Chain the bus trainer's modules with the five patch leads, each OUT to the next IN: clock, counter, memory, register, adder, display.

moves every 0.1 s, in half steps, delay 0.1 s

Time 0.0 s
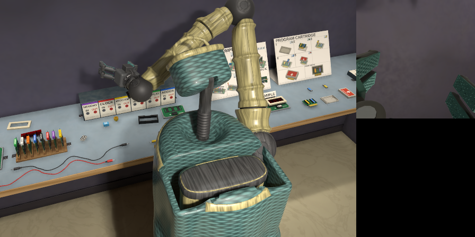C538 R441669551445507583419472449112e563613564

hold
B498500504
B493500516
B487500532
R498498493 B481499546
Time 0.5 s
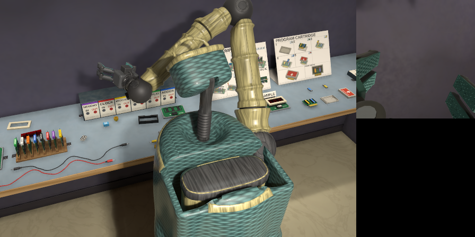C538 R439669547443507582420472446112e561613563

R497500495 B475499558
R498500496 B472498565
R500498497 B470498570
B470498568
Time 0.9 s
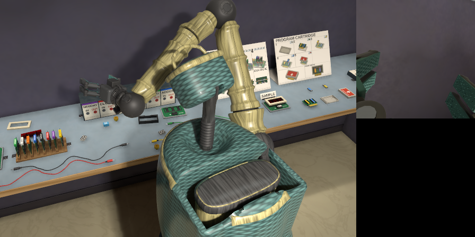C538 R426669517429507570432472433112e545613557

B472498564
B475499557
B479499546
B485499534
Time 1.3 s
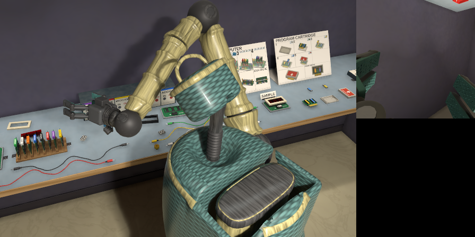C538 R420669485417507555445472421112e528613546

R500500503 B492500519
R500502506
hold
hold
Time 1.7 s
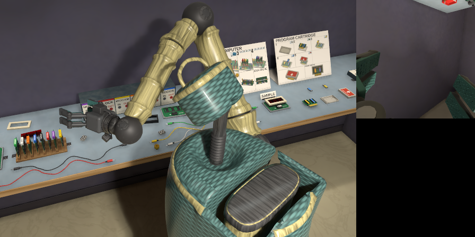C538 R419669477414507551449472419112e523613542

hold
hold
hold
hold
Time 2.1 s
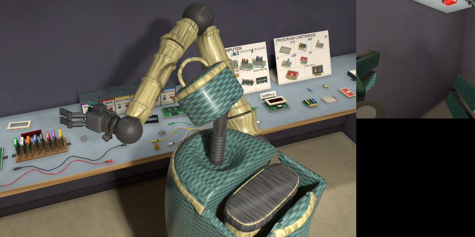C538 R419669477414507551449472419112e523613542

hold
R496502499
R488506498500496500500e498500499
R482510500498494499500e498500499
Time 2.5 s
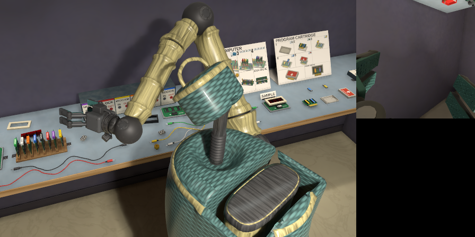C538 R419669478414507551449472418112e523613542

R473514501500492497500e497502500
R467518501500490497500e494504500
R460524500500488497500e494504500
R453528502500486494500e493504499
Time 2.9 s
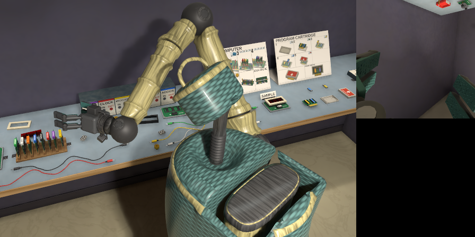C538 R412673478411509545454472416112e522614542

R451532503500484494500e493504499
R448538506501482493500e492504501
R444544507502480491500e492504501
R444548510502478491500e492504501
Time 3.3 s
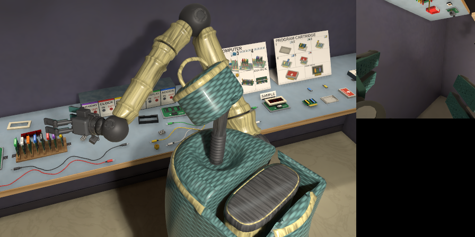C538 R401680479407513534463475410112e520615542

R444554513502478488500e492506501
R447560516503476487500e492506501
R451566521504474485500e492506501
R454572527506474481500e490506502
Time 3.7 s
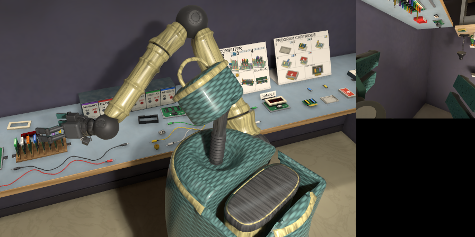C538 R389692482404520519477479405112e518616541

R463580531507474480500e490506502
R471586538507474477500e490506499
R478590544509474474500e491504498
R489592553510476472500e491504498
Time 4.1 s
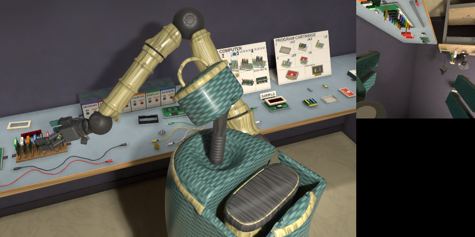C538 R381710489406534501494487401112e515617541

R499594560510476469500e493502496
R511596567510478467500e491502495
R522594573511480465500e490502494
R532592580513482463500e489500491
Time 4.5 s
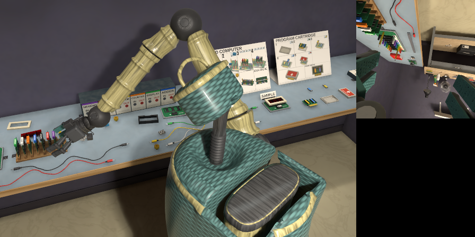C538 R381731503417555489509494401112e513619542

R543590586512482461500e488500490
R552584591512486461500
R562578594514488459500
R567568594512490461500
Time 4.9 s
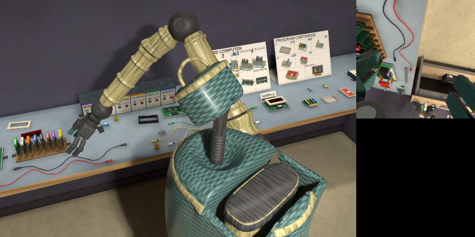C538 R391751522438577486521499402112e511620542

R572558595512492461500e491500489
R574550592512494461500e489502491
R576542590511496462500e488500490
R574532583511496465500e489500488
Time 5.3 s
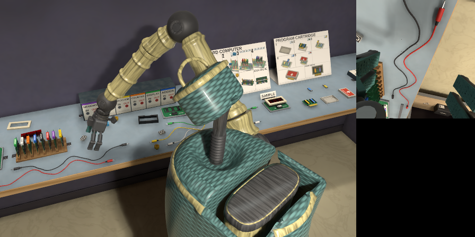C538 R408763543463592489527500404112e510621542

R569522577512498468500e489500488
R564516570509500471500e489500488
R559510563509500474500e489500491
R551508551508500478500e491500492
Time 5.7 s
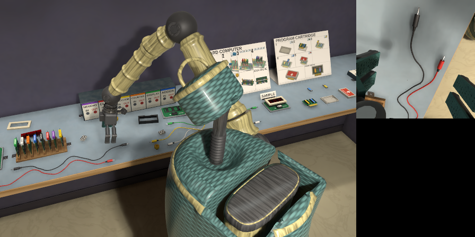C538 R423768560485599495529500404112e509621541

R542504541506500481500e491500492
R532502530504500485500e491502492
R522500521503500490500e495500493
R511500512502500494500e495500496
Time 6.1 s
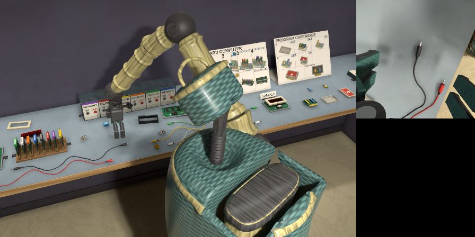C538 R432769569498600499529500404112e508622541

R505498504e497500497
R501500498501500498500e497500497
Re498500499
R498500499
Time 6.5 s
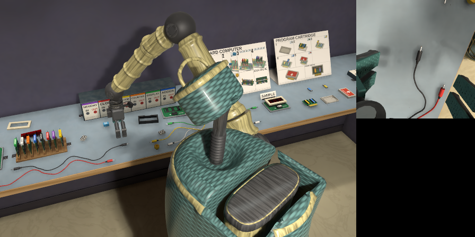C538 R433769570500600500529500404112e507622540

R498502499500500500460
R498518496500498500460
R497540495500498500460
R495564493500496500460
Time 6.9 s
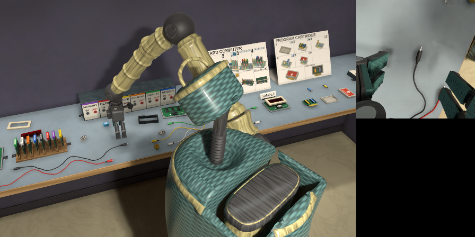C538 R433772570500600500530500405081e506623541

R494582492500494500460
R496578492500496500462e465546517
R500562494
R501540498
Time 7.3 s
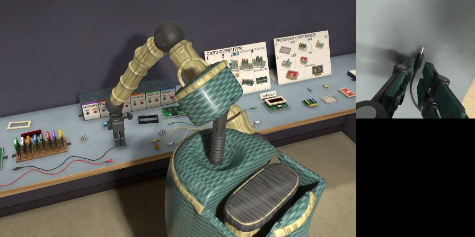C538 R431788568500600500533500406019e498632543

R501526498
R498514499
R498508499500500500491
R498508499500500500481
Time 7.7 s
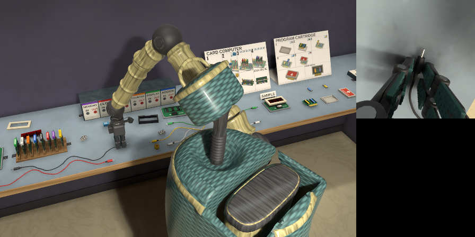C538 R432792568500600500533500405016e495635545

hold
hold
hold
hold
R504484501
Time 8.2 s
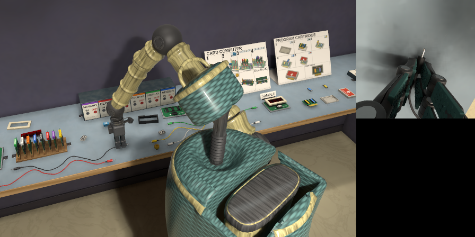C538 R432792568500600500533500405010e495635545

R510456501500496500500
R521422500500486500500e555446497
R531400500500474500500e578436503
R546400505500458500500e596438513
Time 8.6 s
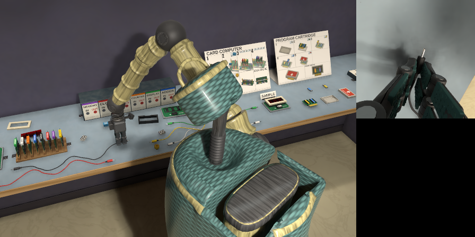C538 R434784568500600500537500407010e501629543

R558414509498444499500e607450525
R570446517498438499500e604470541
R573476528498438499500e595492555
R555494549500438497500e582516567
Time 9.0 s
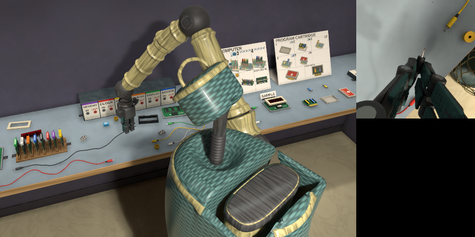C538 R446766570499600500569501428010e523618548

R531500571500438497500
R512502581500438497500
R501500585500438500500
R493500589500438500500e541558569
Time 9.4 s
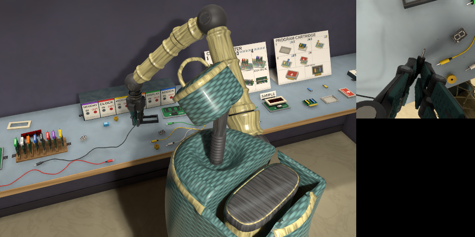C538 R454765584500600499595500468010e539624564

R489504593500438500500e534566568
R486514601502440501500e522570563
R485526605502444501500e512576557
R488546597502462501500e493576549
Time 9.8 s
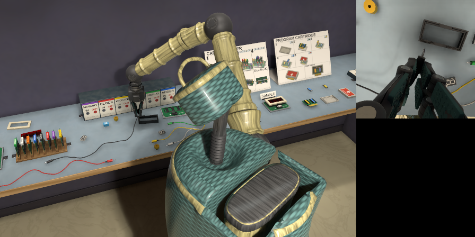C538 R452766605500600499599500514010e547638579

R487562583503482500500e479570537
R488560555503492500500
R492552528
R497528510
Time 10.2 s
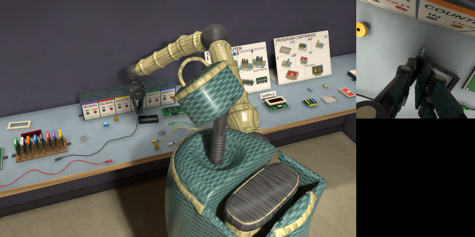C538 R450778623501600499594500533010e544654588

hold
hold
R500500497
hold
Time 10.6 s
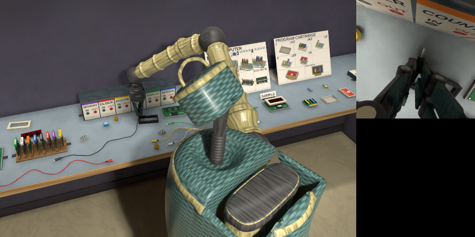C538 R450781625500600500594500533010e542656588

hold
R500498497
R498498496
hold
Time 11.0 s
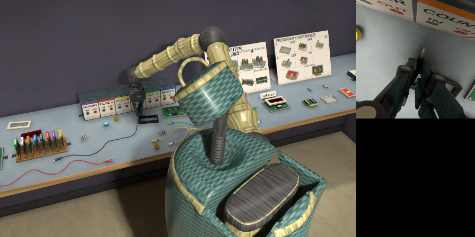C538 R450781625500600500594500533010e542656588

hold
hold
R494500519
R487500537
R485502540
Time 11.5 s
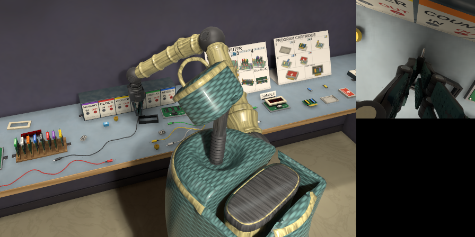C538 R449781626500600500594500533010e541657588

R488500532
R492498522
R494498513e500512506
R496500507
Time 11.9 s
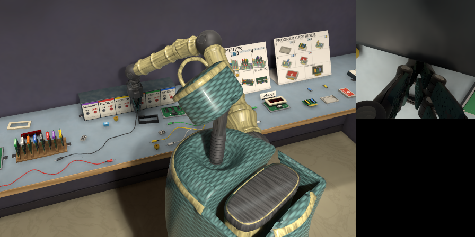C538 R446781633500600499594500533010e539661590

hold
hold
R497500510
R493500518
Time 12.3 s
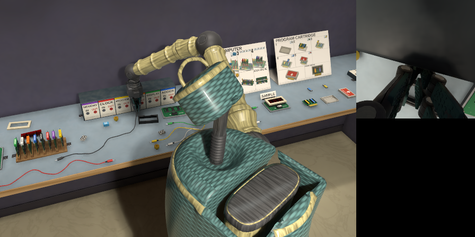C538 R446781634500600500594500533010e539662590

R493500520
R493500520
hold
hold
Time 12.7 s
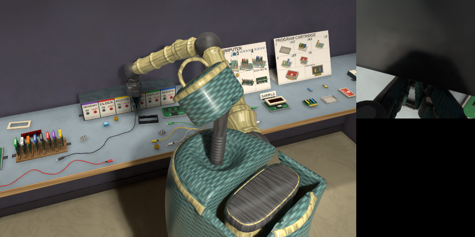C538 R445781636501600499594500533010e538664591

R498500506
R500500500
R501500498
hold
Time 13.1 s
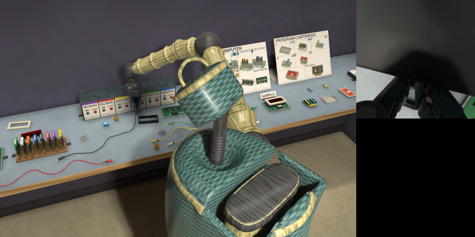C538 R445781636500600499594500533010e538663591

hold
R500500500500500500510
R500500500500500500509
hold
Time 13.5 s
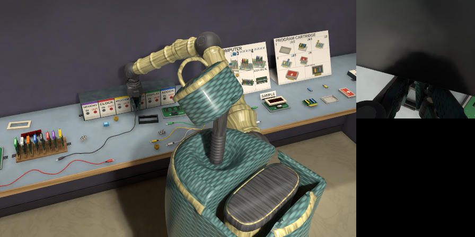C538 R445781636500600500594500534019e538663591

hold
R501486493
R502462486
R499434467e519456484
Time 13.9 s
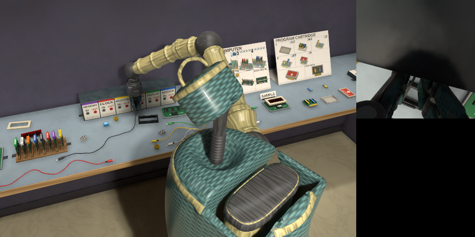C538 R445780635500600500594500533020e539662590

R491414445e521442476
R483410428500494500500e513436469
R470418414500484500500e503442469
R453434410498470499500e488460471
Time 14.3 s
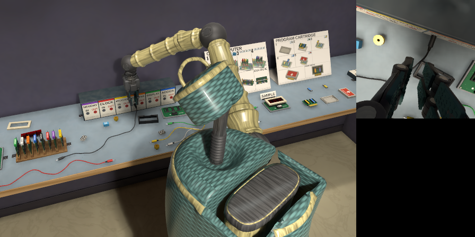C538 R443762623500600500593500537020e542650585

R436456409498456499500e468480476
R423478411498444499527e453498484
R415490418500438500500e444512489
R416498423500436500500e441522492
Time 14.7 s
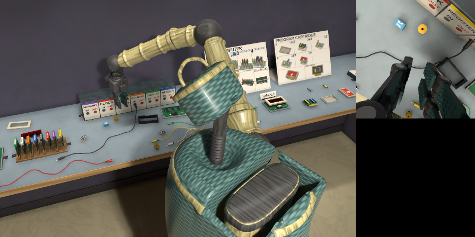C538 R428753603500600500574500567031e536644580

R419502426500434500500e441528492
R420504430499434502500e441530492
R422504434499434502500e441530489
R423502433500434500500e438530487
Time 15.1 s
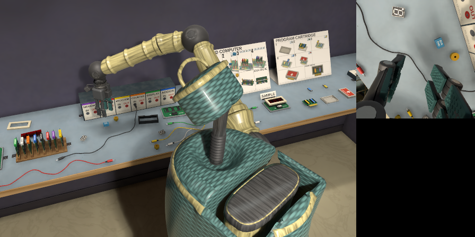C538 R411754587500600500532500595047e523650578

R423502433500434500500e438532484
R420504430499434502500e435534481
R417506427499434502500e431536476
R414508425500436500500e426538469
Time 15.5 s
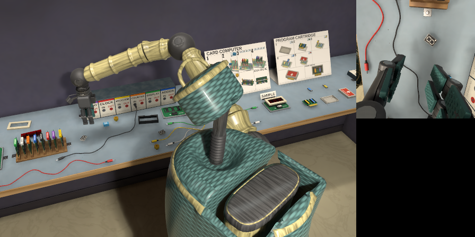C538 R393754572500600500482500598047e509657574

R411516422500438500500e422544463
R411526422500444500500e420550458
R414536425499452502500e421552454
R427538435500468503500e432544456
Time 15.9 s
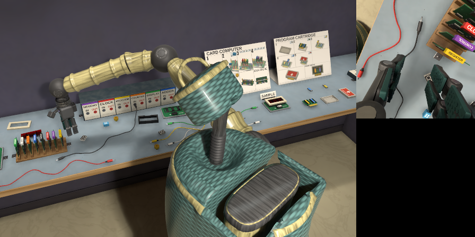C538 R374758556501600500441501581047e491667566

R445534451502486501500e447538463
R466522472
R488510490
hold
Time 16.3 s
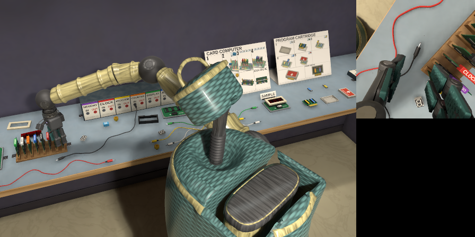C538 R363765546501600500433501574047e479675557

hold
hold
hold
hold
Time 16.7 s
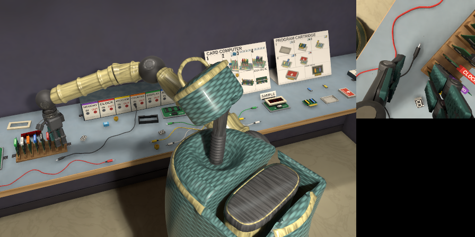C538 R364765546500600500433500574047e479675557

hold
hold
R500500500
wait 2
R500522500499502502473
R501550498499506502500
R504580498500512500500
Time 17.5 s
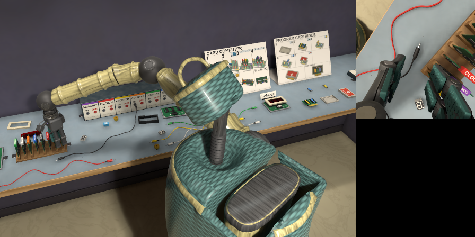C538 R364768547500600499434500575039e479676558

R503594497502514501500e487542502
R503588497500510500500e490548505
R503570500500504500500e492540504
R502548501
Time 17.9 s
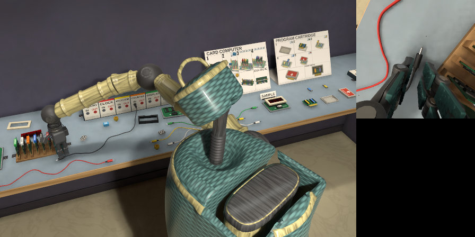C538 R364787546500600499440500580020e476685558

R501530498
R500514497
hold
hold
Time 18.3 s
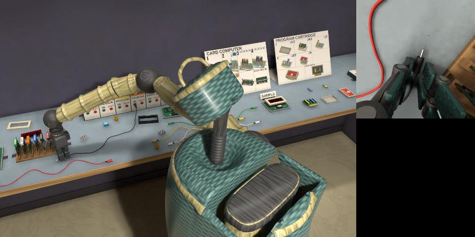C538 R364792546500600500440500580019e475689558

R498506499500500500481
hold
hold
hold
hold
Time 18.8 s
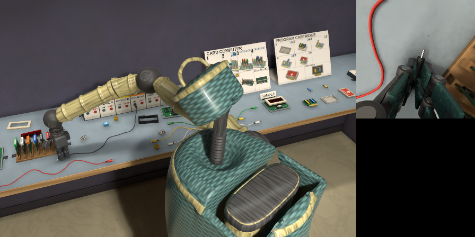C538 R364792546500600499440500580010e475689558

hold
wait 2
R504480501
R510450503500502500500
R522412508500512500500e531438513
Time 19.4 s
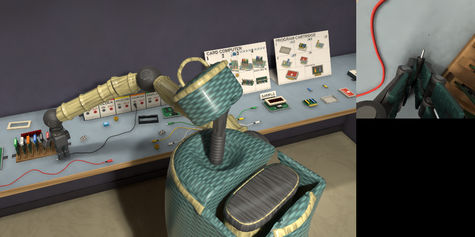C538 R365789547499600500441500580011e476687558

R533392510500524500500e541424516
R548390517500542500500e554410517
R563406525498558499500e563412519
R575442535498564499500e566428524
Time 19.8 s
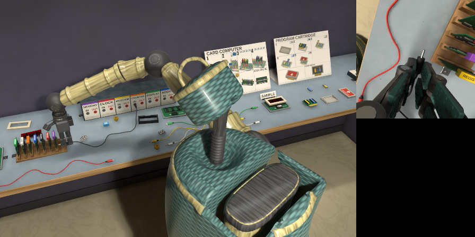C538 R374768549499600500462499592011e485671562

R580476544498566499500e565444526
R573494559498568499500e557458525
R561498570500568497500e548468520
R553498576501568498500e541476516
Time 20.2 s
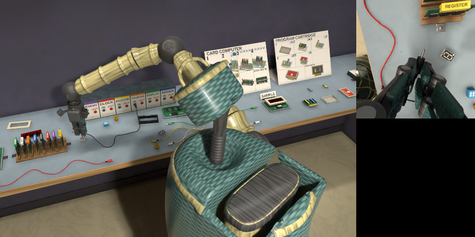C538 R390762560499600500511500599010e499657567

R548500577500568500500
R544500582500566500500
R543500586500566500500
R542502590501566498500e528492513
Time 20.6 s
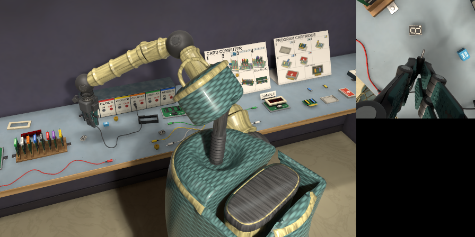C538 R400762578499600500559500581010e507653570

R543504594501566498500e527498518
R545516601500562500500e524506521
R546530607502554501500e522518524
R541554597501534498500e511538527
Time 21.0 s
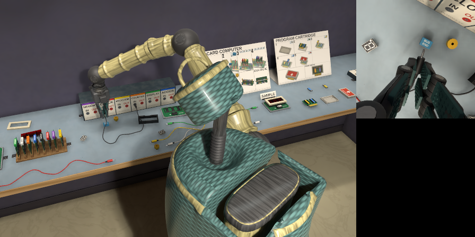C538 R410765600500600500590500544010e513652574

R533568585501516498500e505550531
R519570558
R508556531
R502530510
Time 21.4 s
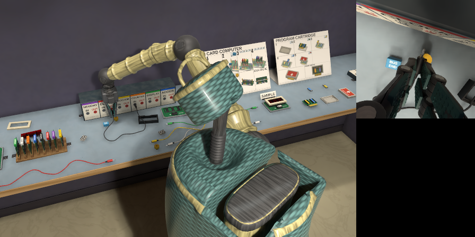C538 R416779616501600500594500533010e515662580

R499508502
hold
hold
R496498507
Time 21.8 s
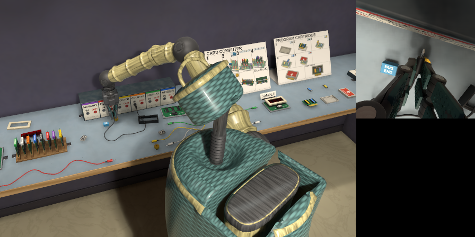C538 R416782617500600500594500533010e514665581

R493498518
R492498519
R493500518
R494500513
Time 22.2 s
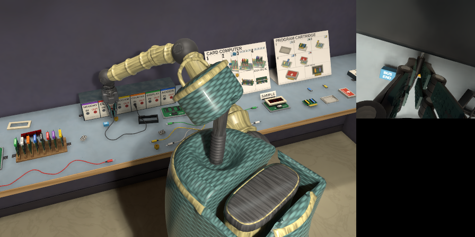C538 R414781621500600500594500533010e513666581

R494500510
hold
R497498503502500501500
R499498502
hold
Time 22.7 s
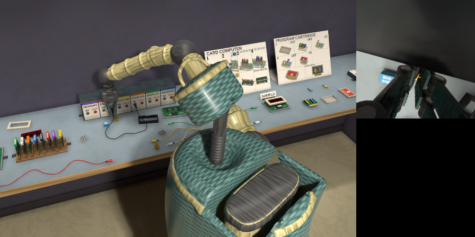C538 R414781622500600500594500533010e512668582

hold
R499498504
R498498506
hold
hold
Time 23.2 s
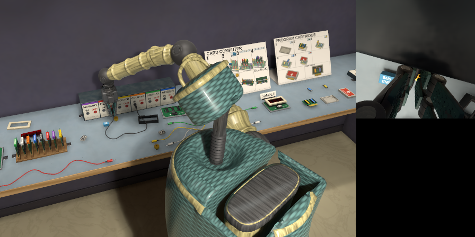C538 R413781623500600500594500533010e512669582

R495498512
R493498518
R492498519
R493498520
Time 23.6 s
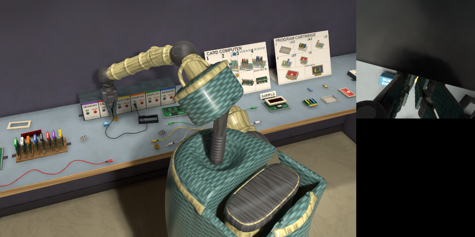C538 R413781624501600499594500533010e511670582

hold
hold
R494500516
hold
hold
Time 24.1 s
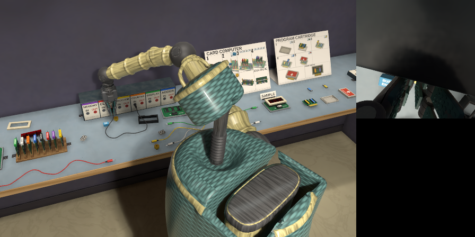C538 R413781625501600499594500533010e511671582

hold
R494498516
hold
hold
hold
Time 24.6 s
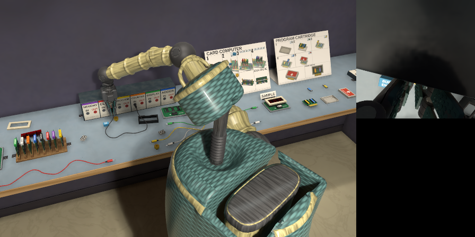C538 R413781625501600499594499533010e511671582

R498498506e505498504
R500498500
R500498497
hold
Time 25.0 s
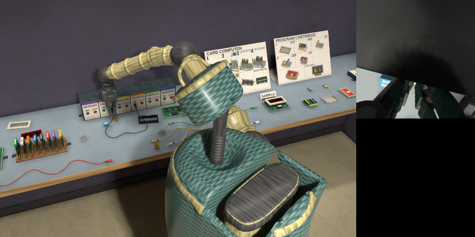C538 R413781625500600499594500533010e512671582

R501498498
hold
R501498498502500501510
R500498497503500500509
hold
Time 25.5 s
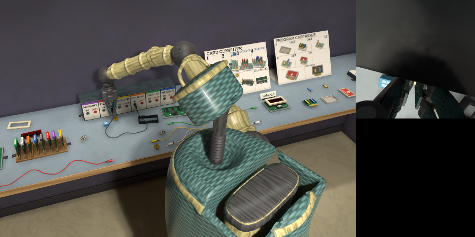C538 R413781625500600500594500533013e512670582

R500500497500500500500
R501496498
R506476492
R517452480
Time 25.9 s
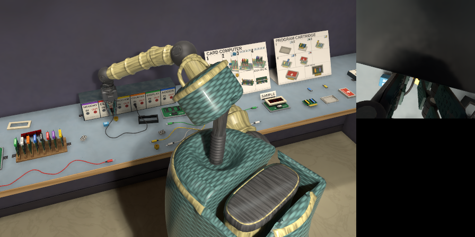C538 R413781624500600500594500533020e512670582

R544438461500496500500
R574440447500490500500e579420499
R600458453500470500500e603432511
R614478468498450499527e614454520
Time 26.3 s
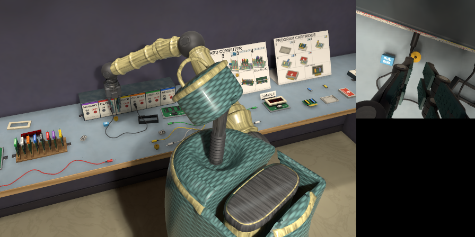C538 R422770617500600501593500537020e523656581

R614492483498438499500e616478527
R609500492498432499500e614496529
R602504500498430499500e607508528
R597504506500432497500e604514525
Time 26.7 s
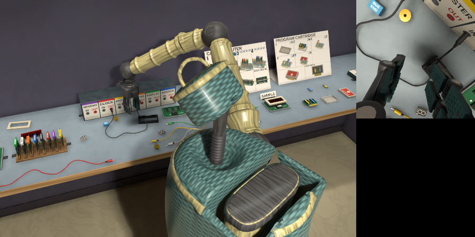C538 R446767612499600501569500573047e548649586

R597506506500432497500
R595508505498432499500
R598512505498432499500e606528517
R603520506498434499500e609534514
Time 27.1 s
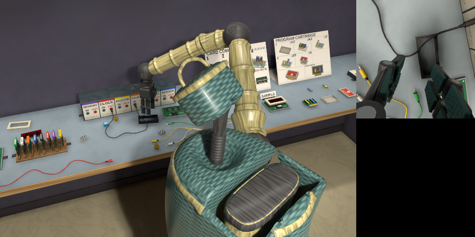C538 R467768613499600501523500597047e571652590

R607530507498438499500e610538509
R605538505500446497500e604542504
R588538504500466497500
R561530502500486500500
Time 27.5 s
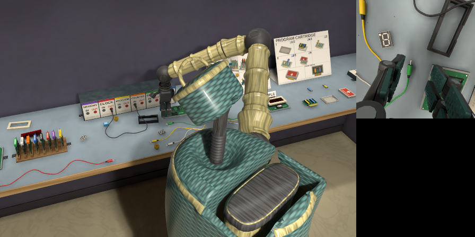C538 R491774615499600500477500597047e596661593

R528516500
R507504498
R500500500500500497500
hold
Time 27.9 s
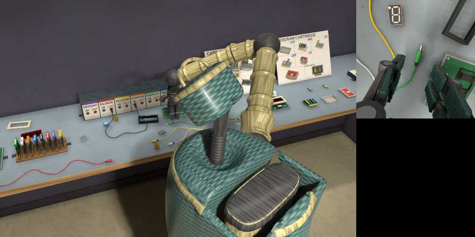C538 R499778615498600500471500596047e603664592

hold
R498518499500500500473
R497540500
R497552500501498498500e478518513
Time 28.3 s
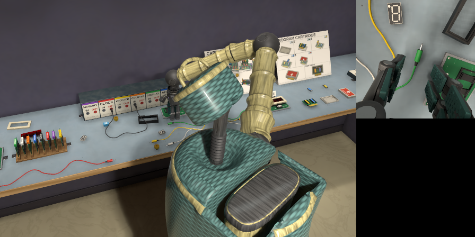C538 R499780615499600500470500596045e602664592

R497550500e478518513
R498538499e484514510
R500524500e490510505
R498510499e496506502
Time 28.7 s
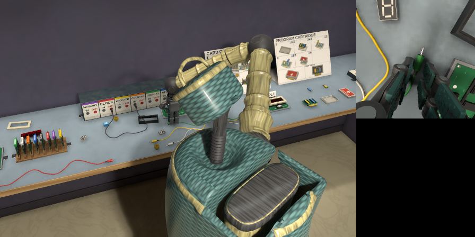C538 R499791616500600500470500595020e598668595

hold
R498502499500500500481
hold
hold
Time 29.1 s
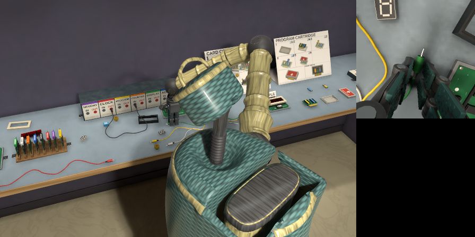C538 R499792616500600500469500595018e597668595

hold
hold
hold
R494478498
R485452496
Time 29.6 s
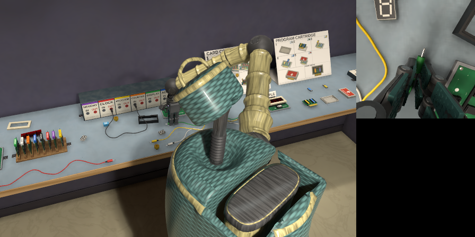C538 R499792616500600500469500595010e597668595

R477420493500502500500e503468487
R468398491500506500500e501460483
R461388490500514500500e490452481
R454390490500524500500e478448479
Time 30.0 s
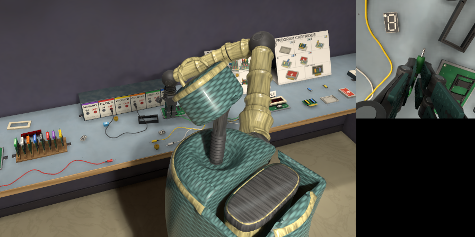C538 R494776615499600500471499596010e598662592

R444394489502532501500e467446477
R435400484503536503500e457444477
R422414481508540506500e447442476
R409430481511544512500e435444474
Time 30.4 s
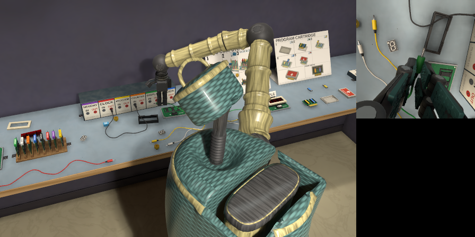C538 R482753612499600502494498600010e592649587

R396454477508548512500e416452476
R386476477502550510500e396466480
R382492479499550507500e385478484
R382498481496550507500
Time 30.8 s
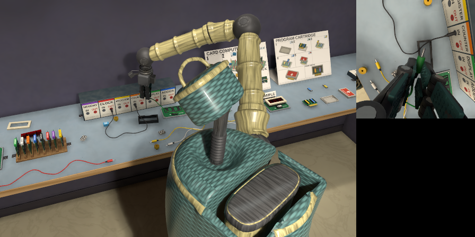C538 R460742607494599508530494595010e573639582

R384500483495550506500
R381500486496550507500
R380502490496548507500e386510477
R382502494495546506500e389522479
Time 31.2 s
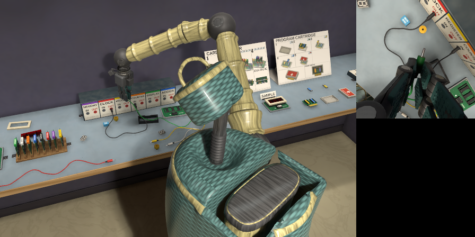C538 R434742604493599507564499577010e546636577

R381508499495544503500e386530477
R384518501494542500500e383544477
R392542500493538496500
R405564504491532492500
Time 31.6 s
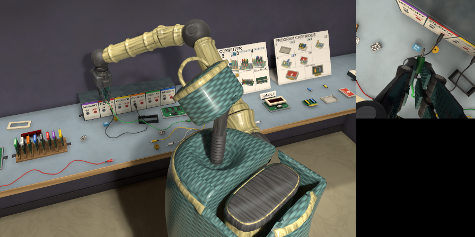C538 R408744603494600505586503551010e520643572

R423586508494524492500
R440600509497514495500e419592494
R457608508498506499500e441590502
R468608510e458582504
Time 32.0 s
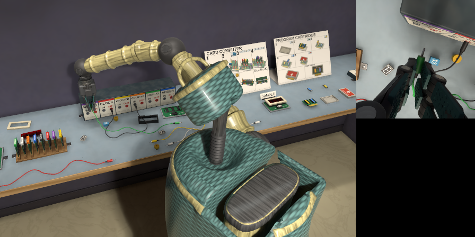C538 R390761604501600500594499534010e498662569

R479590509502500501500e471566504
R491564508
R499532504
R502510501
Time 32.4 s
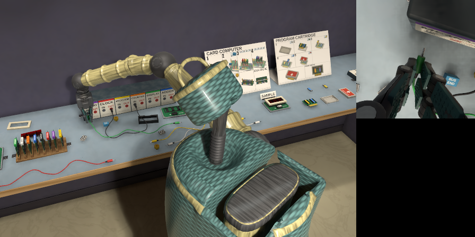C538 R384780605501600499594500533010e490677569

hold
hold
R498500512
R495498522
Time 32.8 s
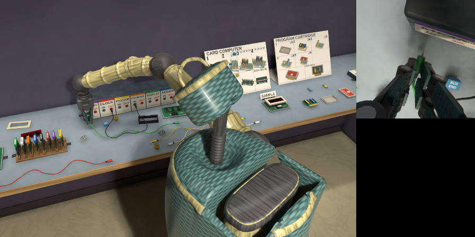C538 R384781605500600500594500534010e490678569

R493500523
R493500520
R496500515
R495498512
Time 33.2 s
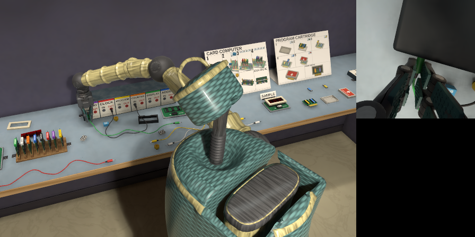C538 R383781610500600500594500534010e488682569

hold
hold
hold
R497498510
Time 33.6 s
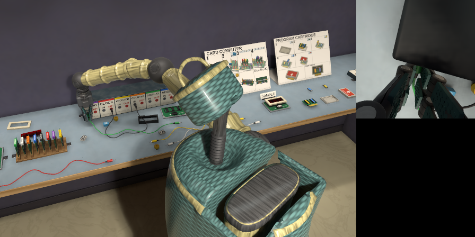C538 R383781611500600500594500534010e487683569

R494498519
R493498520
R493500520
R494500516
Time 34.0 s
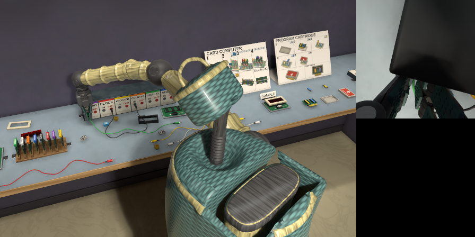C538 R382781614501600499594500534010e486686569

hold
hold
R498500506
R501500498
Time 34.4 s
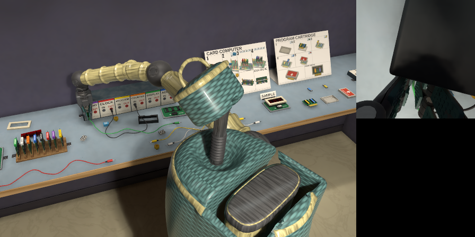C538 R382781614501600499594500533010e486687568

R503498497
hold
hold
R501498498500502500510
R501498498500502500509
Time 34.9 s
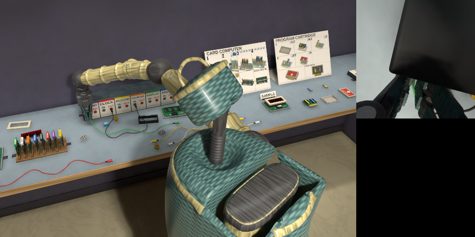C538 R382781614500600500594500534010e487685569

hold
hold
R502488494
R509464486
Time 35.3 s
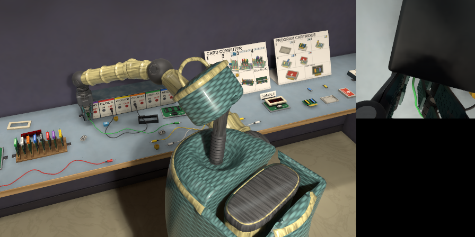C538 R382781613500600500594500533019e487684569

R528444474e536434507
R557436457e562402513
R586446455500506500500e581392516
R608466466500518500500e591400517
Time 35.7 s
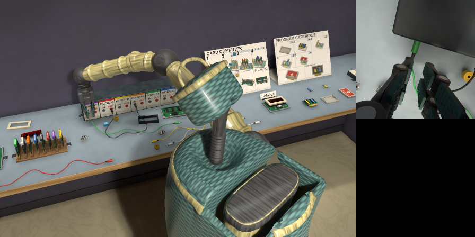C538 R388771608500600500594500533019e495670570

R621484481498532499500e592414515
R625494498498544499500e586424510
R624498508498556499527e580434505
R622502514498562499500
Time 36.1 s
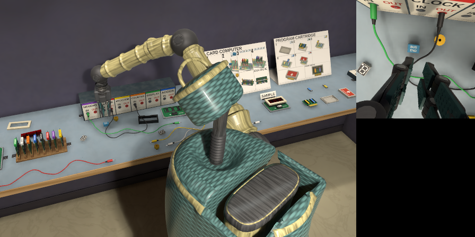C538 R413766603499600501599500511019e514650573

R618504516498566499500
R613504515498568499500
R612502513498568499500e553452487
R611502515500566497500e551456486
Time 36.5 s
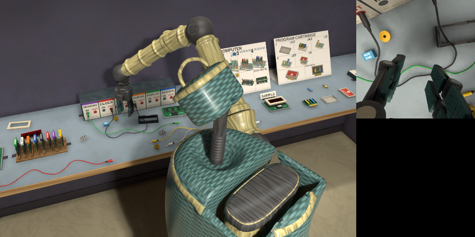C538 R439767606499600500593501463046e529637571

R612502516500566497500
R615504516500566500500
R616508514501564498500e542462481
R619514514500560497500e539470485
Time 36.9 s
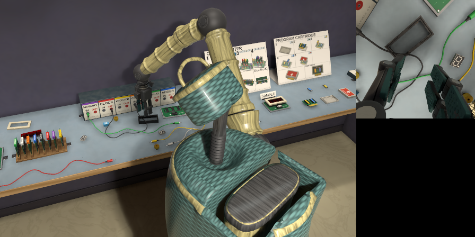C538 R464768610499600500563500423046e540627567

R618524516498554499500e535480490
R612534516498546499500e531490497
R598536515501532498500e526498506
R573534510501514498500e522504511
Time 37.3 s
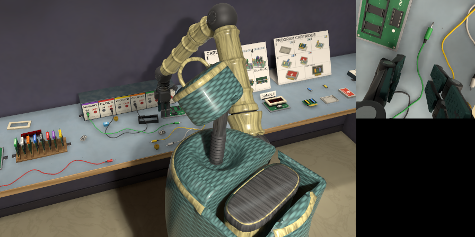C538 R489773613499600499526500404046e549622565

R544524503e514506509
R517510501
R503500500
hold
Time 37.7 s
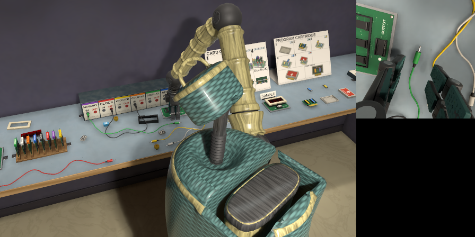C538 R500778615500600500520500402046e553623567

hold
R496522502500500500473
R493542499
R493554499500502497500
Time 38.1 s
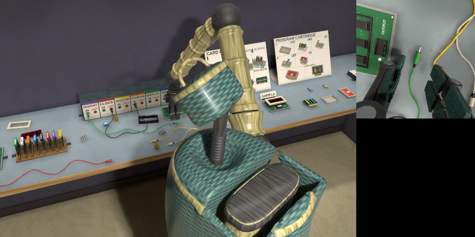C538 R500780615500600500520500402040e551624568

R496552499e469532521
R497542497
R498526499
R500512500
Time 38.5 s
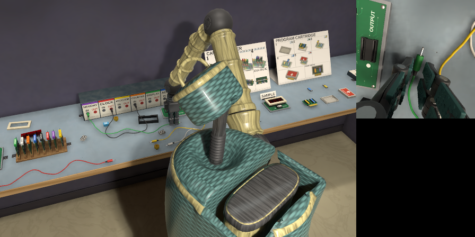C538 R499791614501600500519499402019e545631572

hold
R501504498500500500481
hold
hold
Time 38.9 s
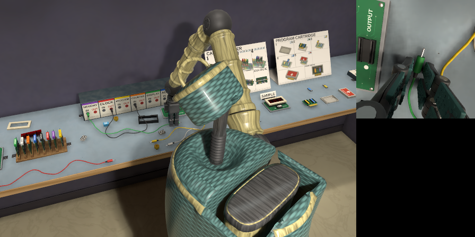C538 R499792615501600500519500402018e545631573

R498502499
hold
hold
R494474500
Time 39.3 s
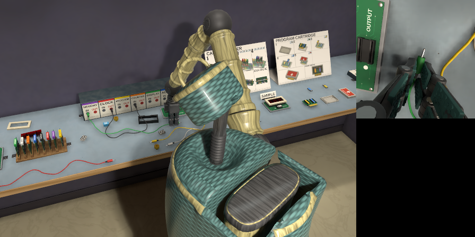C538 R499792614501600500519500402010e544632573

R489444504500496500500
R482420506500472500500e545466481
R475412508500448500500e562472489
R470422511500438500500e561484499
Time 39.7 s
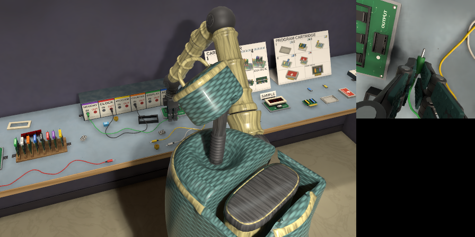C538 R497782615501600500528500404010e549626569

R464436514500434500500e553498508
R460450513498432499500e541512516
R455458517500432500500e532520522
R450470518500432500500e519528527
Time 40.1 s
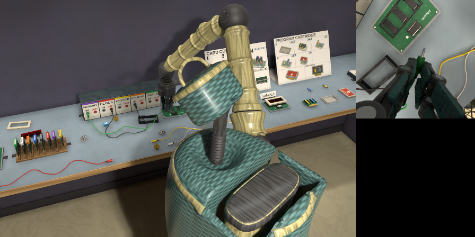C538 R489767618501600500571500429010e561625570

R446480520500434500500e507536532
R442492522500432500500e497542534
R439502522500432500500e487546537
R437512522500434500500e479552537
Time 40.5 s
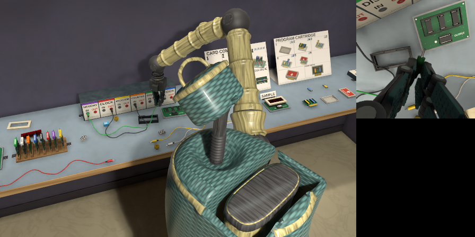C538 R478762623501600501597500474010e563633577

R437524525499434502500
R437552528499440502500
R441574529502454501500
R459576520502474501500e457560526
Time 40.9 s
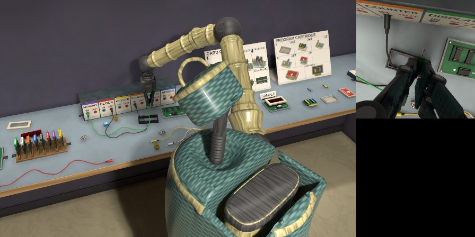C538 R464768628500600500597500522010e556646586

R477562512e473544519
R493534505e487522510
R500510500
hold
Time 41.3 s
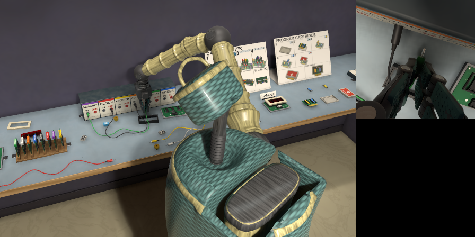C538 R458781632500600500594500534010e548656590

hold
hold
hold
R495498509
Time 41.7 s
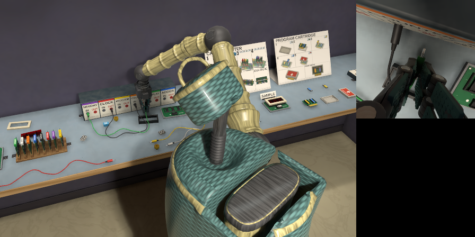C538 R458782632500600500594500533010e548656590

R492498519
R489498522
R492498519
R494498513
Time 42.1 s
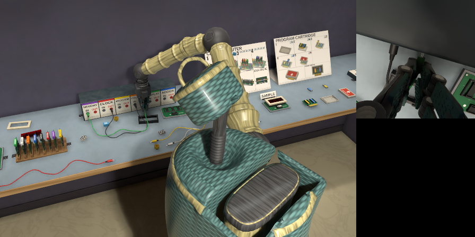C538 R456781636500600500594500533010e547658590

R495498512
R496500507
hold
hold
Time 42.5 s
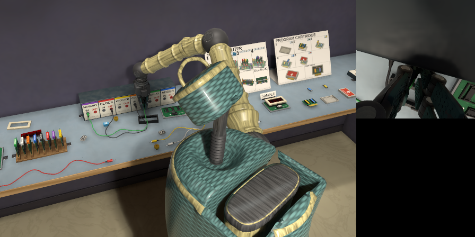C538 R456781638500600500594500533010e546659591

R497500510
R493500518
R492500519
R492500519
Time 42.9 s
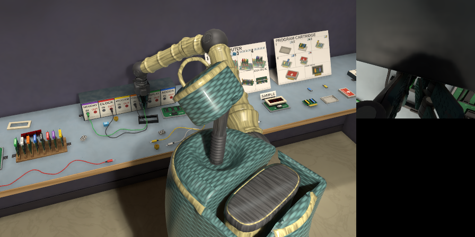C538 R455781639500600500594500533010e545660591

R494500516
hold
hold
R496500507
R500500500e510496501
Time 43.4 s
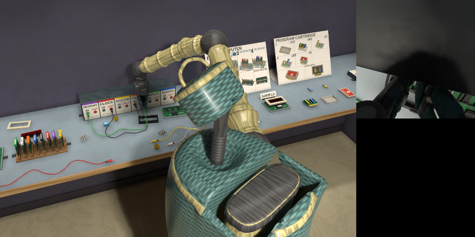C538 R455781640501600499594500533010e544661591

R500500497
hold
hold
hold
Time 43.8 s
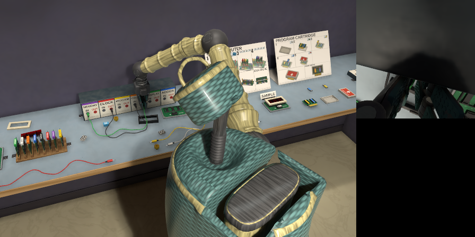C538 R455781640500600500594500533010e545660591

R500500497500500500510
R500500497500500500509
hold
hold
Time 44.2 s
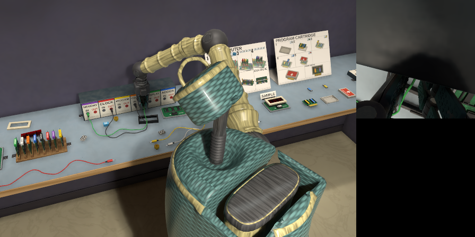C538 R455781639500600500594500533020e545660591

R501494498
R502476491
R504454474
R501442440
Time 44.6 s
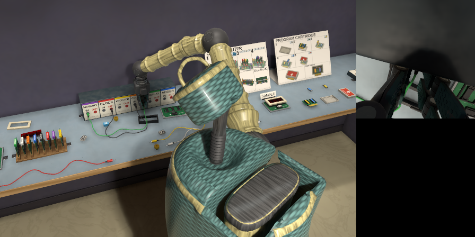C538 R455778638500600500594500533020e546659591

R497442411500502500500e519436469
R487456392500514500500e501436462
R478474384500530500500e476438454
R465488381500546500500e452440446
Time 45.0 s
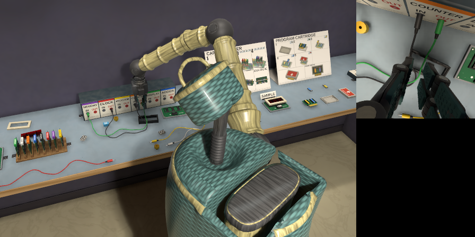C538 R454767618499600501597501526020e549645584

R456496382498558499527e434444439
R452500389498562499500e422452434
R450502395500564500500e420456430
R451502401499566502500
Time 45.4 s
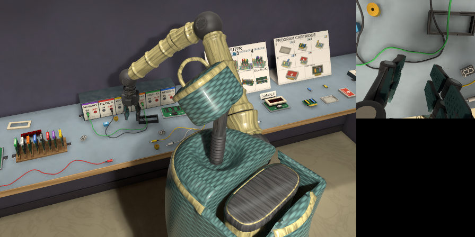C538 R445767593500600501598500483047e535633570

R451502401499566502500
R452504399499566502500
R450506398499566502500e422476413
R449512396500564500500e422486413
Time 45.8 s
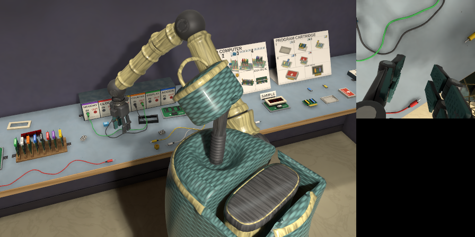C538 R434768571500600501578500437047e517624552

R449520394500560500500
R450530395499552502500
R454536403499542502500
R462536424499524502500
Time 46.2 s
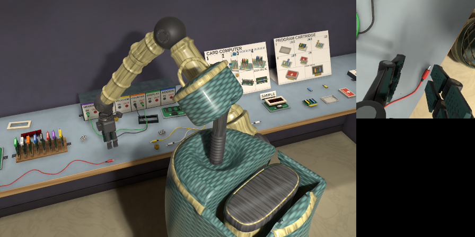C538 R423773548500600501544500410047e499622531

R474530447e465516473
R488516474
R498504493
R500498500500500500500
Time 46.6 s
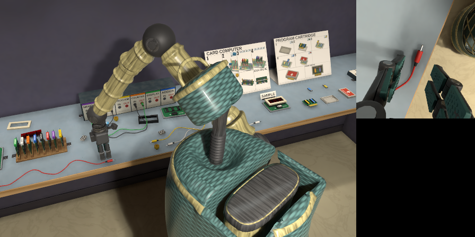C538 R418779539500600500538500408047e489625522

hold
R500502500500500500473
R502520501500504500500
R502542501500506500500
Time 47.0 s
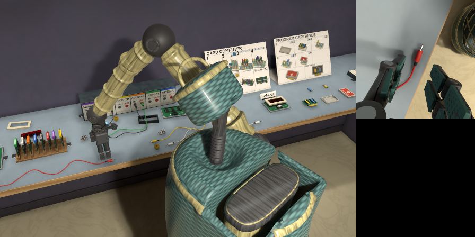C538 R418779539500600500538500407037e489625522

R500554500500506500500
R498556499500504500500
R500542500499502502500e481528513
R501526498e491518514
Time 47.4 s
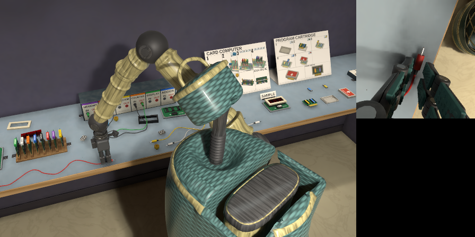C538 R418791539501600500534500406020e483632522

R500512500e496508505
Re497504500
hold
R500506500500500500490
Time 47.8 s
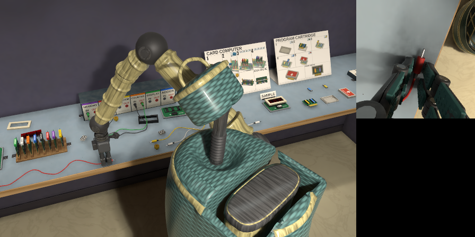C538 R418792539500600500534500406019e482634524

R500506500500500500490
R500504500500500500484
hold
hold
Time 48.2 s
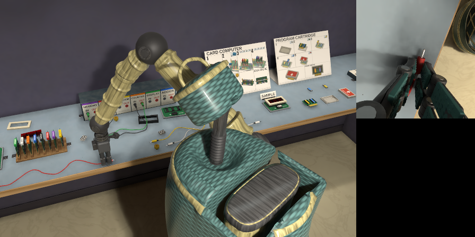C538 R418792539500600499534500406011e482634524

hold
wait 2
R499480507
R501454517500498500500
R504424532500488500500e550460521
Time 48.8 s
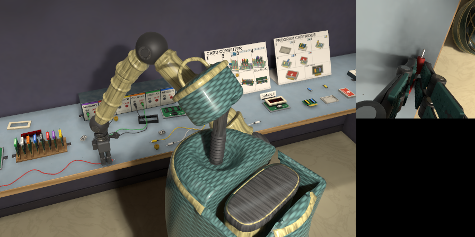C538 R418791539500600500534500406010e483633524

R508408549500476500500e566456537
R510412569501458498500e574468558
R510426582500444497500
R510444587498438499500
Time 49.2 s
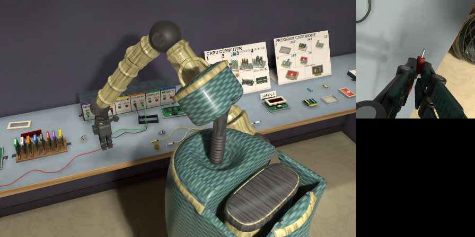C538 R420773550500600500551500414010e496624532

R510460590500438500500
R511476586500438500500
R510484584501436498500e551534582
R509492589501436498500
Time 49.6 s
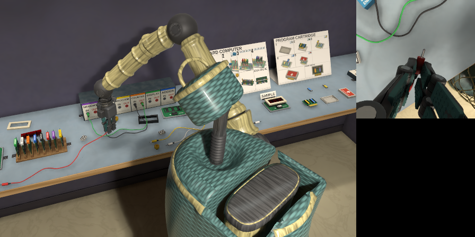C538 R422763569500600499585500447010e511627550

R512500591500436500500
R512506594500438500500
R509510597500438500500e540558570
R510520603500440500500e536568569
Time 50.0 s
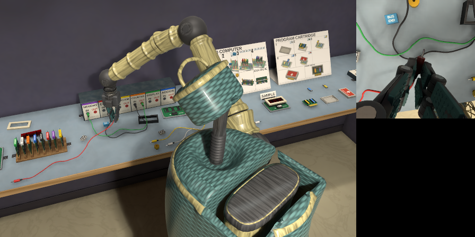C538 R424763589500600500600499493010e521637567

R512534607502446501500e526570562
R510552600502464501500e508570549
R505566583502482501500e493568539
R502566554e486556525
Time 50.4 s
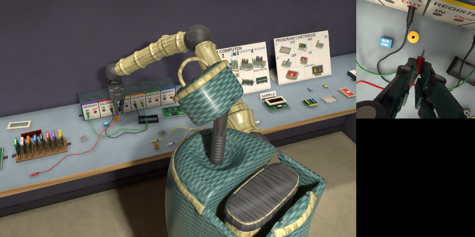C538 R427770612500600499595500531010e526653581

R498554530e486540514
R499530510503500500500
hold
hold
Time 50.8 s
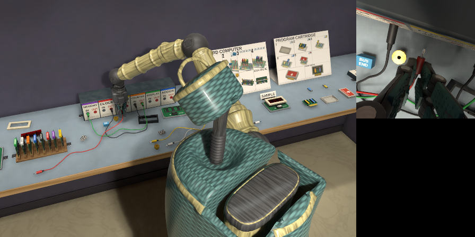C538 R427782621500600500594500533010e524662585

R498498499
hold
R499500502
R495498509
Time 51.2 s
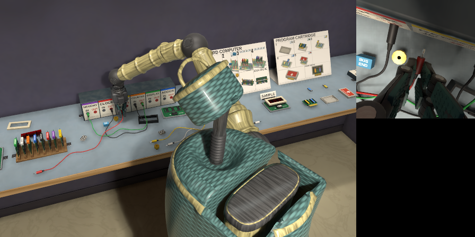C538 R427782621500600500594500533010e523662584

R493496518
R493498520
R493500518
R493500515
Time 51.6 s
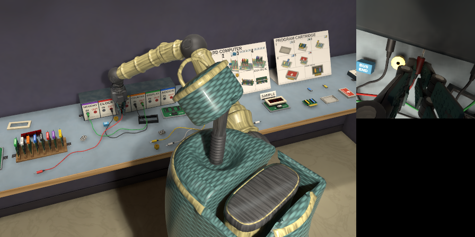C538 R426781624500600500594500533010e522664585

R494498513
hold
hold
hold
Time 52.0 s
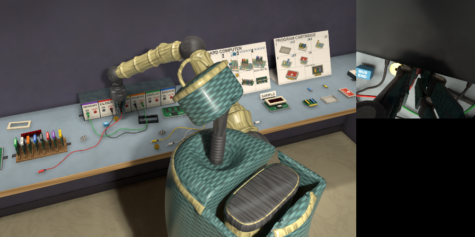C538 R425781627500600500594500533010e521665585

R497498510
R493498518
R492498519
R492500519
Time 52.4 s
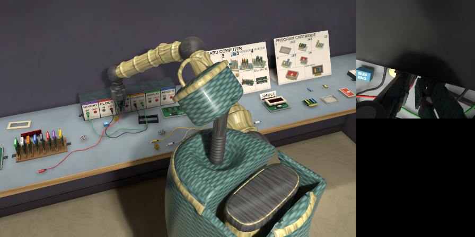C538 R424781628501600500594500533010e521667585

R494500516
hold
hold
R496500507
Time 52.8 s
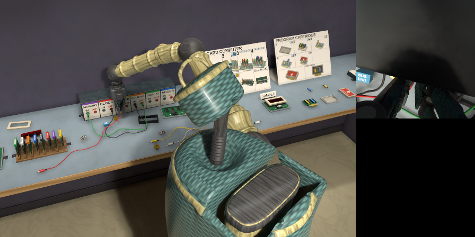C538 R424781629501600499594499533010e520668585

R498500499
R500500497
hold
hold
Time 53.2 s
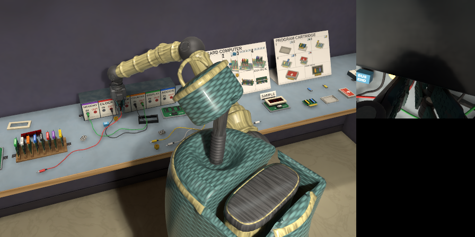C538 R424781629500600500594500533010e520666585

hold
hold
R500498497
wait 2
R500498497500500500510
R500498497500500500509
hold
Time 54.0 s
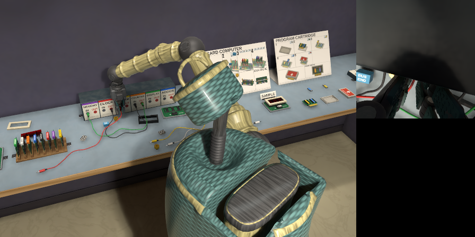C538 R424781629500600500594500533020e520666585

hold
R500486494e509496502
R502462486
R500434466
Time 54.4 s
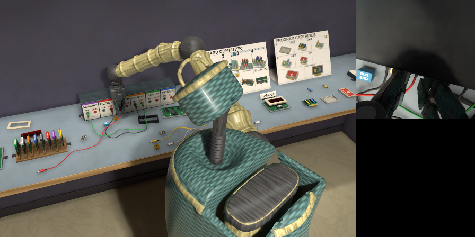C538 R424779628500600500594500533019e521666585

R495412441
R485408422500496500500e513432469
R474418410498490499500e506442468
R459438403498480499500e489456467
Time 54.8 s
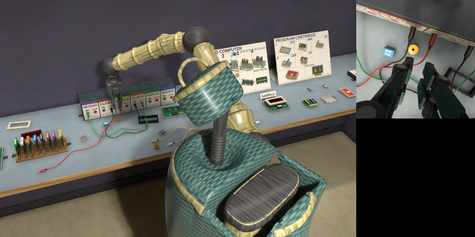C538 R422761614500600501594500535019e525653580

R442456398498466499500e469474469
R428476397498456499527e454494471
R419490400498450499500e443510475
R417500403498444499500e438522477
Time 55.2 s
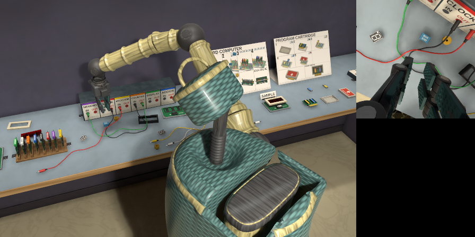C538 R409753592500600501580499559029e519646573

R414504406499440502500e437526475
R414504406499438502500e434530473
R415504405500436500500e432534472
R415504405500436500500e431536467
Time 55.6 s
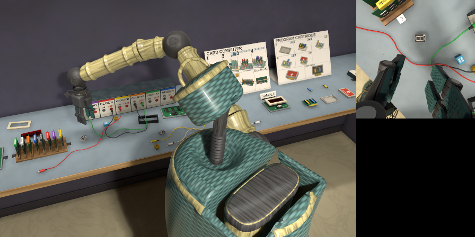C538 R390753571500600500545500589046e504652567

R415504405499436502500e429538463
R415506405499438502500e428540458
R415514405500440500500e425548452
R419528407500442500500e422556450
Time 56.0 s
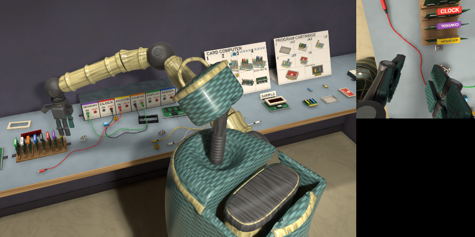C538 R371754550501600500499500600046e488660559

R422546413500448500500e426562448
R430564422499456502500
R439582433499464502500
R452582446502474501500
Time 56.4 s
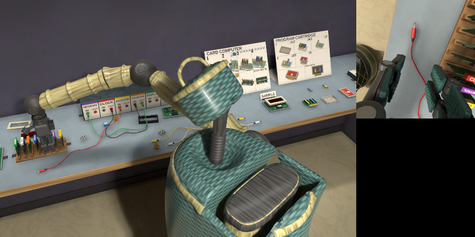C538 R355766532501600499462501592046e471674547

R464566462
R480540478500498503500
R494518492
hold
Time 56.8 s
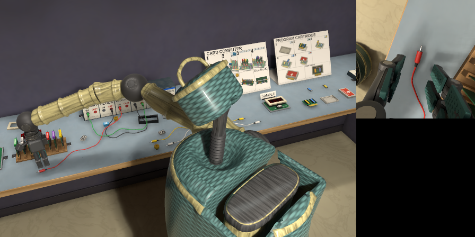C538 R348778524501600500454501589046e462685538

hold
hold
hold
hold
R500498503
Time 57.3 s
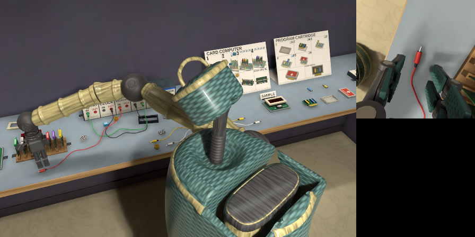C538 R348778525500600500454500589046e462685539

hold
R502500501
hold
hold
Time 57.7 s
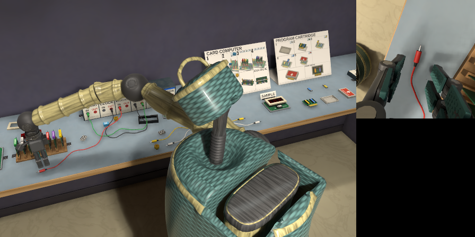C538 R348778525500600500454500589046e462685539

R500520500500500500473e499518504
R500544500500498500500e496532505
R500558500500496500500e493536502
R500554500
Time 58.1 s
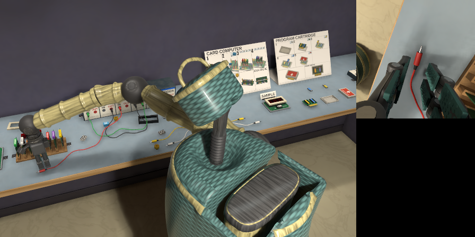C538 R348785525500600500453500588020e462689539

R501540498
R501526498
R500512500
hold
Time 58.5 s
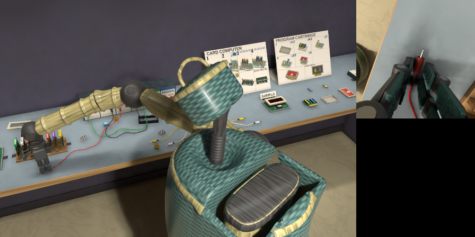C538 R348792525500600500453500588019e461694539

hold
R500506500500500500481
hold
hold
hold
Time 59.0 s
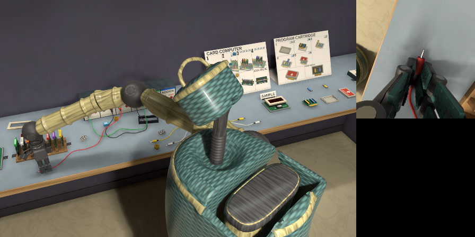C538 R349792525500600499453501588011e461694540

hold
hold
R506480505
R515450510
R527416518500508500500e529434525
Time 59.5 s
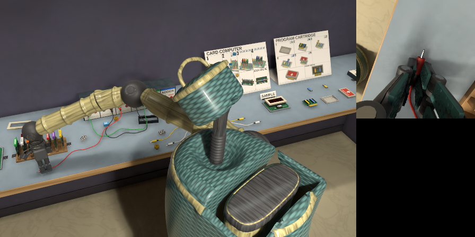C538 R349791525500600500453500588010e462693540

R539396522500518500500e543422533
R552394534500534500500e553412540
R563406543498550499500e563410540
R578432553498560499500e570416544
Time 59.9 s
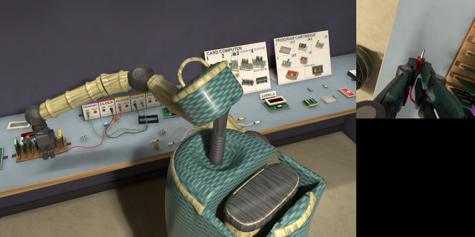C538 R357771531499600501466499594010e471676547

R587460561498566499500e572428545
R582482570498566499500e567444541
R573496578498566499500e560458535
R561500586498568499500e548470530
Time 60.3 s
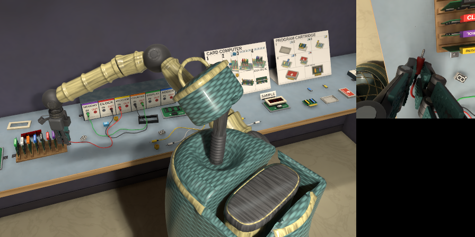C538 R374761544499600500512500599010e486659556

R550500592501568498500e541480526
R539500599501566498500
R533500604500566500500
R528500610500564500500
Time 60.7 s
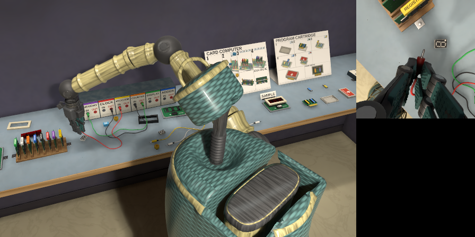C538 R386761564500600500560500580010e496654562

R525506616500562500500e516512521
R524520617501556498500e511528527
R521536615503546500500
R517560601502526501500
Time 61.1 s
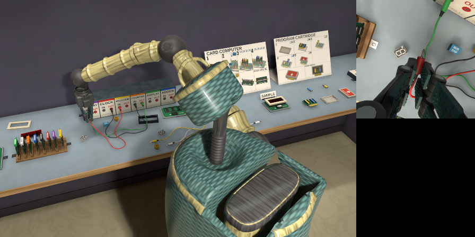C538 R392763589500600499589500545010e500657567

R511574583502510501500
R506574558
R503558531e491544514
R499532510e496526507
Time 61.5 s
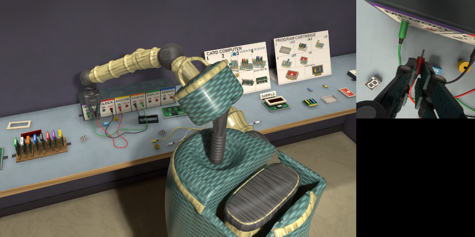C538 R394777608500600499595500532010e498670573

hold
hold
R501500498
R500500500
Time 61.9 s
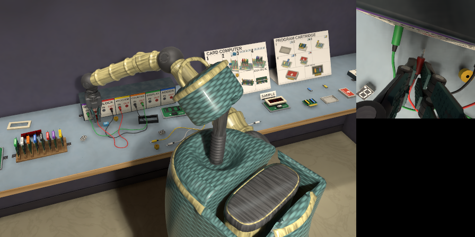C538 R394781609500600500594500533010e498673574

R497500510
R493500518
R493500520
R493498518
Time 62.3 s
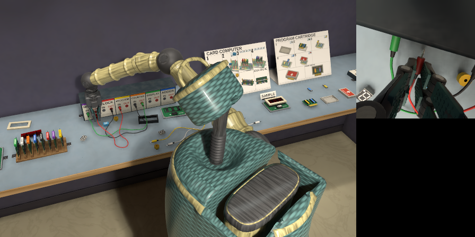C538 R394782612500600500594500533010e497675574

R493498515
R494500510
R498500506
hold
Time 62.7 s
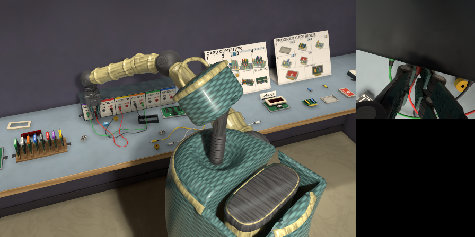C538 R392781615500600500594500533010e496677574

hold
R495500512
R493500520
R492500522
R492500522
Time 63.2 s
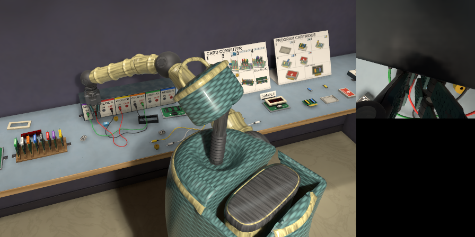C538 R392781616500600499594500533010e495679574

R493500520
hold
hold
R498500506
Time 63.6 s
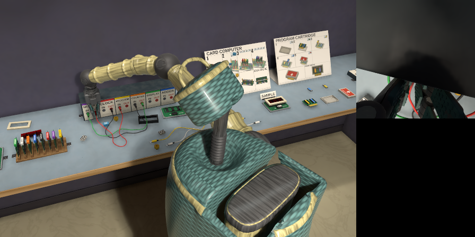C538 R391781617501600499594500533010e494681574

R501500498
hold
R501500498
hold
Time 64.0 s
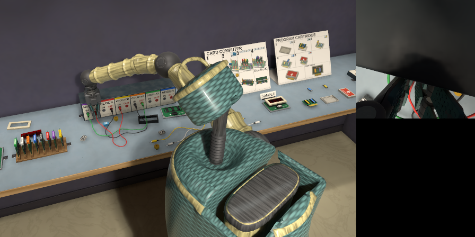C538 R391781617500600500594500533010e495679574

hold
R501500498500500500510
R501500498500500500509
hold
hold
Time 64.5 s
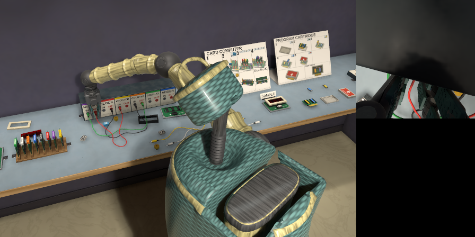C538 R392782617500600500594500533019e495679574

R502486494
R506464487
R523446470e530444502
R548440446e554416504
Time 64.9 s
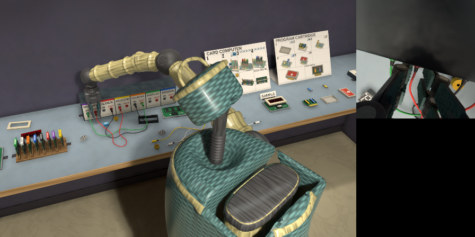C538 R393777615500600500594500533019e496675574

R571448434498488499500e571408505
R587464432498468499500e583418513
R597484438498452499527e593436521
R601494449498442499500e594454525
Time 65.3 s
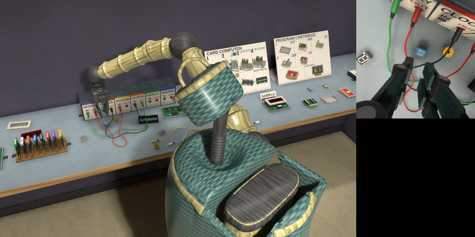C538 R409767601499600501588500548019e511657575

R600500459498436499500e593470529
R594500467498434499500e590482529
R590502471498434496500e586492528
R589506473498434496500e585498527
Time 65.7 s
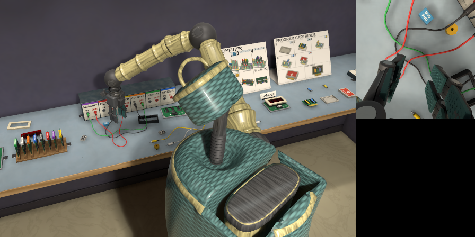C538 R430767593499600501556500583046e531648581

R589506473498434499500e586500526
R589508473498436499500e587504524
R591510473498436499500e588508522
R598518471498436499500e590512521
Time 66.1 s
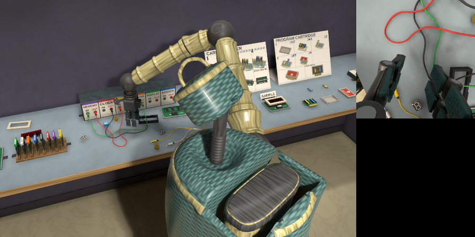C538 R450768587499600501510499599046e550648586

R601526470500440497500e589516518
R601534470500446497500e585520517
R589538473498460499500e571520513
R566532477498480499500e550514509
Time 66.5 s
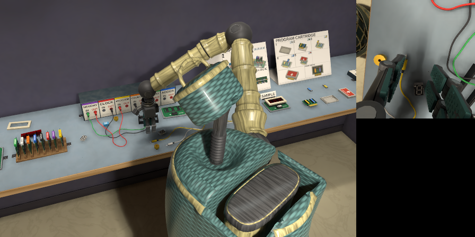C538 R472775581499600501467499594046e570651590

R540522487
R515510494
hold
hold
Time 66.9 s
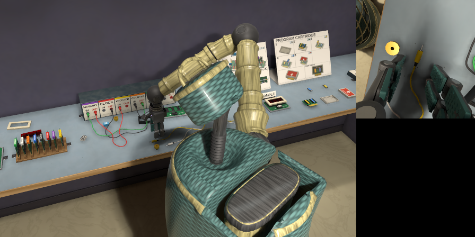C538 R479779578500600500462500593046e578653591

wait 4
R500500497
hold
hold
hold
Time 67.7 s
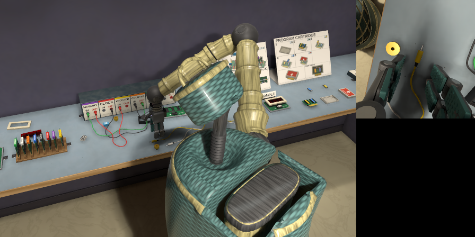C538 R479779578500600500463500593046e578653591

R497520500500502500473
R496542502
R497552503500502500500
R499552502500504500500e481526513
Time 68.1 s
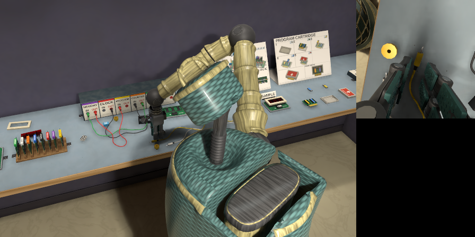C538 R479785579500600500463500593019e575654592

R500540500
R500526500
R498510499
hold
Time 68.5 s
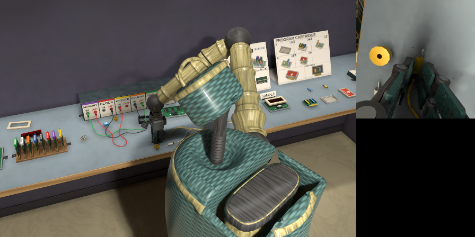C538 R479792579500600500465500594019e571659594

hold
R500506500500500500490
R498506499500500500490
R500504500500500500483
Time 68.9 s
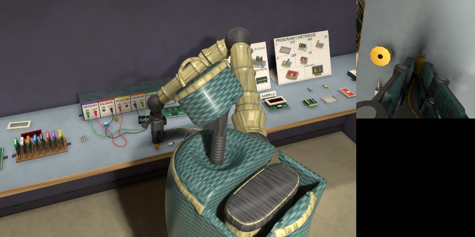C538 R479792579500600500465500594011e571659594

hold
R500504500
hold
hold
R499480504
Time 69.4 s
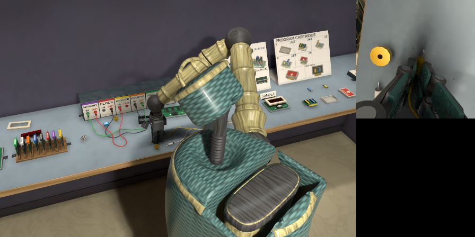C538 R479792579500600500465500594010e571659594

R499454510500502500500
R502422520500514500500e540468484
R504402527501528498500e548462480
R503398537501544498500e543460477
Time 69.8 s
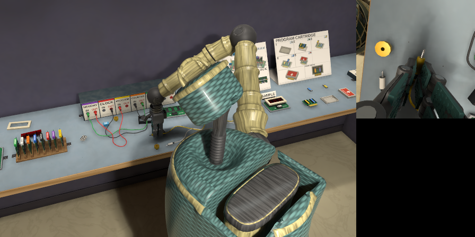C538 R479780582499600500472500596010e576655592

R502410544500556500500e535460474
R503426555500562500500e527468478
R505442562500562500500e517476483
R506464570501562498500e506484490
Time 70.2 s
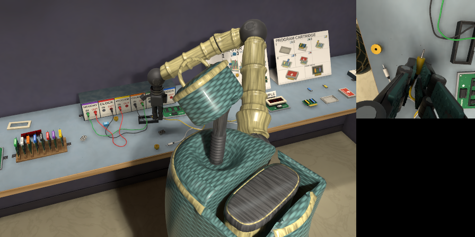C538 R480761593499600500514500599010e585647587

R505480578501562498500
R501492579500562500500
R498496580502562501500
R490500580503562500500e469500503
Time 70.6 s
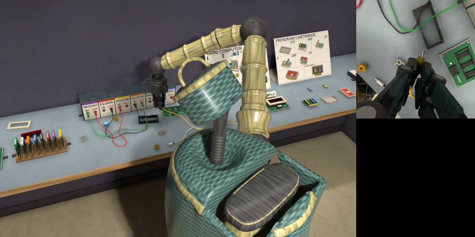C538 R481757610500600499558501581010e585644585

R478504581501560498500e454506508
R465526578501560498500e433514511
R455552569503556500500e419524515
R459578554503538500500e427540522
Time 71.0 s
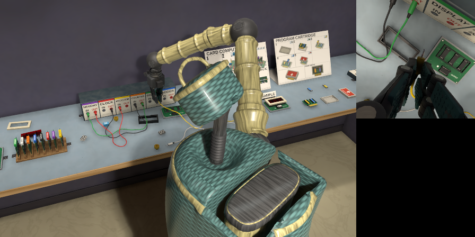C538 R475761627501600499589500547010e575646587

R472590539502520501500
R485582524
R491560514
R495530503
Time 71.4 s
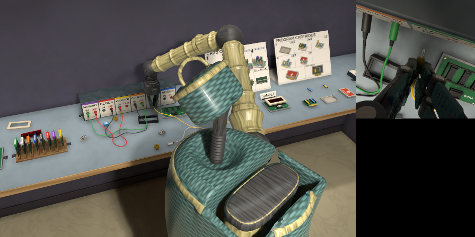C538 R470779636501600499594500533010e561655592

hold
R500498497
hold
R499500502
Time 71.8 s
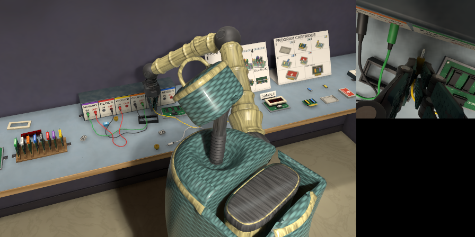C538 R469781636500600500594500534010e559657592

R497500510
R493498518
R492498519e496514505
R493498518e499512504
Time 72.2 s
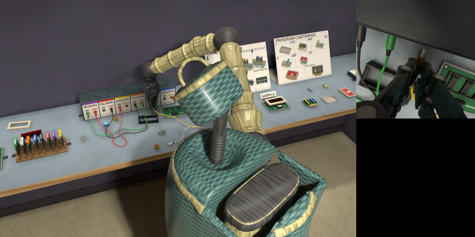C538 R468781639500600500594500534010e558658593

R496500515
R495498512
hold
R497500503
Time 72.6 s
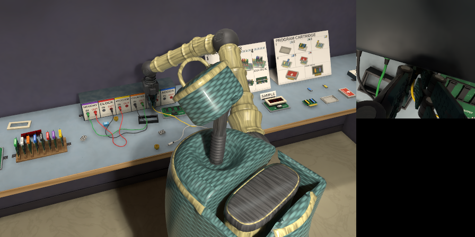C538 R467781642500600500594500534010e558660594

hold
hold
R498500509
R494500516
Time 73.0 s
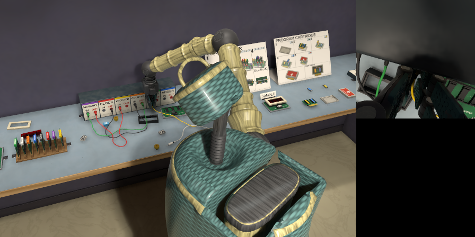C538 R467781642500600500594500534010e557660594

R493500520
R493500520
hold
R496500515
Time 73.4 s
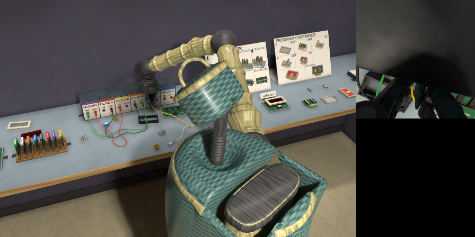C538 R466781644501600499594500534010e556662594

hold
hold
R498500506
R501500498
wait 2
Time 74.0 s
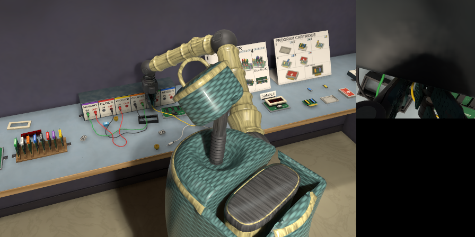C538 R466781644500600500594500534010e556661594

R500500497500500500510
R500500497500500500509
hold
hold
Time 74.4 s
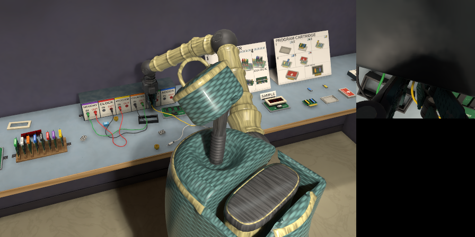C538 R466781644500600500594500534021e556661594

R500494497
R505474488e515484494
R510452472e529466488
R524440441502490501500e548450480
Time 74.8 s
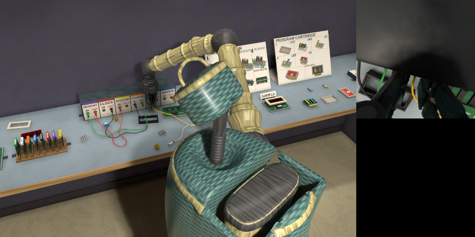C538 R467779643500600500594500534019e558660593

R536444415500476500500e562444476
R539460410500456500500e567460483
R536478418498440499527e563480491
R532492428498432499500e558496497
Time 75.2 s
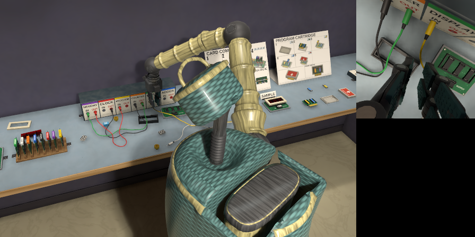C538 R474768627499600501586500551019e570649589

R530496434498430499500e555504500
R530498436498432499500e548508502
R529500438498432499500e546510502
R528504442498432499500e544514503
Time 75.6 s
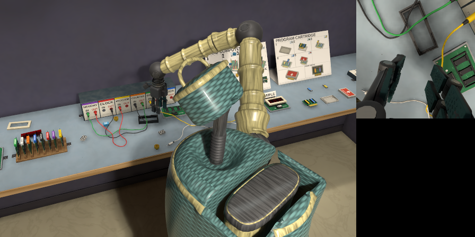C538 R481767612499600501550500587046e582649588

R528506445498432499500e544516503
R529508444498432499500e541516504
R529510441498432499500e540516502
R529514438498432499500e537518503
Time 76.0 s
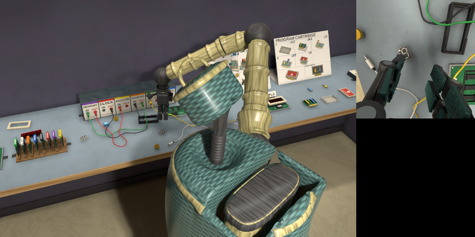C538 R487768600500600501500499600046e592652589

R530520436500434500500e534520503
R536528433500434500500e533520504
R538532427498438499500e527520505
R534532435498458499500
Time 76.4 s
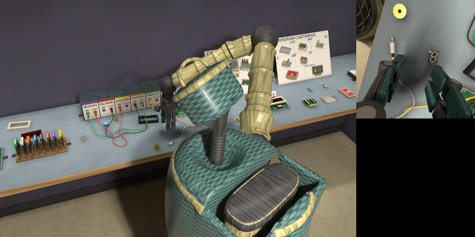C538 R494773586499600501450499587046e600656589

R526530448498480499500
R513518472
R502504491499498502500
hold
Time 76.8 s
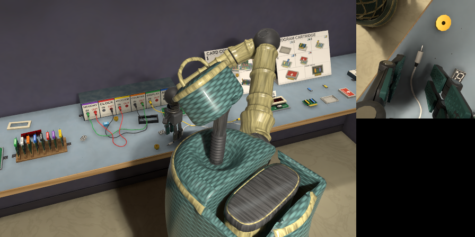C538 R500779575500600500433500575046e602658590

hold
R499520502500502497473
R497542503e476514513
R497554503500502497500e475522518
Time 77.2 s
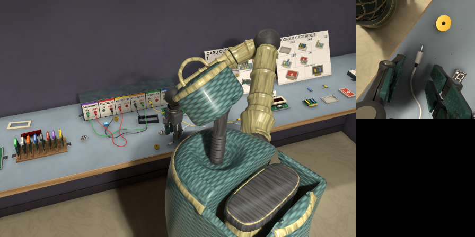C538 R500780575500600500433500575044e601658590

R500552503500504500500
R500540500
R501526498
R500512497
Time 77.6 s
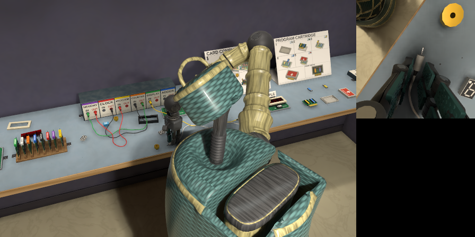C538 R500791576500600500435501576019e596663593

hold
hold
R500504500500500497490
R500504500500500497490
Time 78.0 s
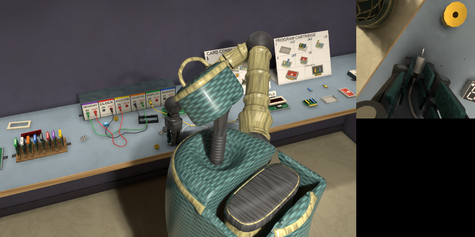C538 R500792576500600500435500576019e595663594

R500504500501500498481
hold
hold
hold
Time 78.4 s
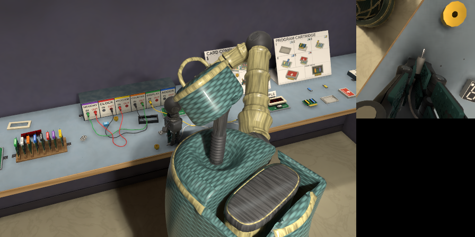C538 R500792576500600500435500576010e595663594

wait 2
R499478502
R496448507e526484488
R493412515500502500500e541474480
R493388520500510500500e545464472
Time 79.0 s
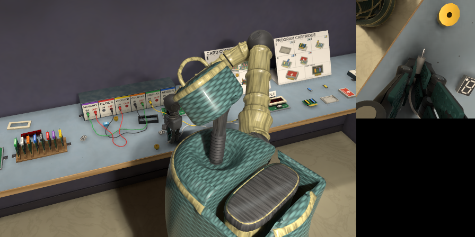C538 R499787577501600500435500576010e597661592

R488378529498524499500e539458470
R485380537500536500500e529458469
R481386547505546504500e522456468
R478390560509554508500e519456469
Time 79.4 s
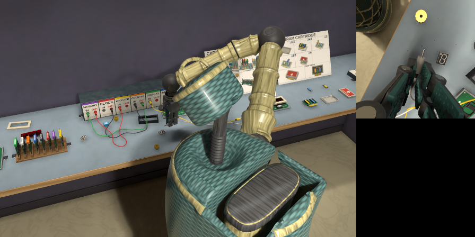C538 R497762583500600500448500585010e606653586

R472402573514560512500e510460472
R468420588515564516500
R462448601513566516500
R458472609507568514500e457480501
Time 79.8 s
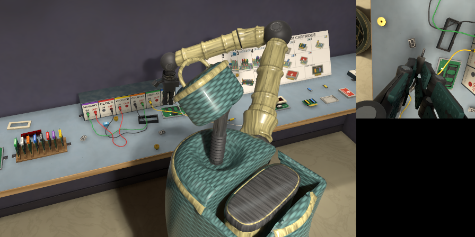C538 R492740599493599510491490599010e608644580

R448488608501568511500e438490511
R436498600497566513500e419490512
R416502581495566512500e397488513
R396502551495566512500e382488510
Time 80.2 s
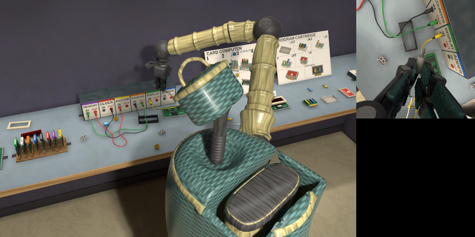C538 R481736622490599514541491591010e595641581

R382508515494564510500e371488501
R381520486489560507500e369496497
R394548473483554499500e367516503
R409580475480548493500e369538509
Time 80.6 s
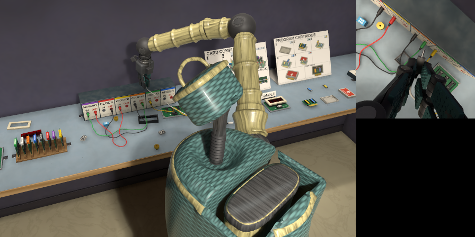C538 R457738628491599512579500561010e568639582

R430608483482538490500e386556517
R450618491488526492500e409562517
R467620496494514498500e433562517
R479618498e450562518
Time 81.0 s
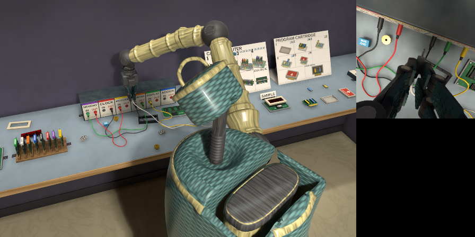C538 R441759624500600500594500535010e543649585

R486598498e466550516
R492570501e477536512
R497536500e488520505
R500510497e499506502
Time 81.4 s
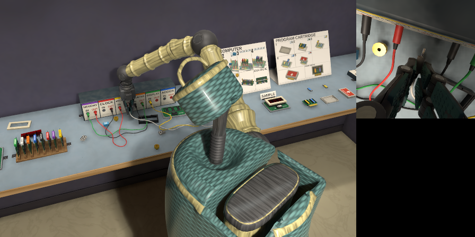C538 R437780624500600499595501533010e534660588

hold
hold
hold
R497500510
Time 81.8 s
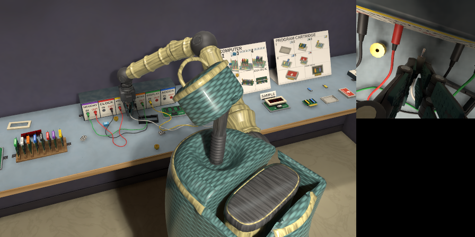C538 R437781624499600499594501533010e533661588

R493500520
R492500522
R493500518
R493498515
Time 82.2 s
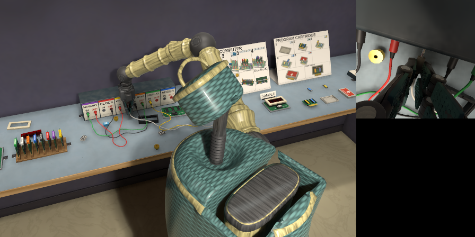C538 R436781627499600499594501533010e532663589

R495498512
R496498507
R499500504
hold
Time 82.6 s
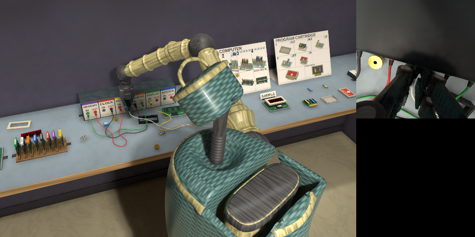C538 R435781630500600499594501533010e531665589

hold
R497500510
R493500518
R492500522
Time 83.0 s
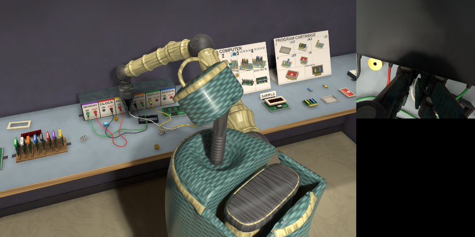C538 R434781631500600499594501533010e531665589

R492500522
R493500520
hold
hold
R498500506
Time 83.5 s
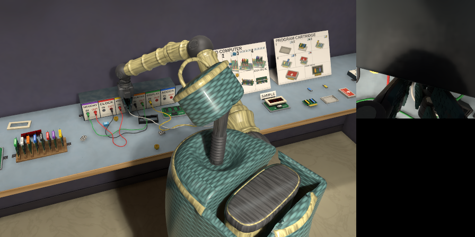C538 R434781632500600498594500533010e530667589

R501500498
R500500497
Re503502503
R500500497
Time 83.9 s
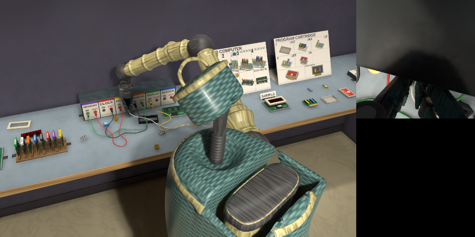C538 R434781632499600499594501533010e530665589

hold
R501500498500500500510
R501500498500500500509
hold
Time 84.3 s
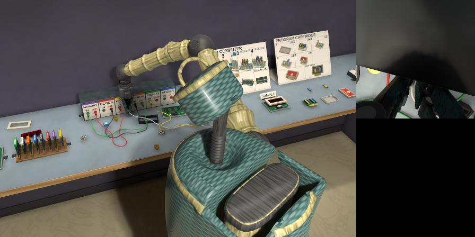C538 R434781632499600499594501533012e531666589

hold
R500494497
R502472491
R506448481
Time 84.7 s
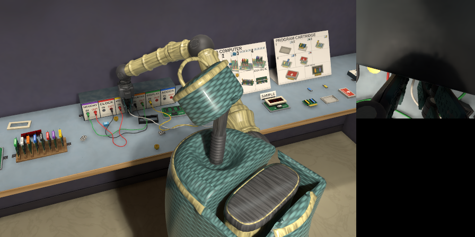C538 R434781632499600499594501533020e531666589

R513424456e530442483
R522414434500500500527e543426477
R529418417e547422472
R533428405e548424468
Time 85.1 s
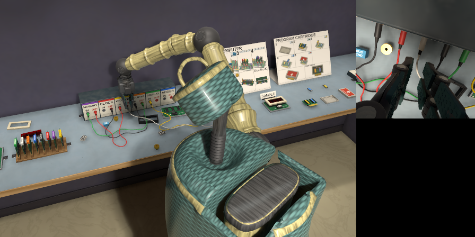C538 R437766623499600500594501533020e537653585

R536434399e547428466
R535438403e544436467
R529448420e536448470
R521464442e524466478
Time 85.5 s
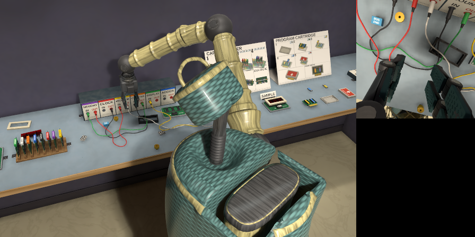C538 R444752602499600500594501533047e548637578

R509482468e511484491
hold
hold
hold
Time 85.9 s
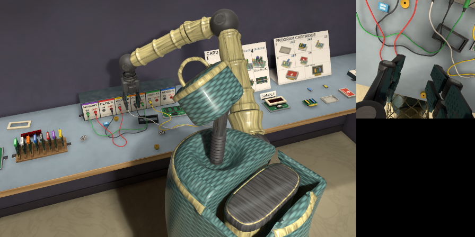C538 R447747594499600500594501533047e552632575

B500500499
B500500491
B500500475
R504500501 B500500458
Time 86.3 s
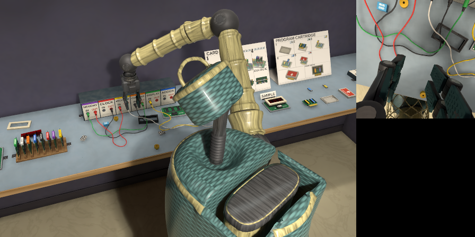C538 R449747595499600499595501532047e553632575

R509498502500500500500 B500500446
B500500438
B500500435
R498500499 B500500438
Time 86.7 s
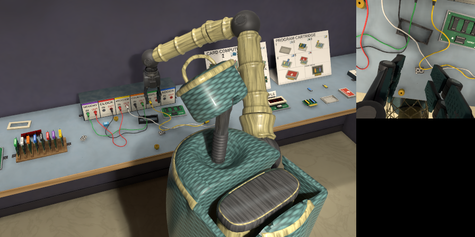C538 R477747608500600500599500517047e576632572

B500500448
B500500461
R496500499 B500500477
R494500498
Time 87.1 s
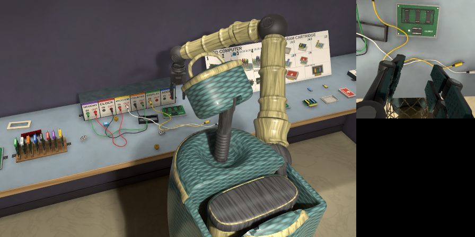C538 R507747617499600500600501501047e600632565

R493500499
hold
hold
hold
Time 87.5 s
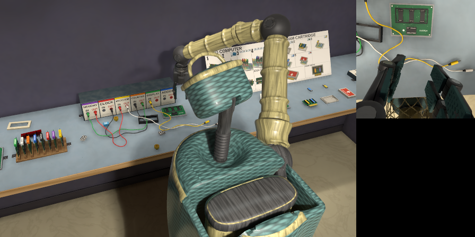C538 R509747617499600500600501500047e601632564

R520512498500508500500
R542526496500520500500
R569538493500538500500
R589546491500554500500e535488483
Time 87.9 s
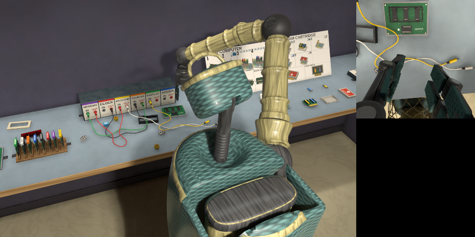C538 R513750617499600500600501493047e603631563

R591550491500564500500e531486482
R590554493501570498500e518484481
R589554491501574498500e509482484
R589554491500574500500e502484486
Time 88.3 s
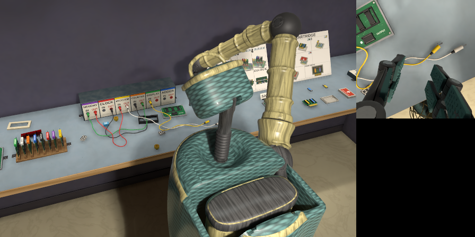C538 R533761615499600500586501448047e609628559

R590556493500568500500e501488490
R589558491500560497500e498496496
R570548494500544497500
R548534496500526500500
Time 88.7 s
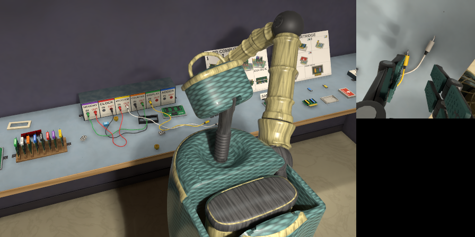C538 R553774614499600500548500413047e610626557

R524516497500512500500
R507504498
hold
hold
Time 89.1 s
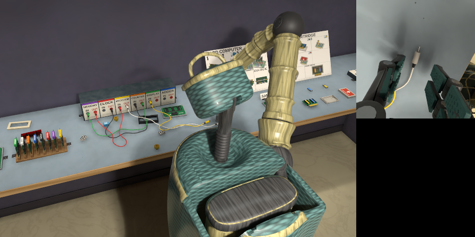C538 R560778613499600500537500407047e611627558

R494520500500498497473
R492542501
R492554501e470528529
R494552500e475528529
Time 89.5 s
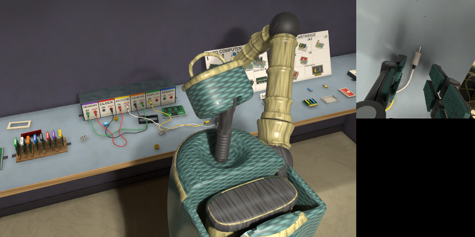C538 R559783613501600500538499407033e607629560

R498540499e481522523
R500526500e487514512
R498514499e493508505
Re499502502
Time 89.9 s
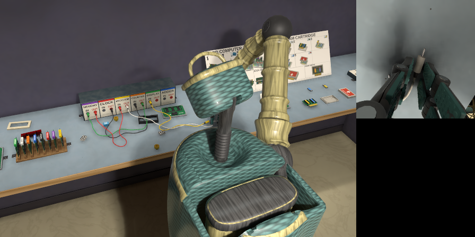C538 R558792614501600500538499407019e602634565

R500504497501500498481
hold
hold
hold
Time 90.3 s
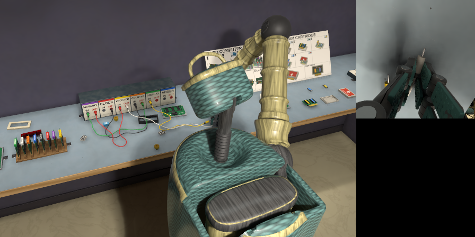C538 R558792613501600500538500407011e602633565

hold
hold
R499480504e516494493
R498450509
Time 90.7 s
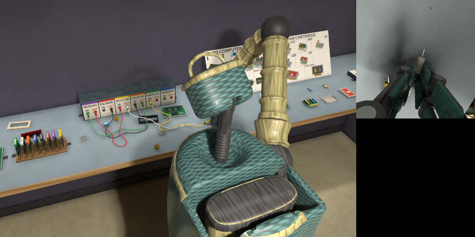C538 R558792613501600500538500407010e601633565

R498416512
R497392513500498500500e546456452
R497382516498490499500e557462451
R499380520500480500500e557468454
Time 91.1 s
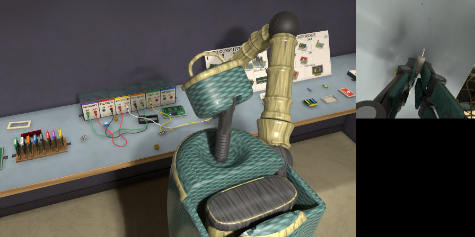C538 R558776616501600501539500408010e609626558

R495382527504472501500e552470455
R493382533512466502500e544472454
R494386542523464501500e538470449
R492390553534462500500e533468449
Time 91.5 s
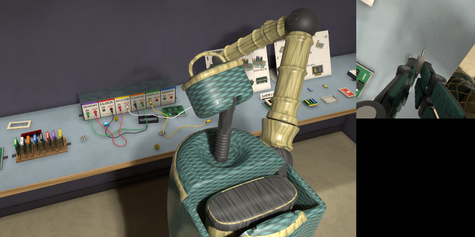C538 R557750622500600505556504417010e621619547

R492404569538458498500e521478463
R487420586538456495500e511492483
R476450600528456492500e498516521
R459474604518456489500e482536553
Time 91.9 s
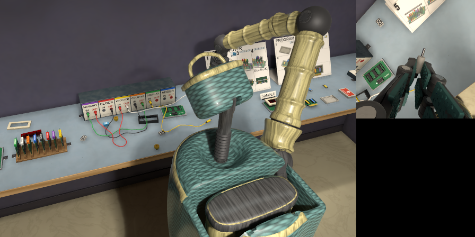C538 R555728636495595530579522442010e626615539

R426492581509454486500e463540563
R399500545505454488500e447534557
R381504507503456490500e441524545
R376508482501456490500e442520537
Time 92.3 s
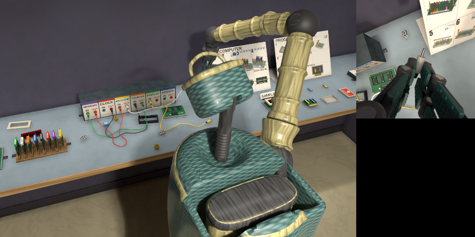C538 R541725654492593535595518474010e619623551

R378520470495456490500e439524538
R382534469489458488500e436532545
R395556469480462486500e429550556
R407572471473464485500e421564562
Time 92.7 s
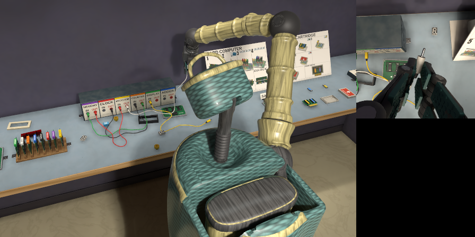C538 R515729649490595529599509506010e605628560

R423592477469468484500e422578565
R436604483472472484500e421586562
R452614488479480490500e433580551
R465616492488490495500e446570539
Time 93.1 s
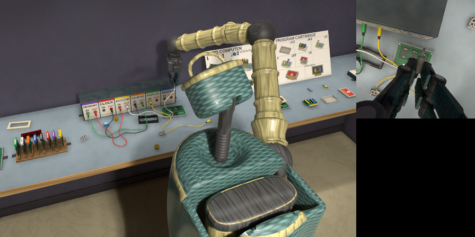C538 R497747644498600507596500529010e588644573

R477614496496496499500e456564533
R484610500500498500500e467558527
R489590501e476546519
R494564500e484532513
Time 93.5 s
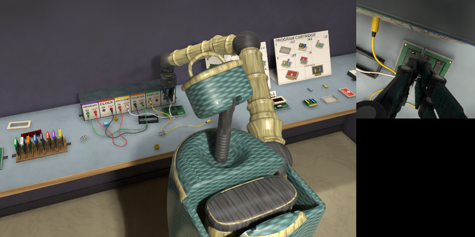C538 R491773643500600500594500534010e577659581

R498530499e492516506
Re499502502
R498498499
hold
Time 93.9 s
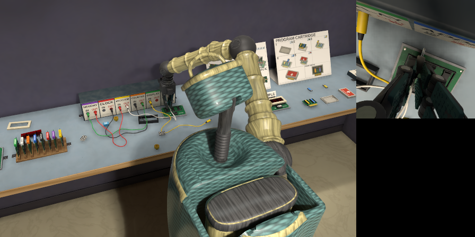C538 R490782643500600501594500534010e575663583

hold
hold
R499498510
R496498520
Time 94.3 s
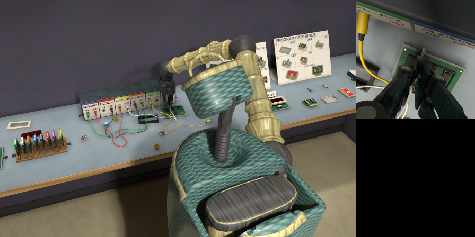C538 R490782643500600501594500534010e575663583

R493498523
R494498519
R494498516
R492498512
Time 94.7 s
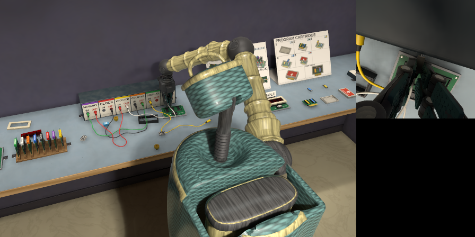C538 R489781648500600500594500534010e573665583

hold
R502500504
R500500503
hold
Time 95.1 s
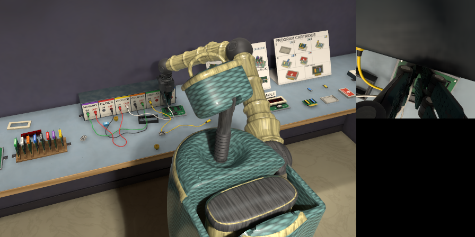C538 R488781649500600500594500535010e572666584

hold
R497500510
R494498519
R492498522
R492500522e492516506
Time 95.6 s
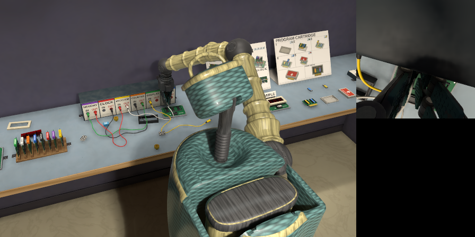C538 R488781650500600500594500534010e571668584

R493500520e497510503
Re499504502
hold
hold
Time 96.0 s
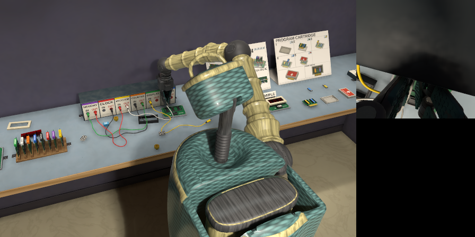C538 R488781651500600499594500534010e570669584

R499500507
R501500498
hold
R501498498
R501498498
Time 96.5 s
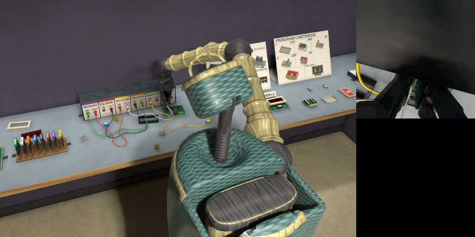C538 R488781651500600501594500534010e571668584

hold
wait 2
R503498497500500500510
R503498497500500500509
hold
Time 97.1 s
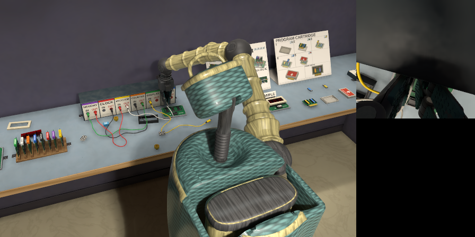C538 R488781651499600500594500534017e572668584

R500498500
R500488494
R504466485
R522448468501504498500e533452483
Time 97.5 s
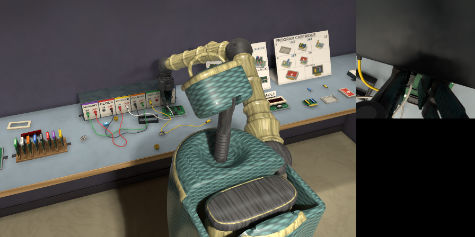C538 R488779650499600501594500534019e572667584

R544440448501512498500e555432476
R563450435500528500500e564422468
R575466433499546502500e561422462
R579484438497560500527e554432461
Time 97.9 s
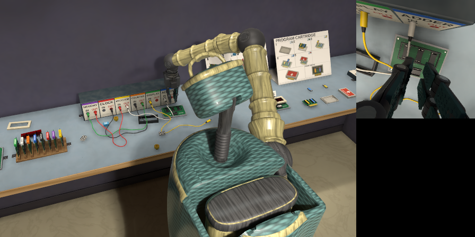C538 R499768639500600502598500520019e582653578

R577492450498564499500e543444465
R576500460498564499500e534450466
R578506467497564500500e529456469
R578512469497564500500e525462471
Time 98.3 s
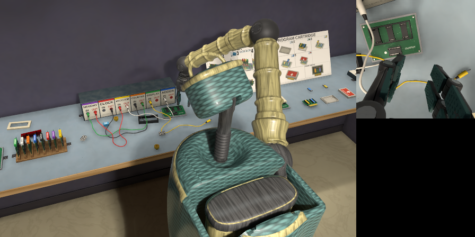C538 R516767628500600501596500472047e592639570

R580518471498564499500e519466471
R581528469498562499500e516470475
R582536468498556499500e512476479
R576536470498542499500e512484486
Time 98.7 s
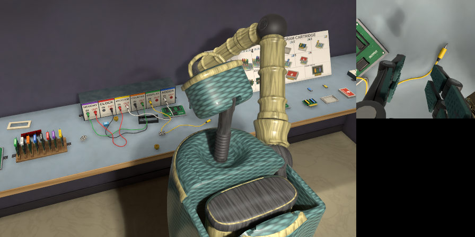C538 R534772622500600500572500431046e597632564

R559532477500524500500e514492493
R537520487501510498500e510498498
R516510493e503500500
R503502497498500499500e498500499
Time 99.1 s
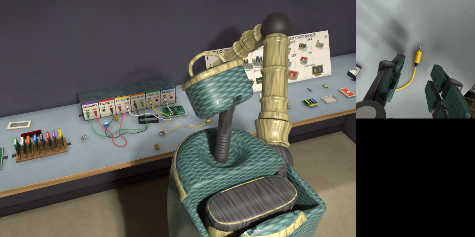C538 R545778618500600500560500420046e600629562

Re498500499
R500498500
R498510499500498500473
R497532500500494500500
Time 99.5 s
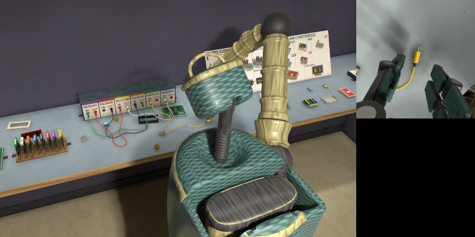C538 R545778618500600500560500420046e600630562

R497550500500490500500
R497556500500490500500e485532527
R498550499e486530525
R498536499e489520517
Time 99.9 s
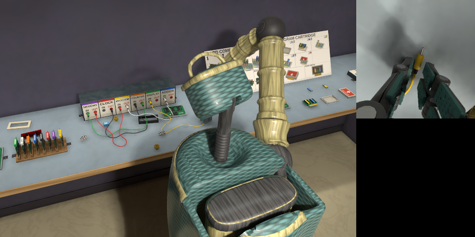C538 R545789618500600499565499424020e597635566

R498518499502498501500e492510509
R501506498e497504503
R501506498500500500481e497504503
Re496504502
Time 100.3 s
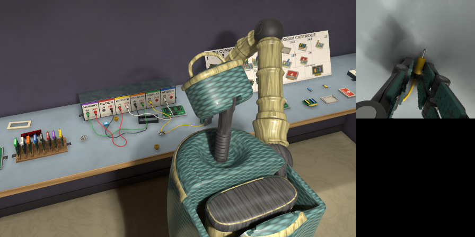C538 R545792618500600500566500424019e596637569

hold
hold
hold
hold
R502480504
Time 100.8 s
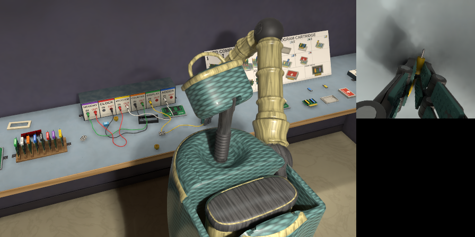C538 R545792618500600500565500424010e596638569

R502450510e524478481
R500414518500490500500e545468472
R500390528500478500500e557468467
R499384541500466500500e564480473
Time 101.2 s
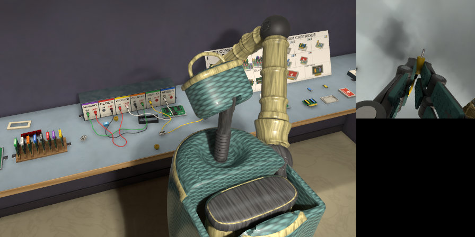C538 R545779621500600500569500428010e601633565

R502392554498454499500e563498485
R499416578498444499500e546522508
R486444593501440498500e522544529
R450474584501436498500
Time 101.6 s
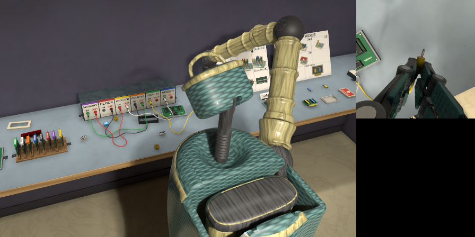C538 R545758635500600500591500458010e614633562

R411496561500436500500
R384508535500436500500
R376516516503440500500e424544540
R380532509502446501500e424548538
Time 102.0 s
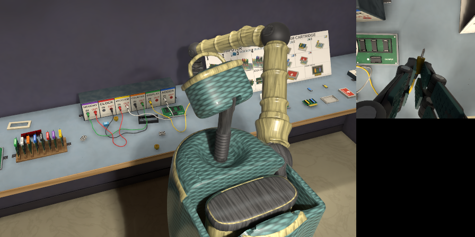C538 R525757646501600499600499504010e605643572

R389552508502454501500e421556538
R407578511502470501500
R428594510502484501500
R457586508
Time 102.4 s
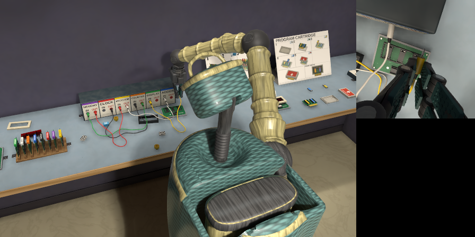C538 R504770649501600500595499532010e588655580

R479566506e475544518
R492536504
hold
hold
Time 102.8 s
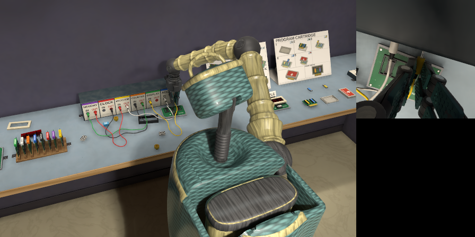C538 R499781650500600500594500534010e580664583

R500500497
hold
hold
R503500500
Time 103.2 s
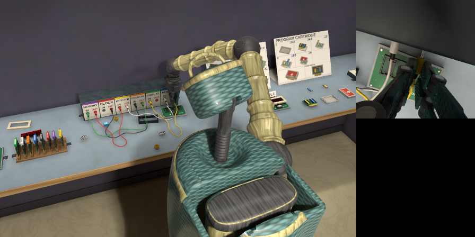C538 R499781650500600501594500534010e580664583

R503500500
R503500500
hold
hold
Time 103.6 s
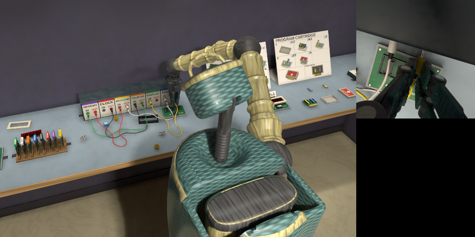C538 R500782650500600501594500534010e581664584

hold
R496498502
R490496505
R490496505
R493498505
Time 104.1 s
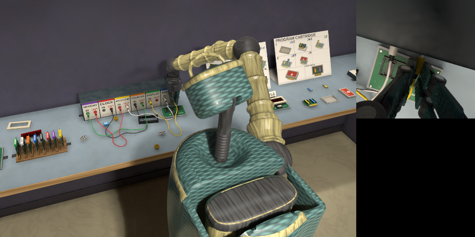C538 R499781651500600500594500534010e580665584

R496498507
R497498510
R496498507
hold
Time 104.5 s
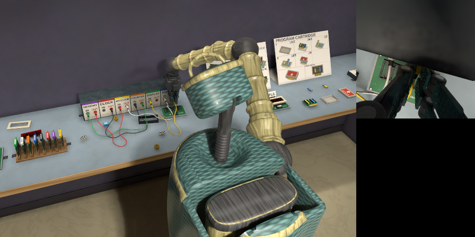C538 R498781653500600500594500534010e579666584

R497498500
hold
hold
R495498509
R491498516
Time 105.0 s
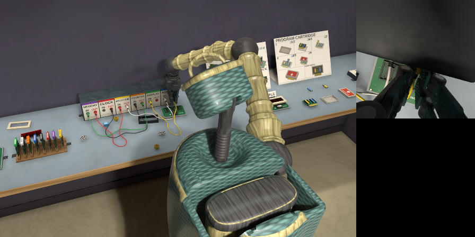C538 R498781653500600500594500533010e578666584

R489498519
R489498519
R493498515
hold
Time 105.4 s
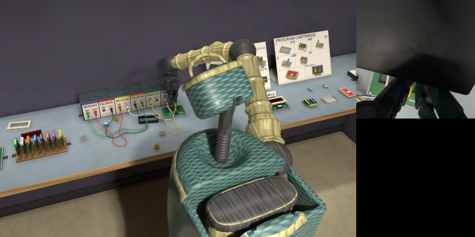C538 R497781655501600499594499533010e576668585

hold
R496498505
R497498497
R498498496
hold
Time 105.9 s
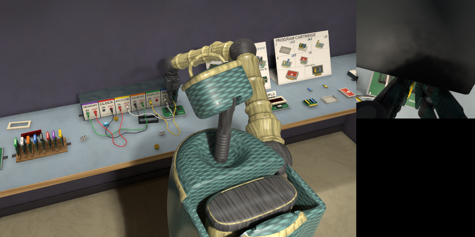C538 R497781655501600500594499533010e576667584

hold
R500498497500500500510
R500498497500500500509
hold
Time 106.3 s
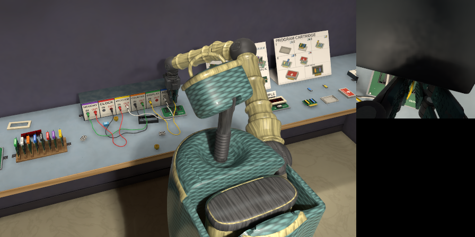C538 R497781655501600500594499533018e577667584

hold
R501486496
R503460490e519478493
R508430475
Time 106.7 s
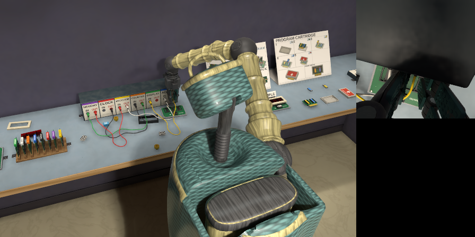C538 R497779654501600500594499533020e577666584

R513408456
R515406436506500502500
R510424417516504506500e552402447
R505448410525506508500
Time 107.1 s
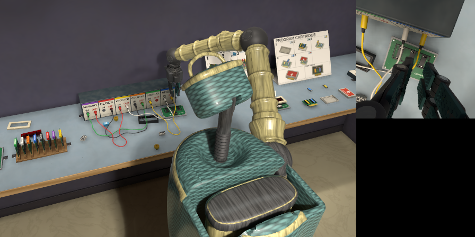C538 R500761643499600505595500533020e585651578

R500470413526508509500
R498486419528508508531
R495494425528508508500e458410423
R494496430528508508500e433414415
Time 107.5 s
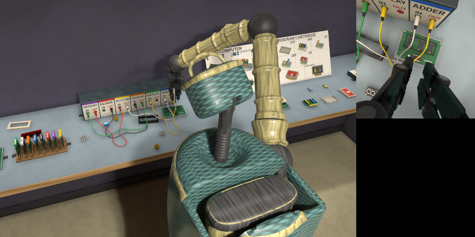C538 R500755625493596526596499527024e588629563

R493498434528508508500e419424413
R489502438526508506500e415442420
R487510444525506505500e418462436
R489516448523506504500e440482460
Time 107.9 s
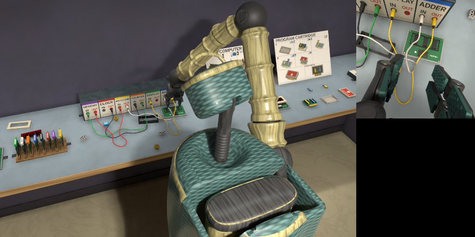C538 R499756611490588546598500521051e571613544

R483524446523506504500e472506500
R474532441526508506500e472526524
R464548441526508506500e446540533
R451566437525506505500e415558535
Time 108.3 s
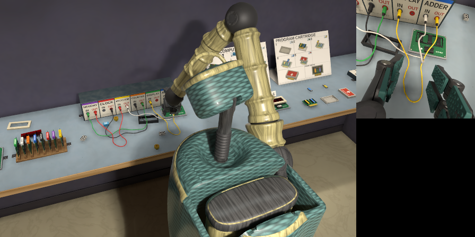C538 R495762598490578562599500516051e561613542

R449570446519504503500e408562532
R459560462509502502500e427554522
R477540478
R492518491
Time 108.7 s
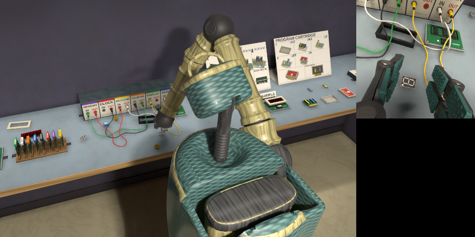C538 R485776588491571570599500513051e544625548

hold
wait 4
R500498500
hold
hold
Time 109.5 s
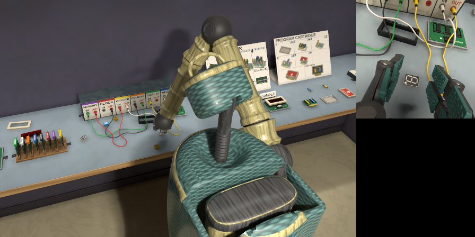C538 R485776588490571570599500514051e542627549

hold
R501516511500498500496
R500534521500494500500
R501546524500492500500
R499548517500494500500
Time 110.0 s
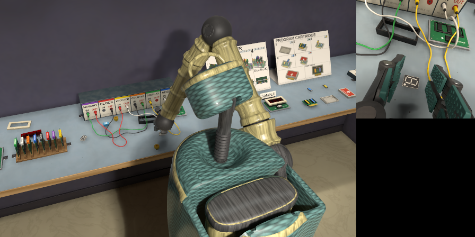C538 R485780590489571570599500516046e542630552

R498538509500496500500
R499524502
R500512500
hold
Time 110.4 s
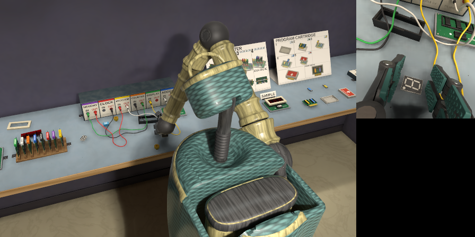C538 R484788592487571569598500519047e541638558

hold
R500498500500500500484
hold
hold
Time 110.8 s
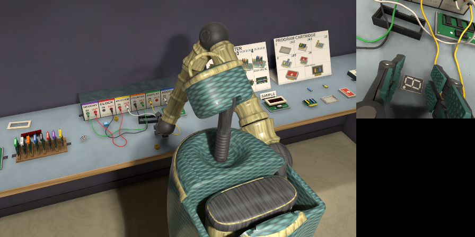C538 R484789593487571569598500519045e541638558

hold
hold
hold
R498490499500486500500e513490498
R497482500500472500500e539486507
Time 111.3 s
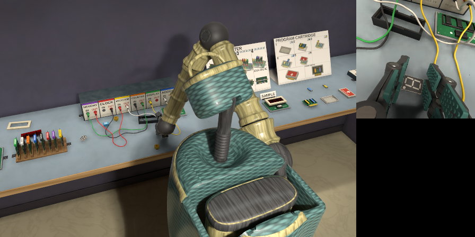C538 R484789593486571569598500520033e541638558

R499484504500462500500e583504539
R499494507500458500500e607522556
R499506510500458500500e614538563
R498510509500460500500e601542554
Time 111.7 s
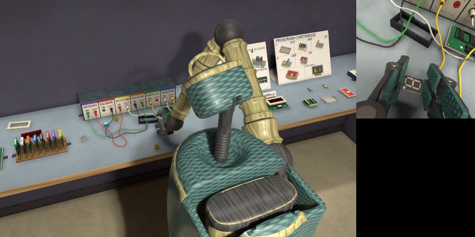C538 R484786594467571562588500547033e556638564

R499512504502474501500e558530533
R499514502e521520518
R498510499
hold
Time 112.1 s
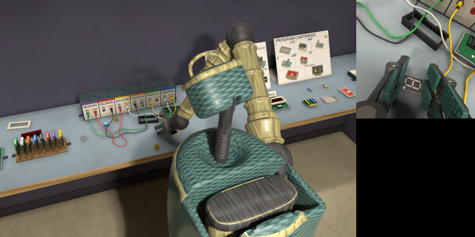C538 R483789595457570557580500560034e569645572

hold
hold
R500502500498500499513
hold
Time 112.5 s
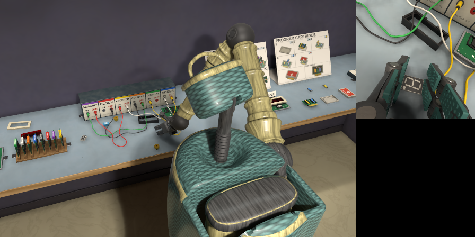C538 R484789595457570557580500560033e569645572

hold
hold
R498496499
R500474497e534496503
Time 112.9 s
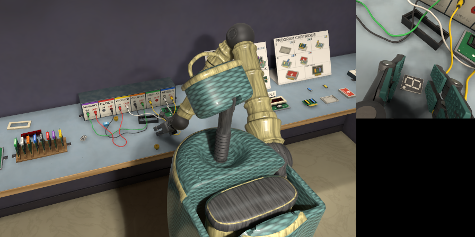C538 R484789595458571557580500560047e569645572

R505446494e552476491
R510416488e545436462
R515394479500500500534e539408436
R516386472500500500500e539398420
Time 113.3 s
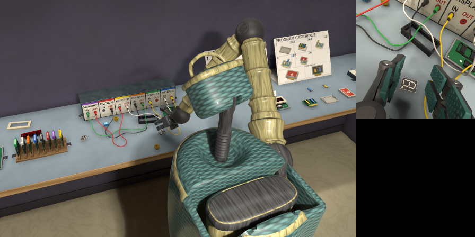C538 R485775593457571557580500560047e577638569

R520390470e537400413
R521410476e529418422
R514436483e522442440
R505468491e510470467
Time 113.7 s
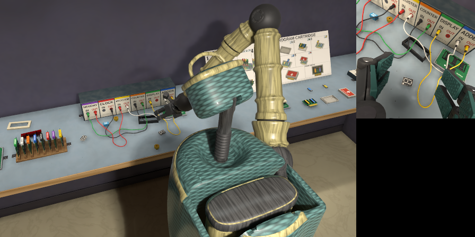C538 R490754587457571557580500560081e585618552

R501490498e500490487
hold
hold
hold
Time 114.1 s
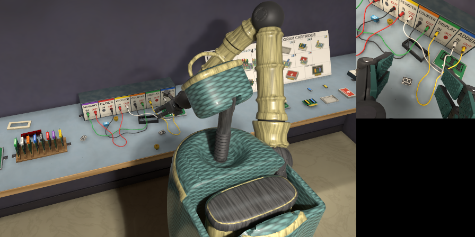C538 R490751586457571556580500560081e587614547

R497500497
hold
hold
hold
hold
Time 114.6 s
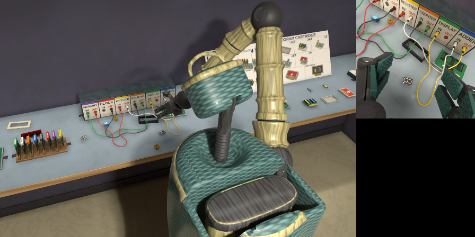C538 R490751586457571556580500560081e586614547

hold
hold
hold
hold
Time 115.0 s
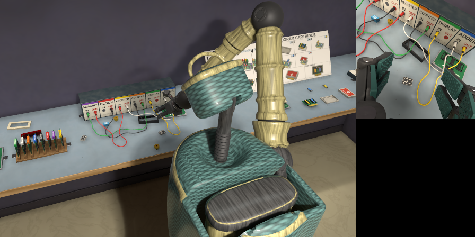C538 R490751586457571556580500560081e586614547

hold
hold
hold
hold
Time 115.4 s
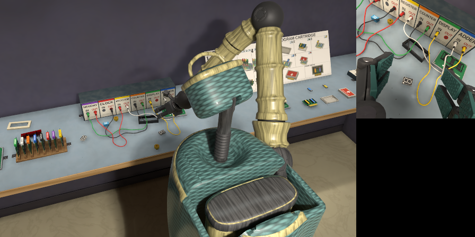C538 R490751586457571556580500560081e586614547

done
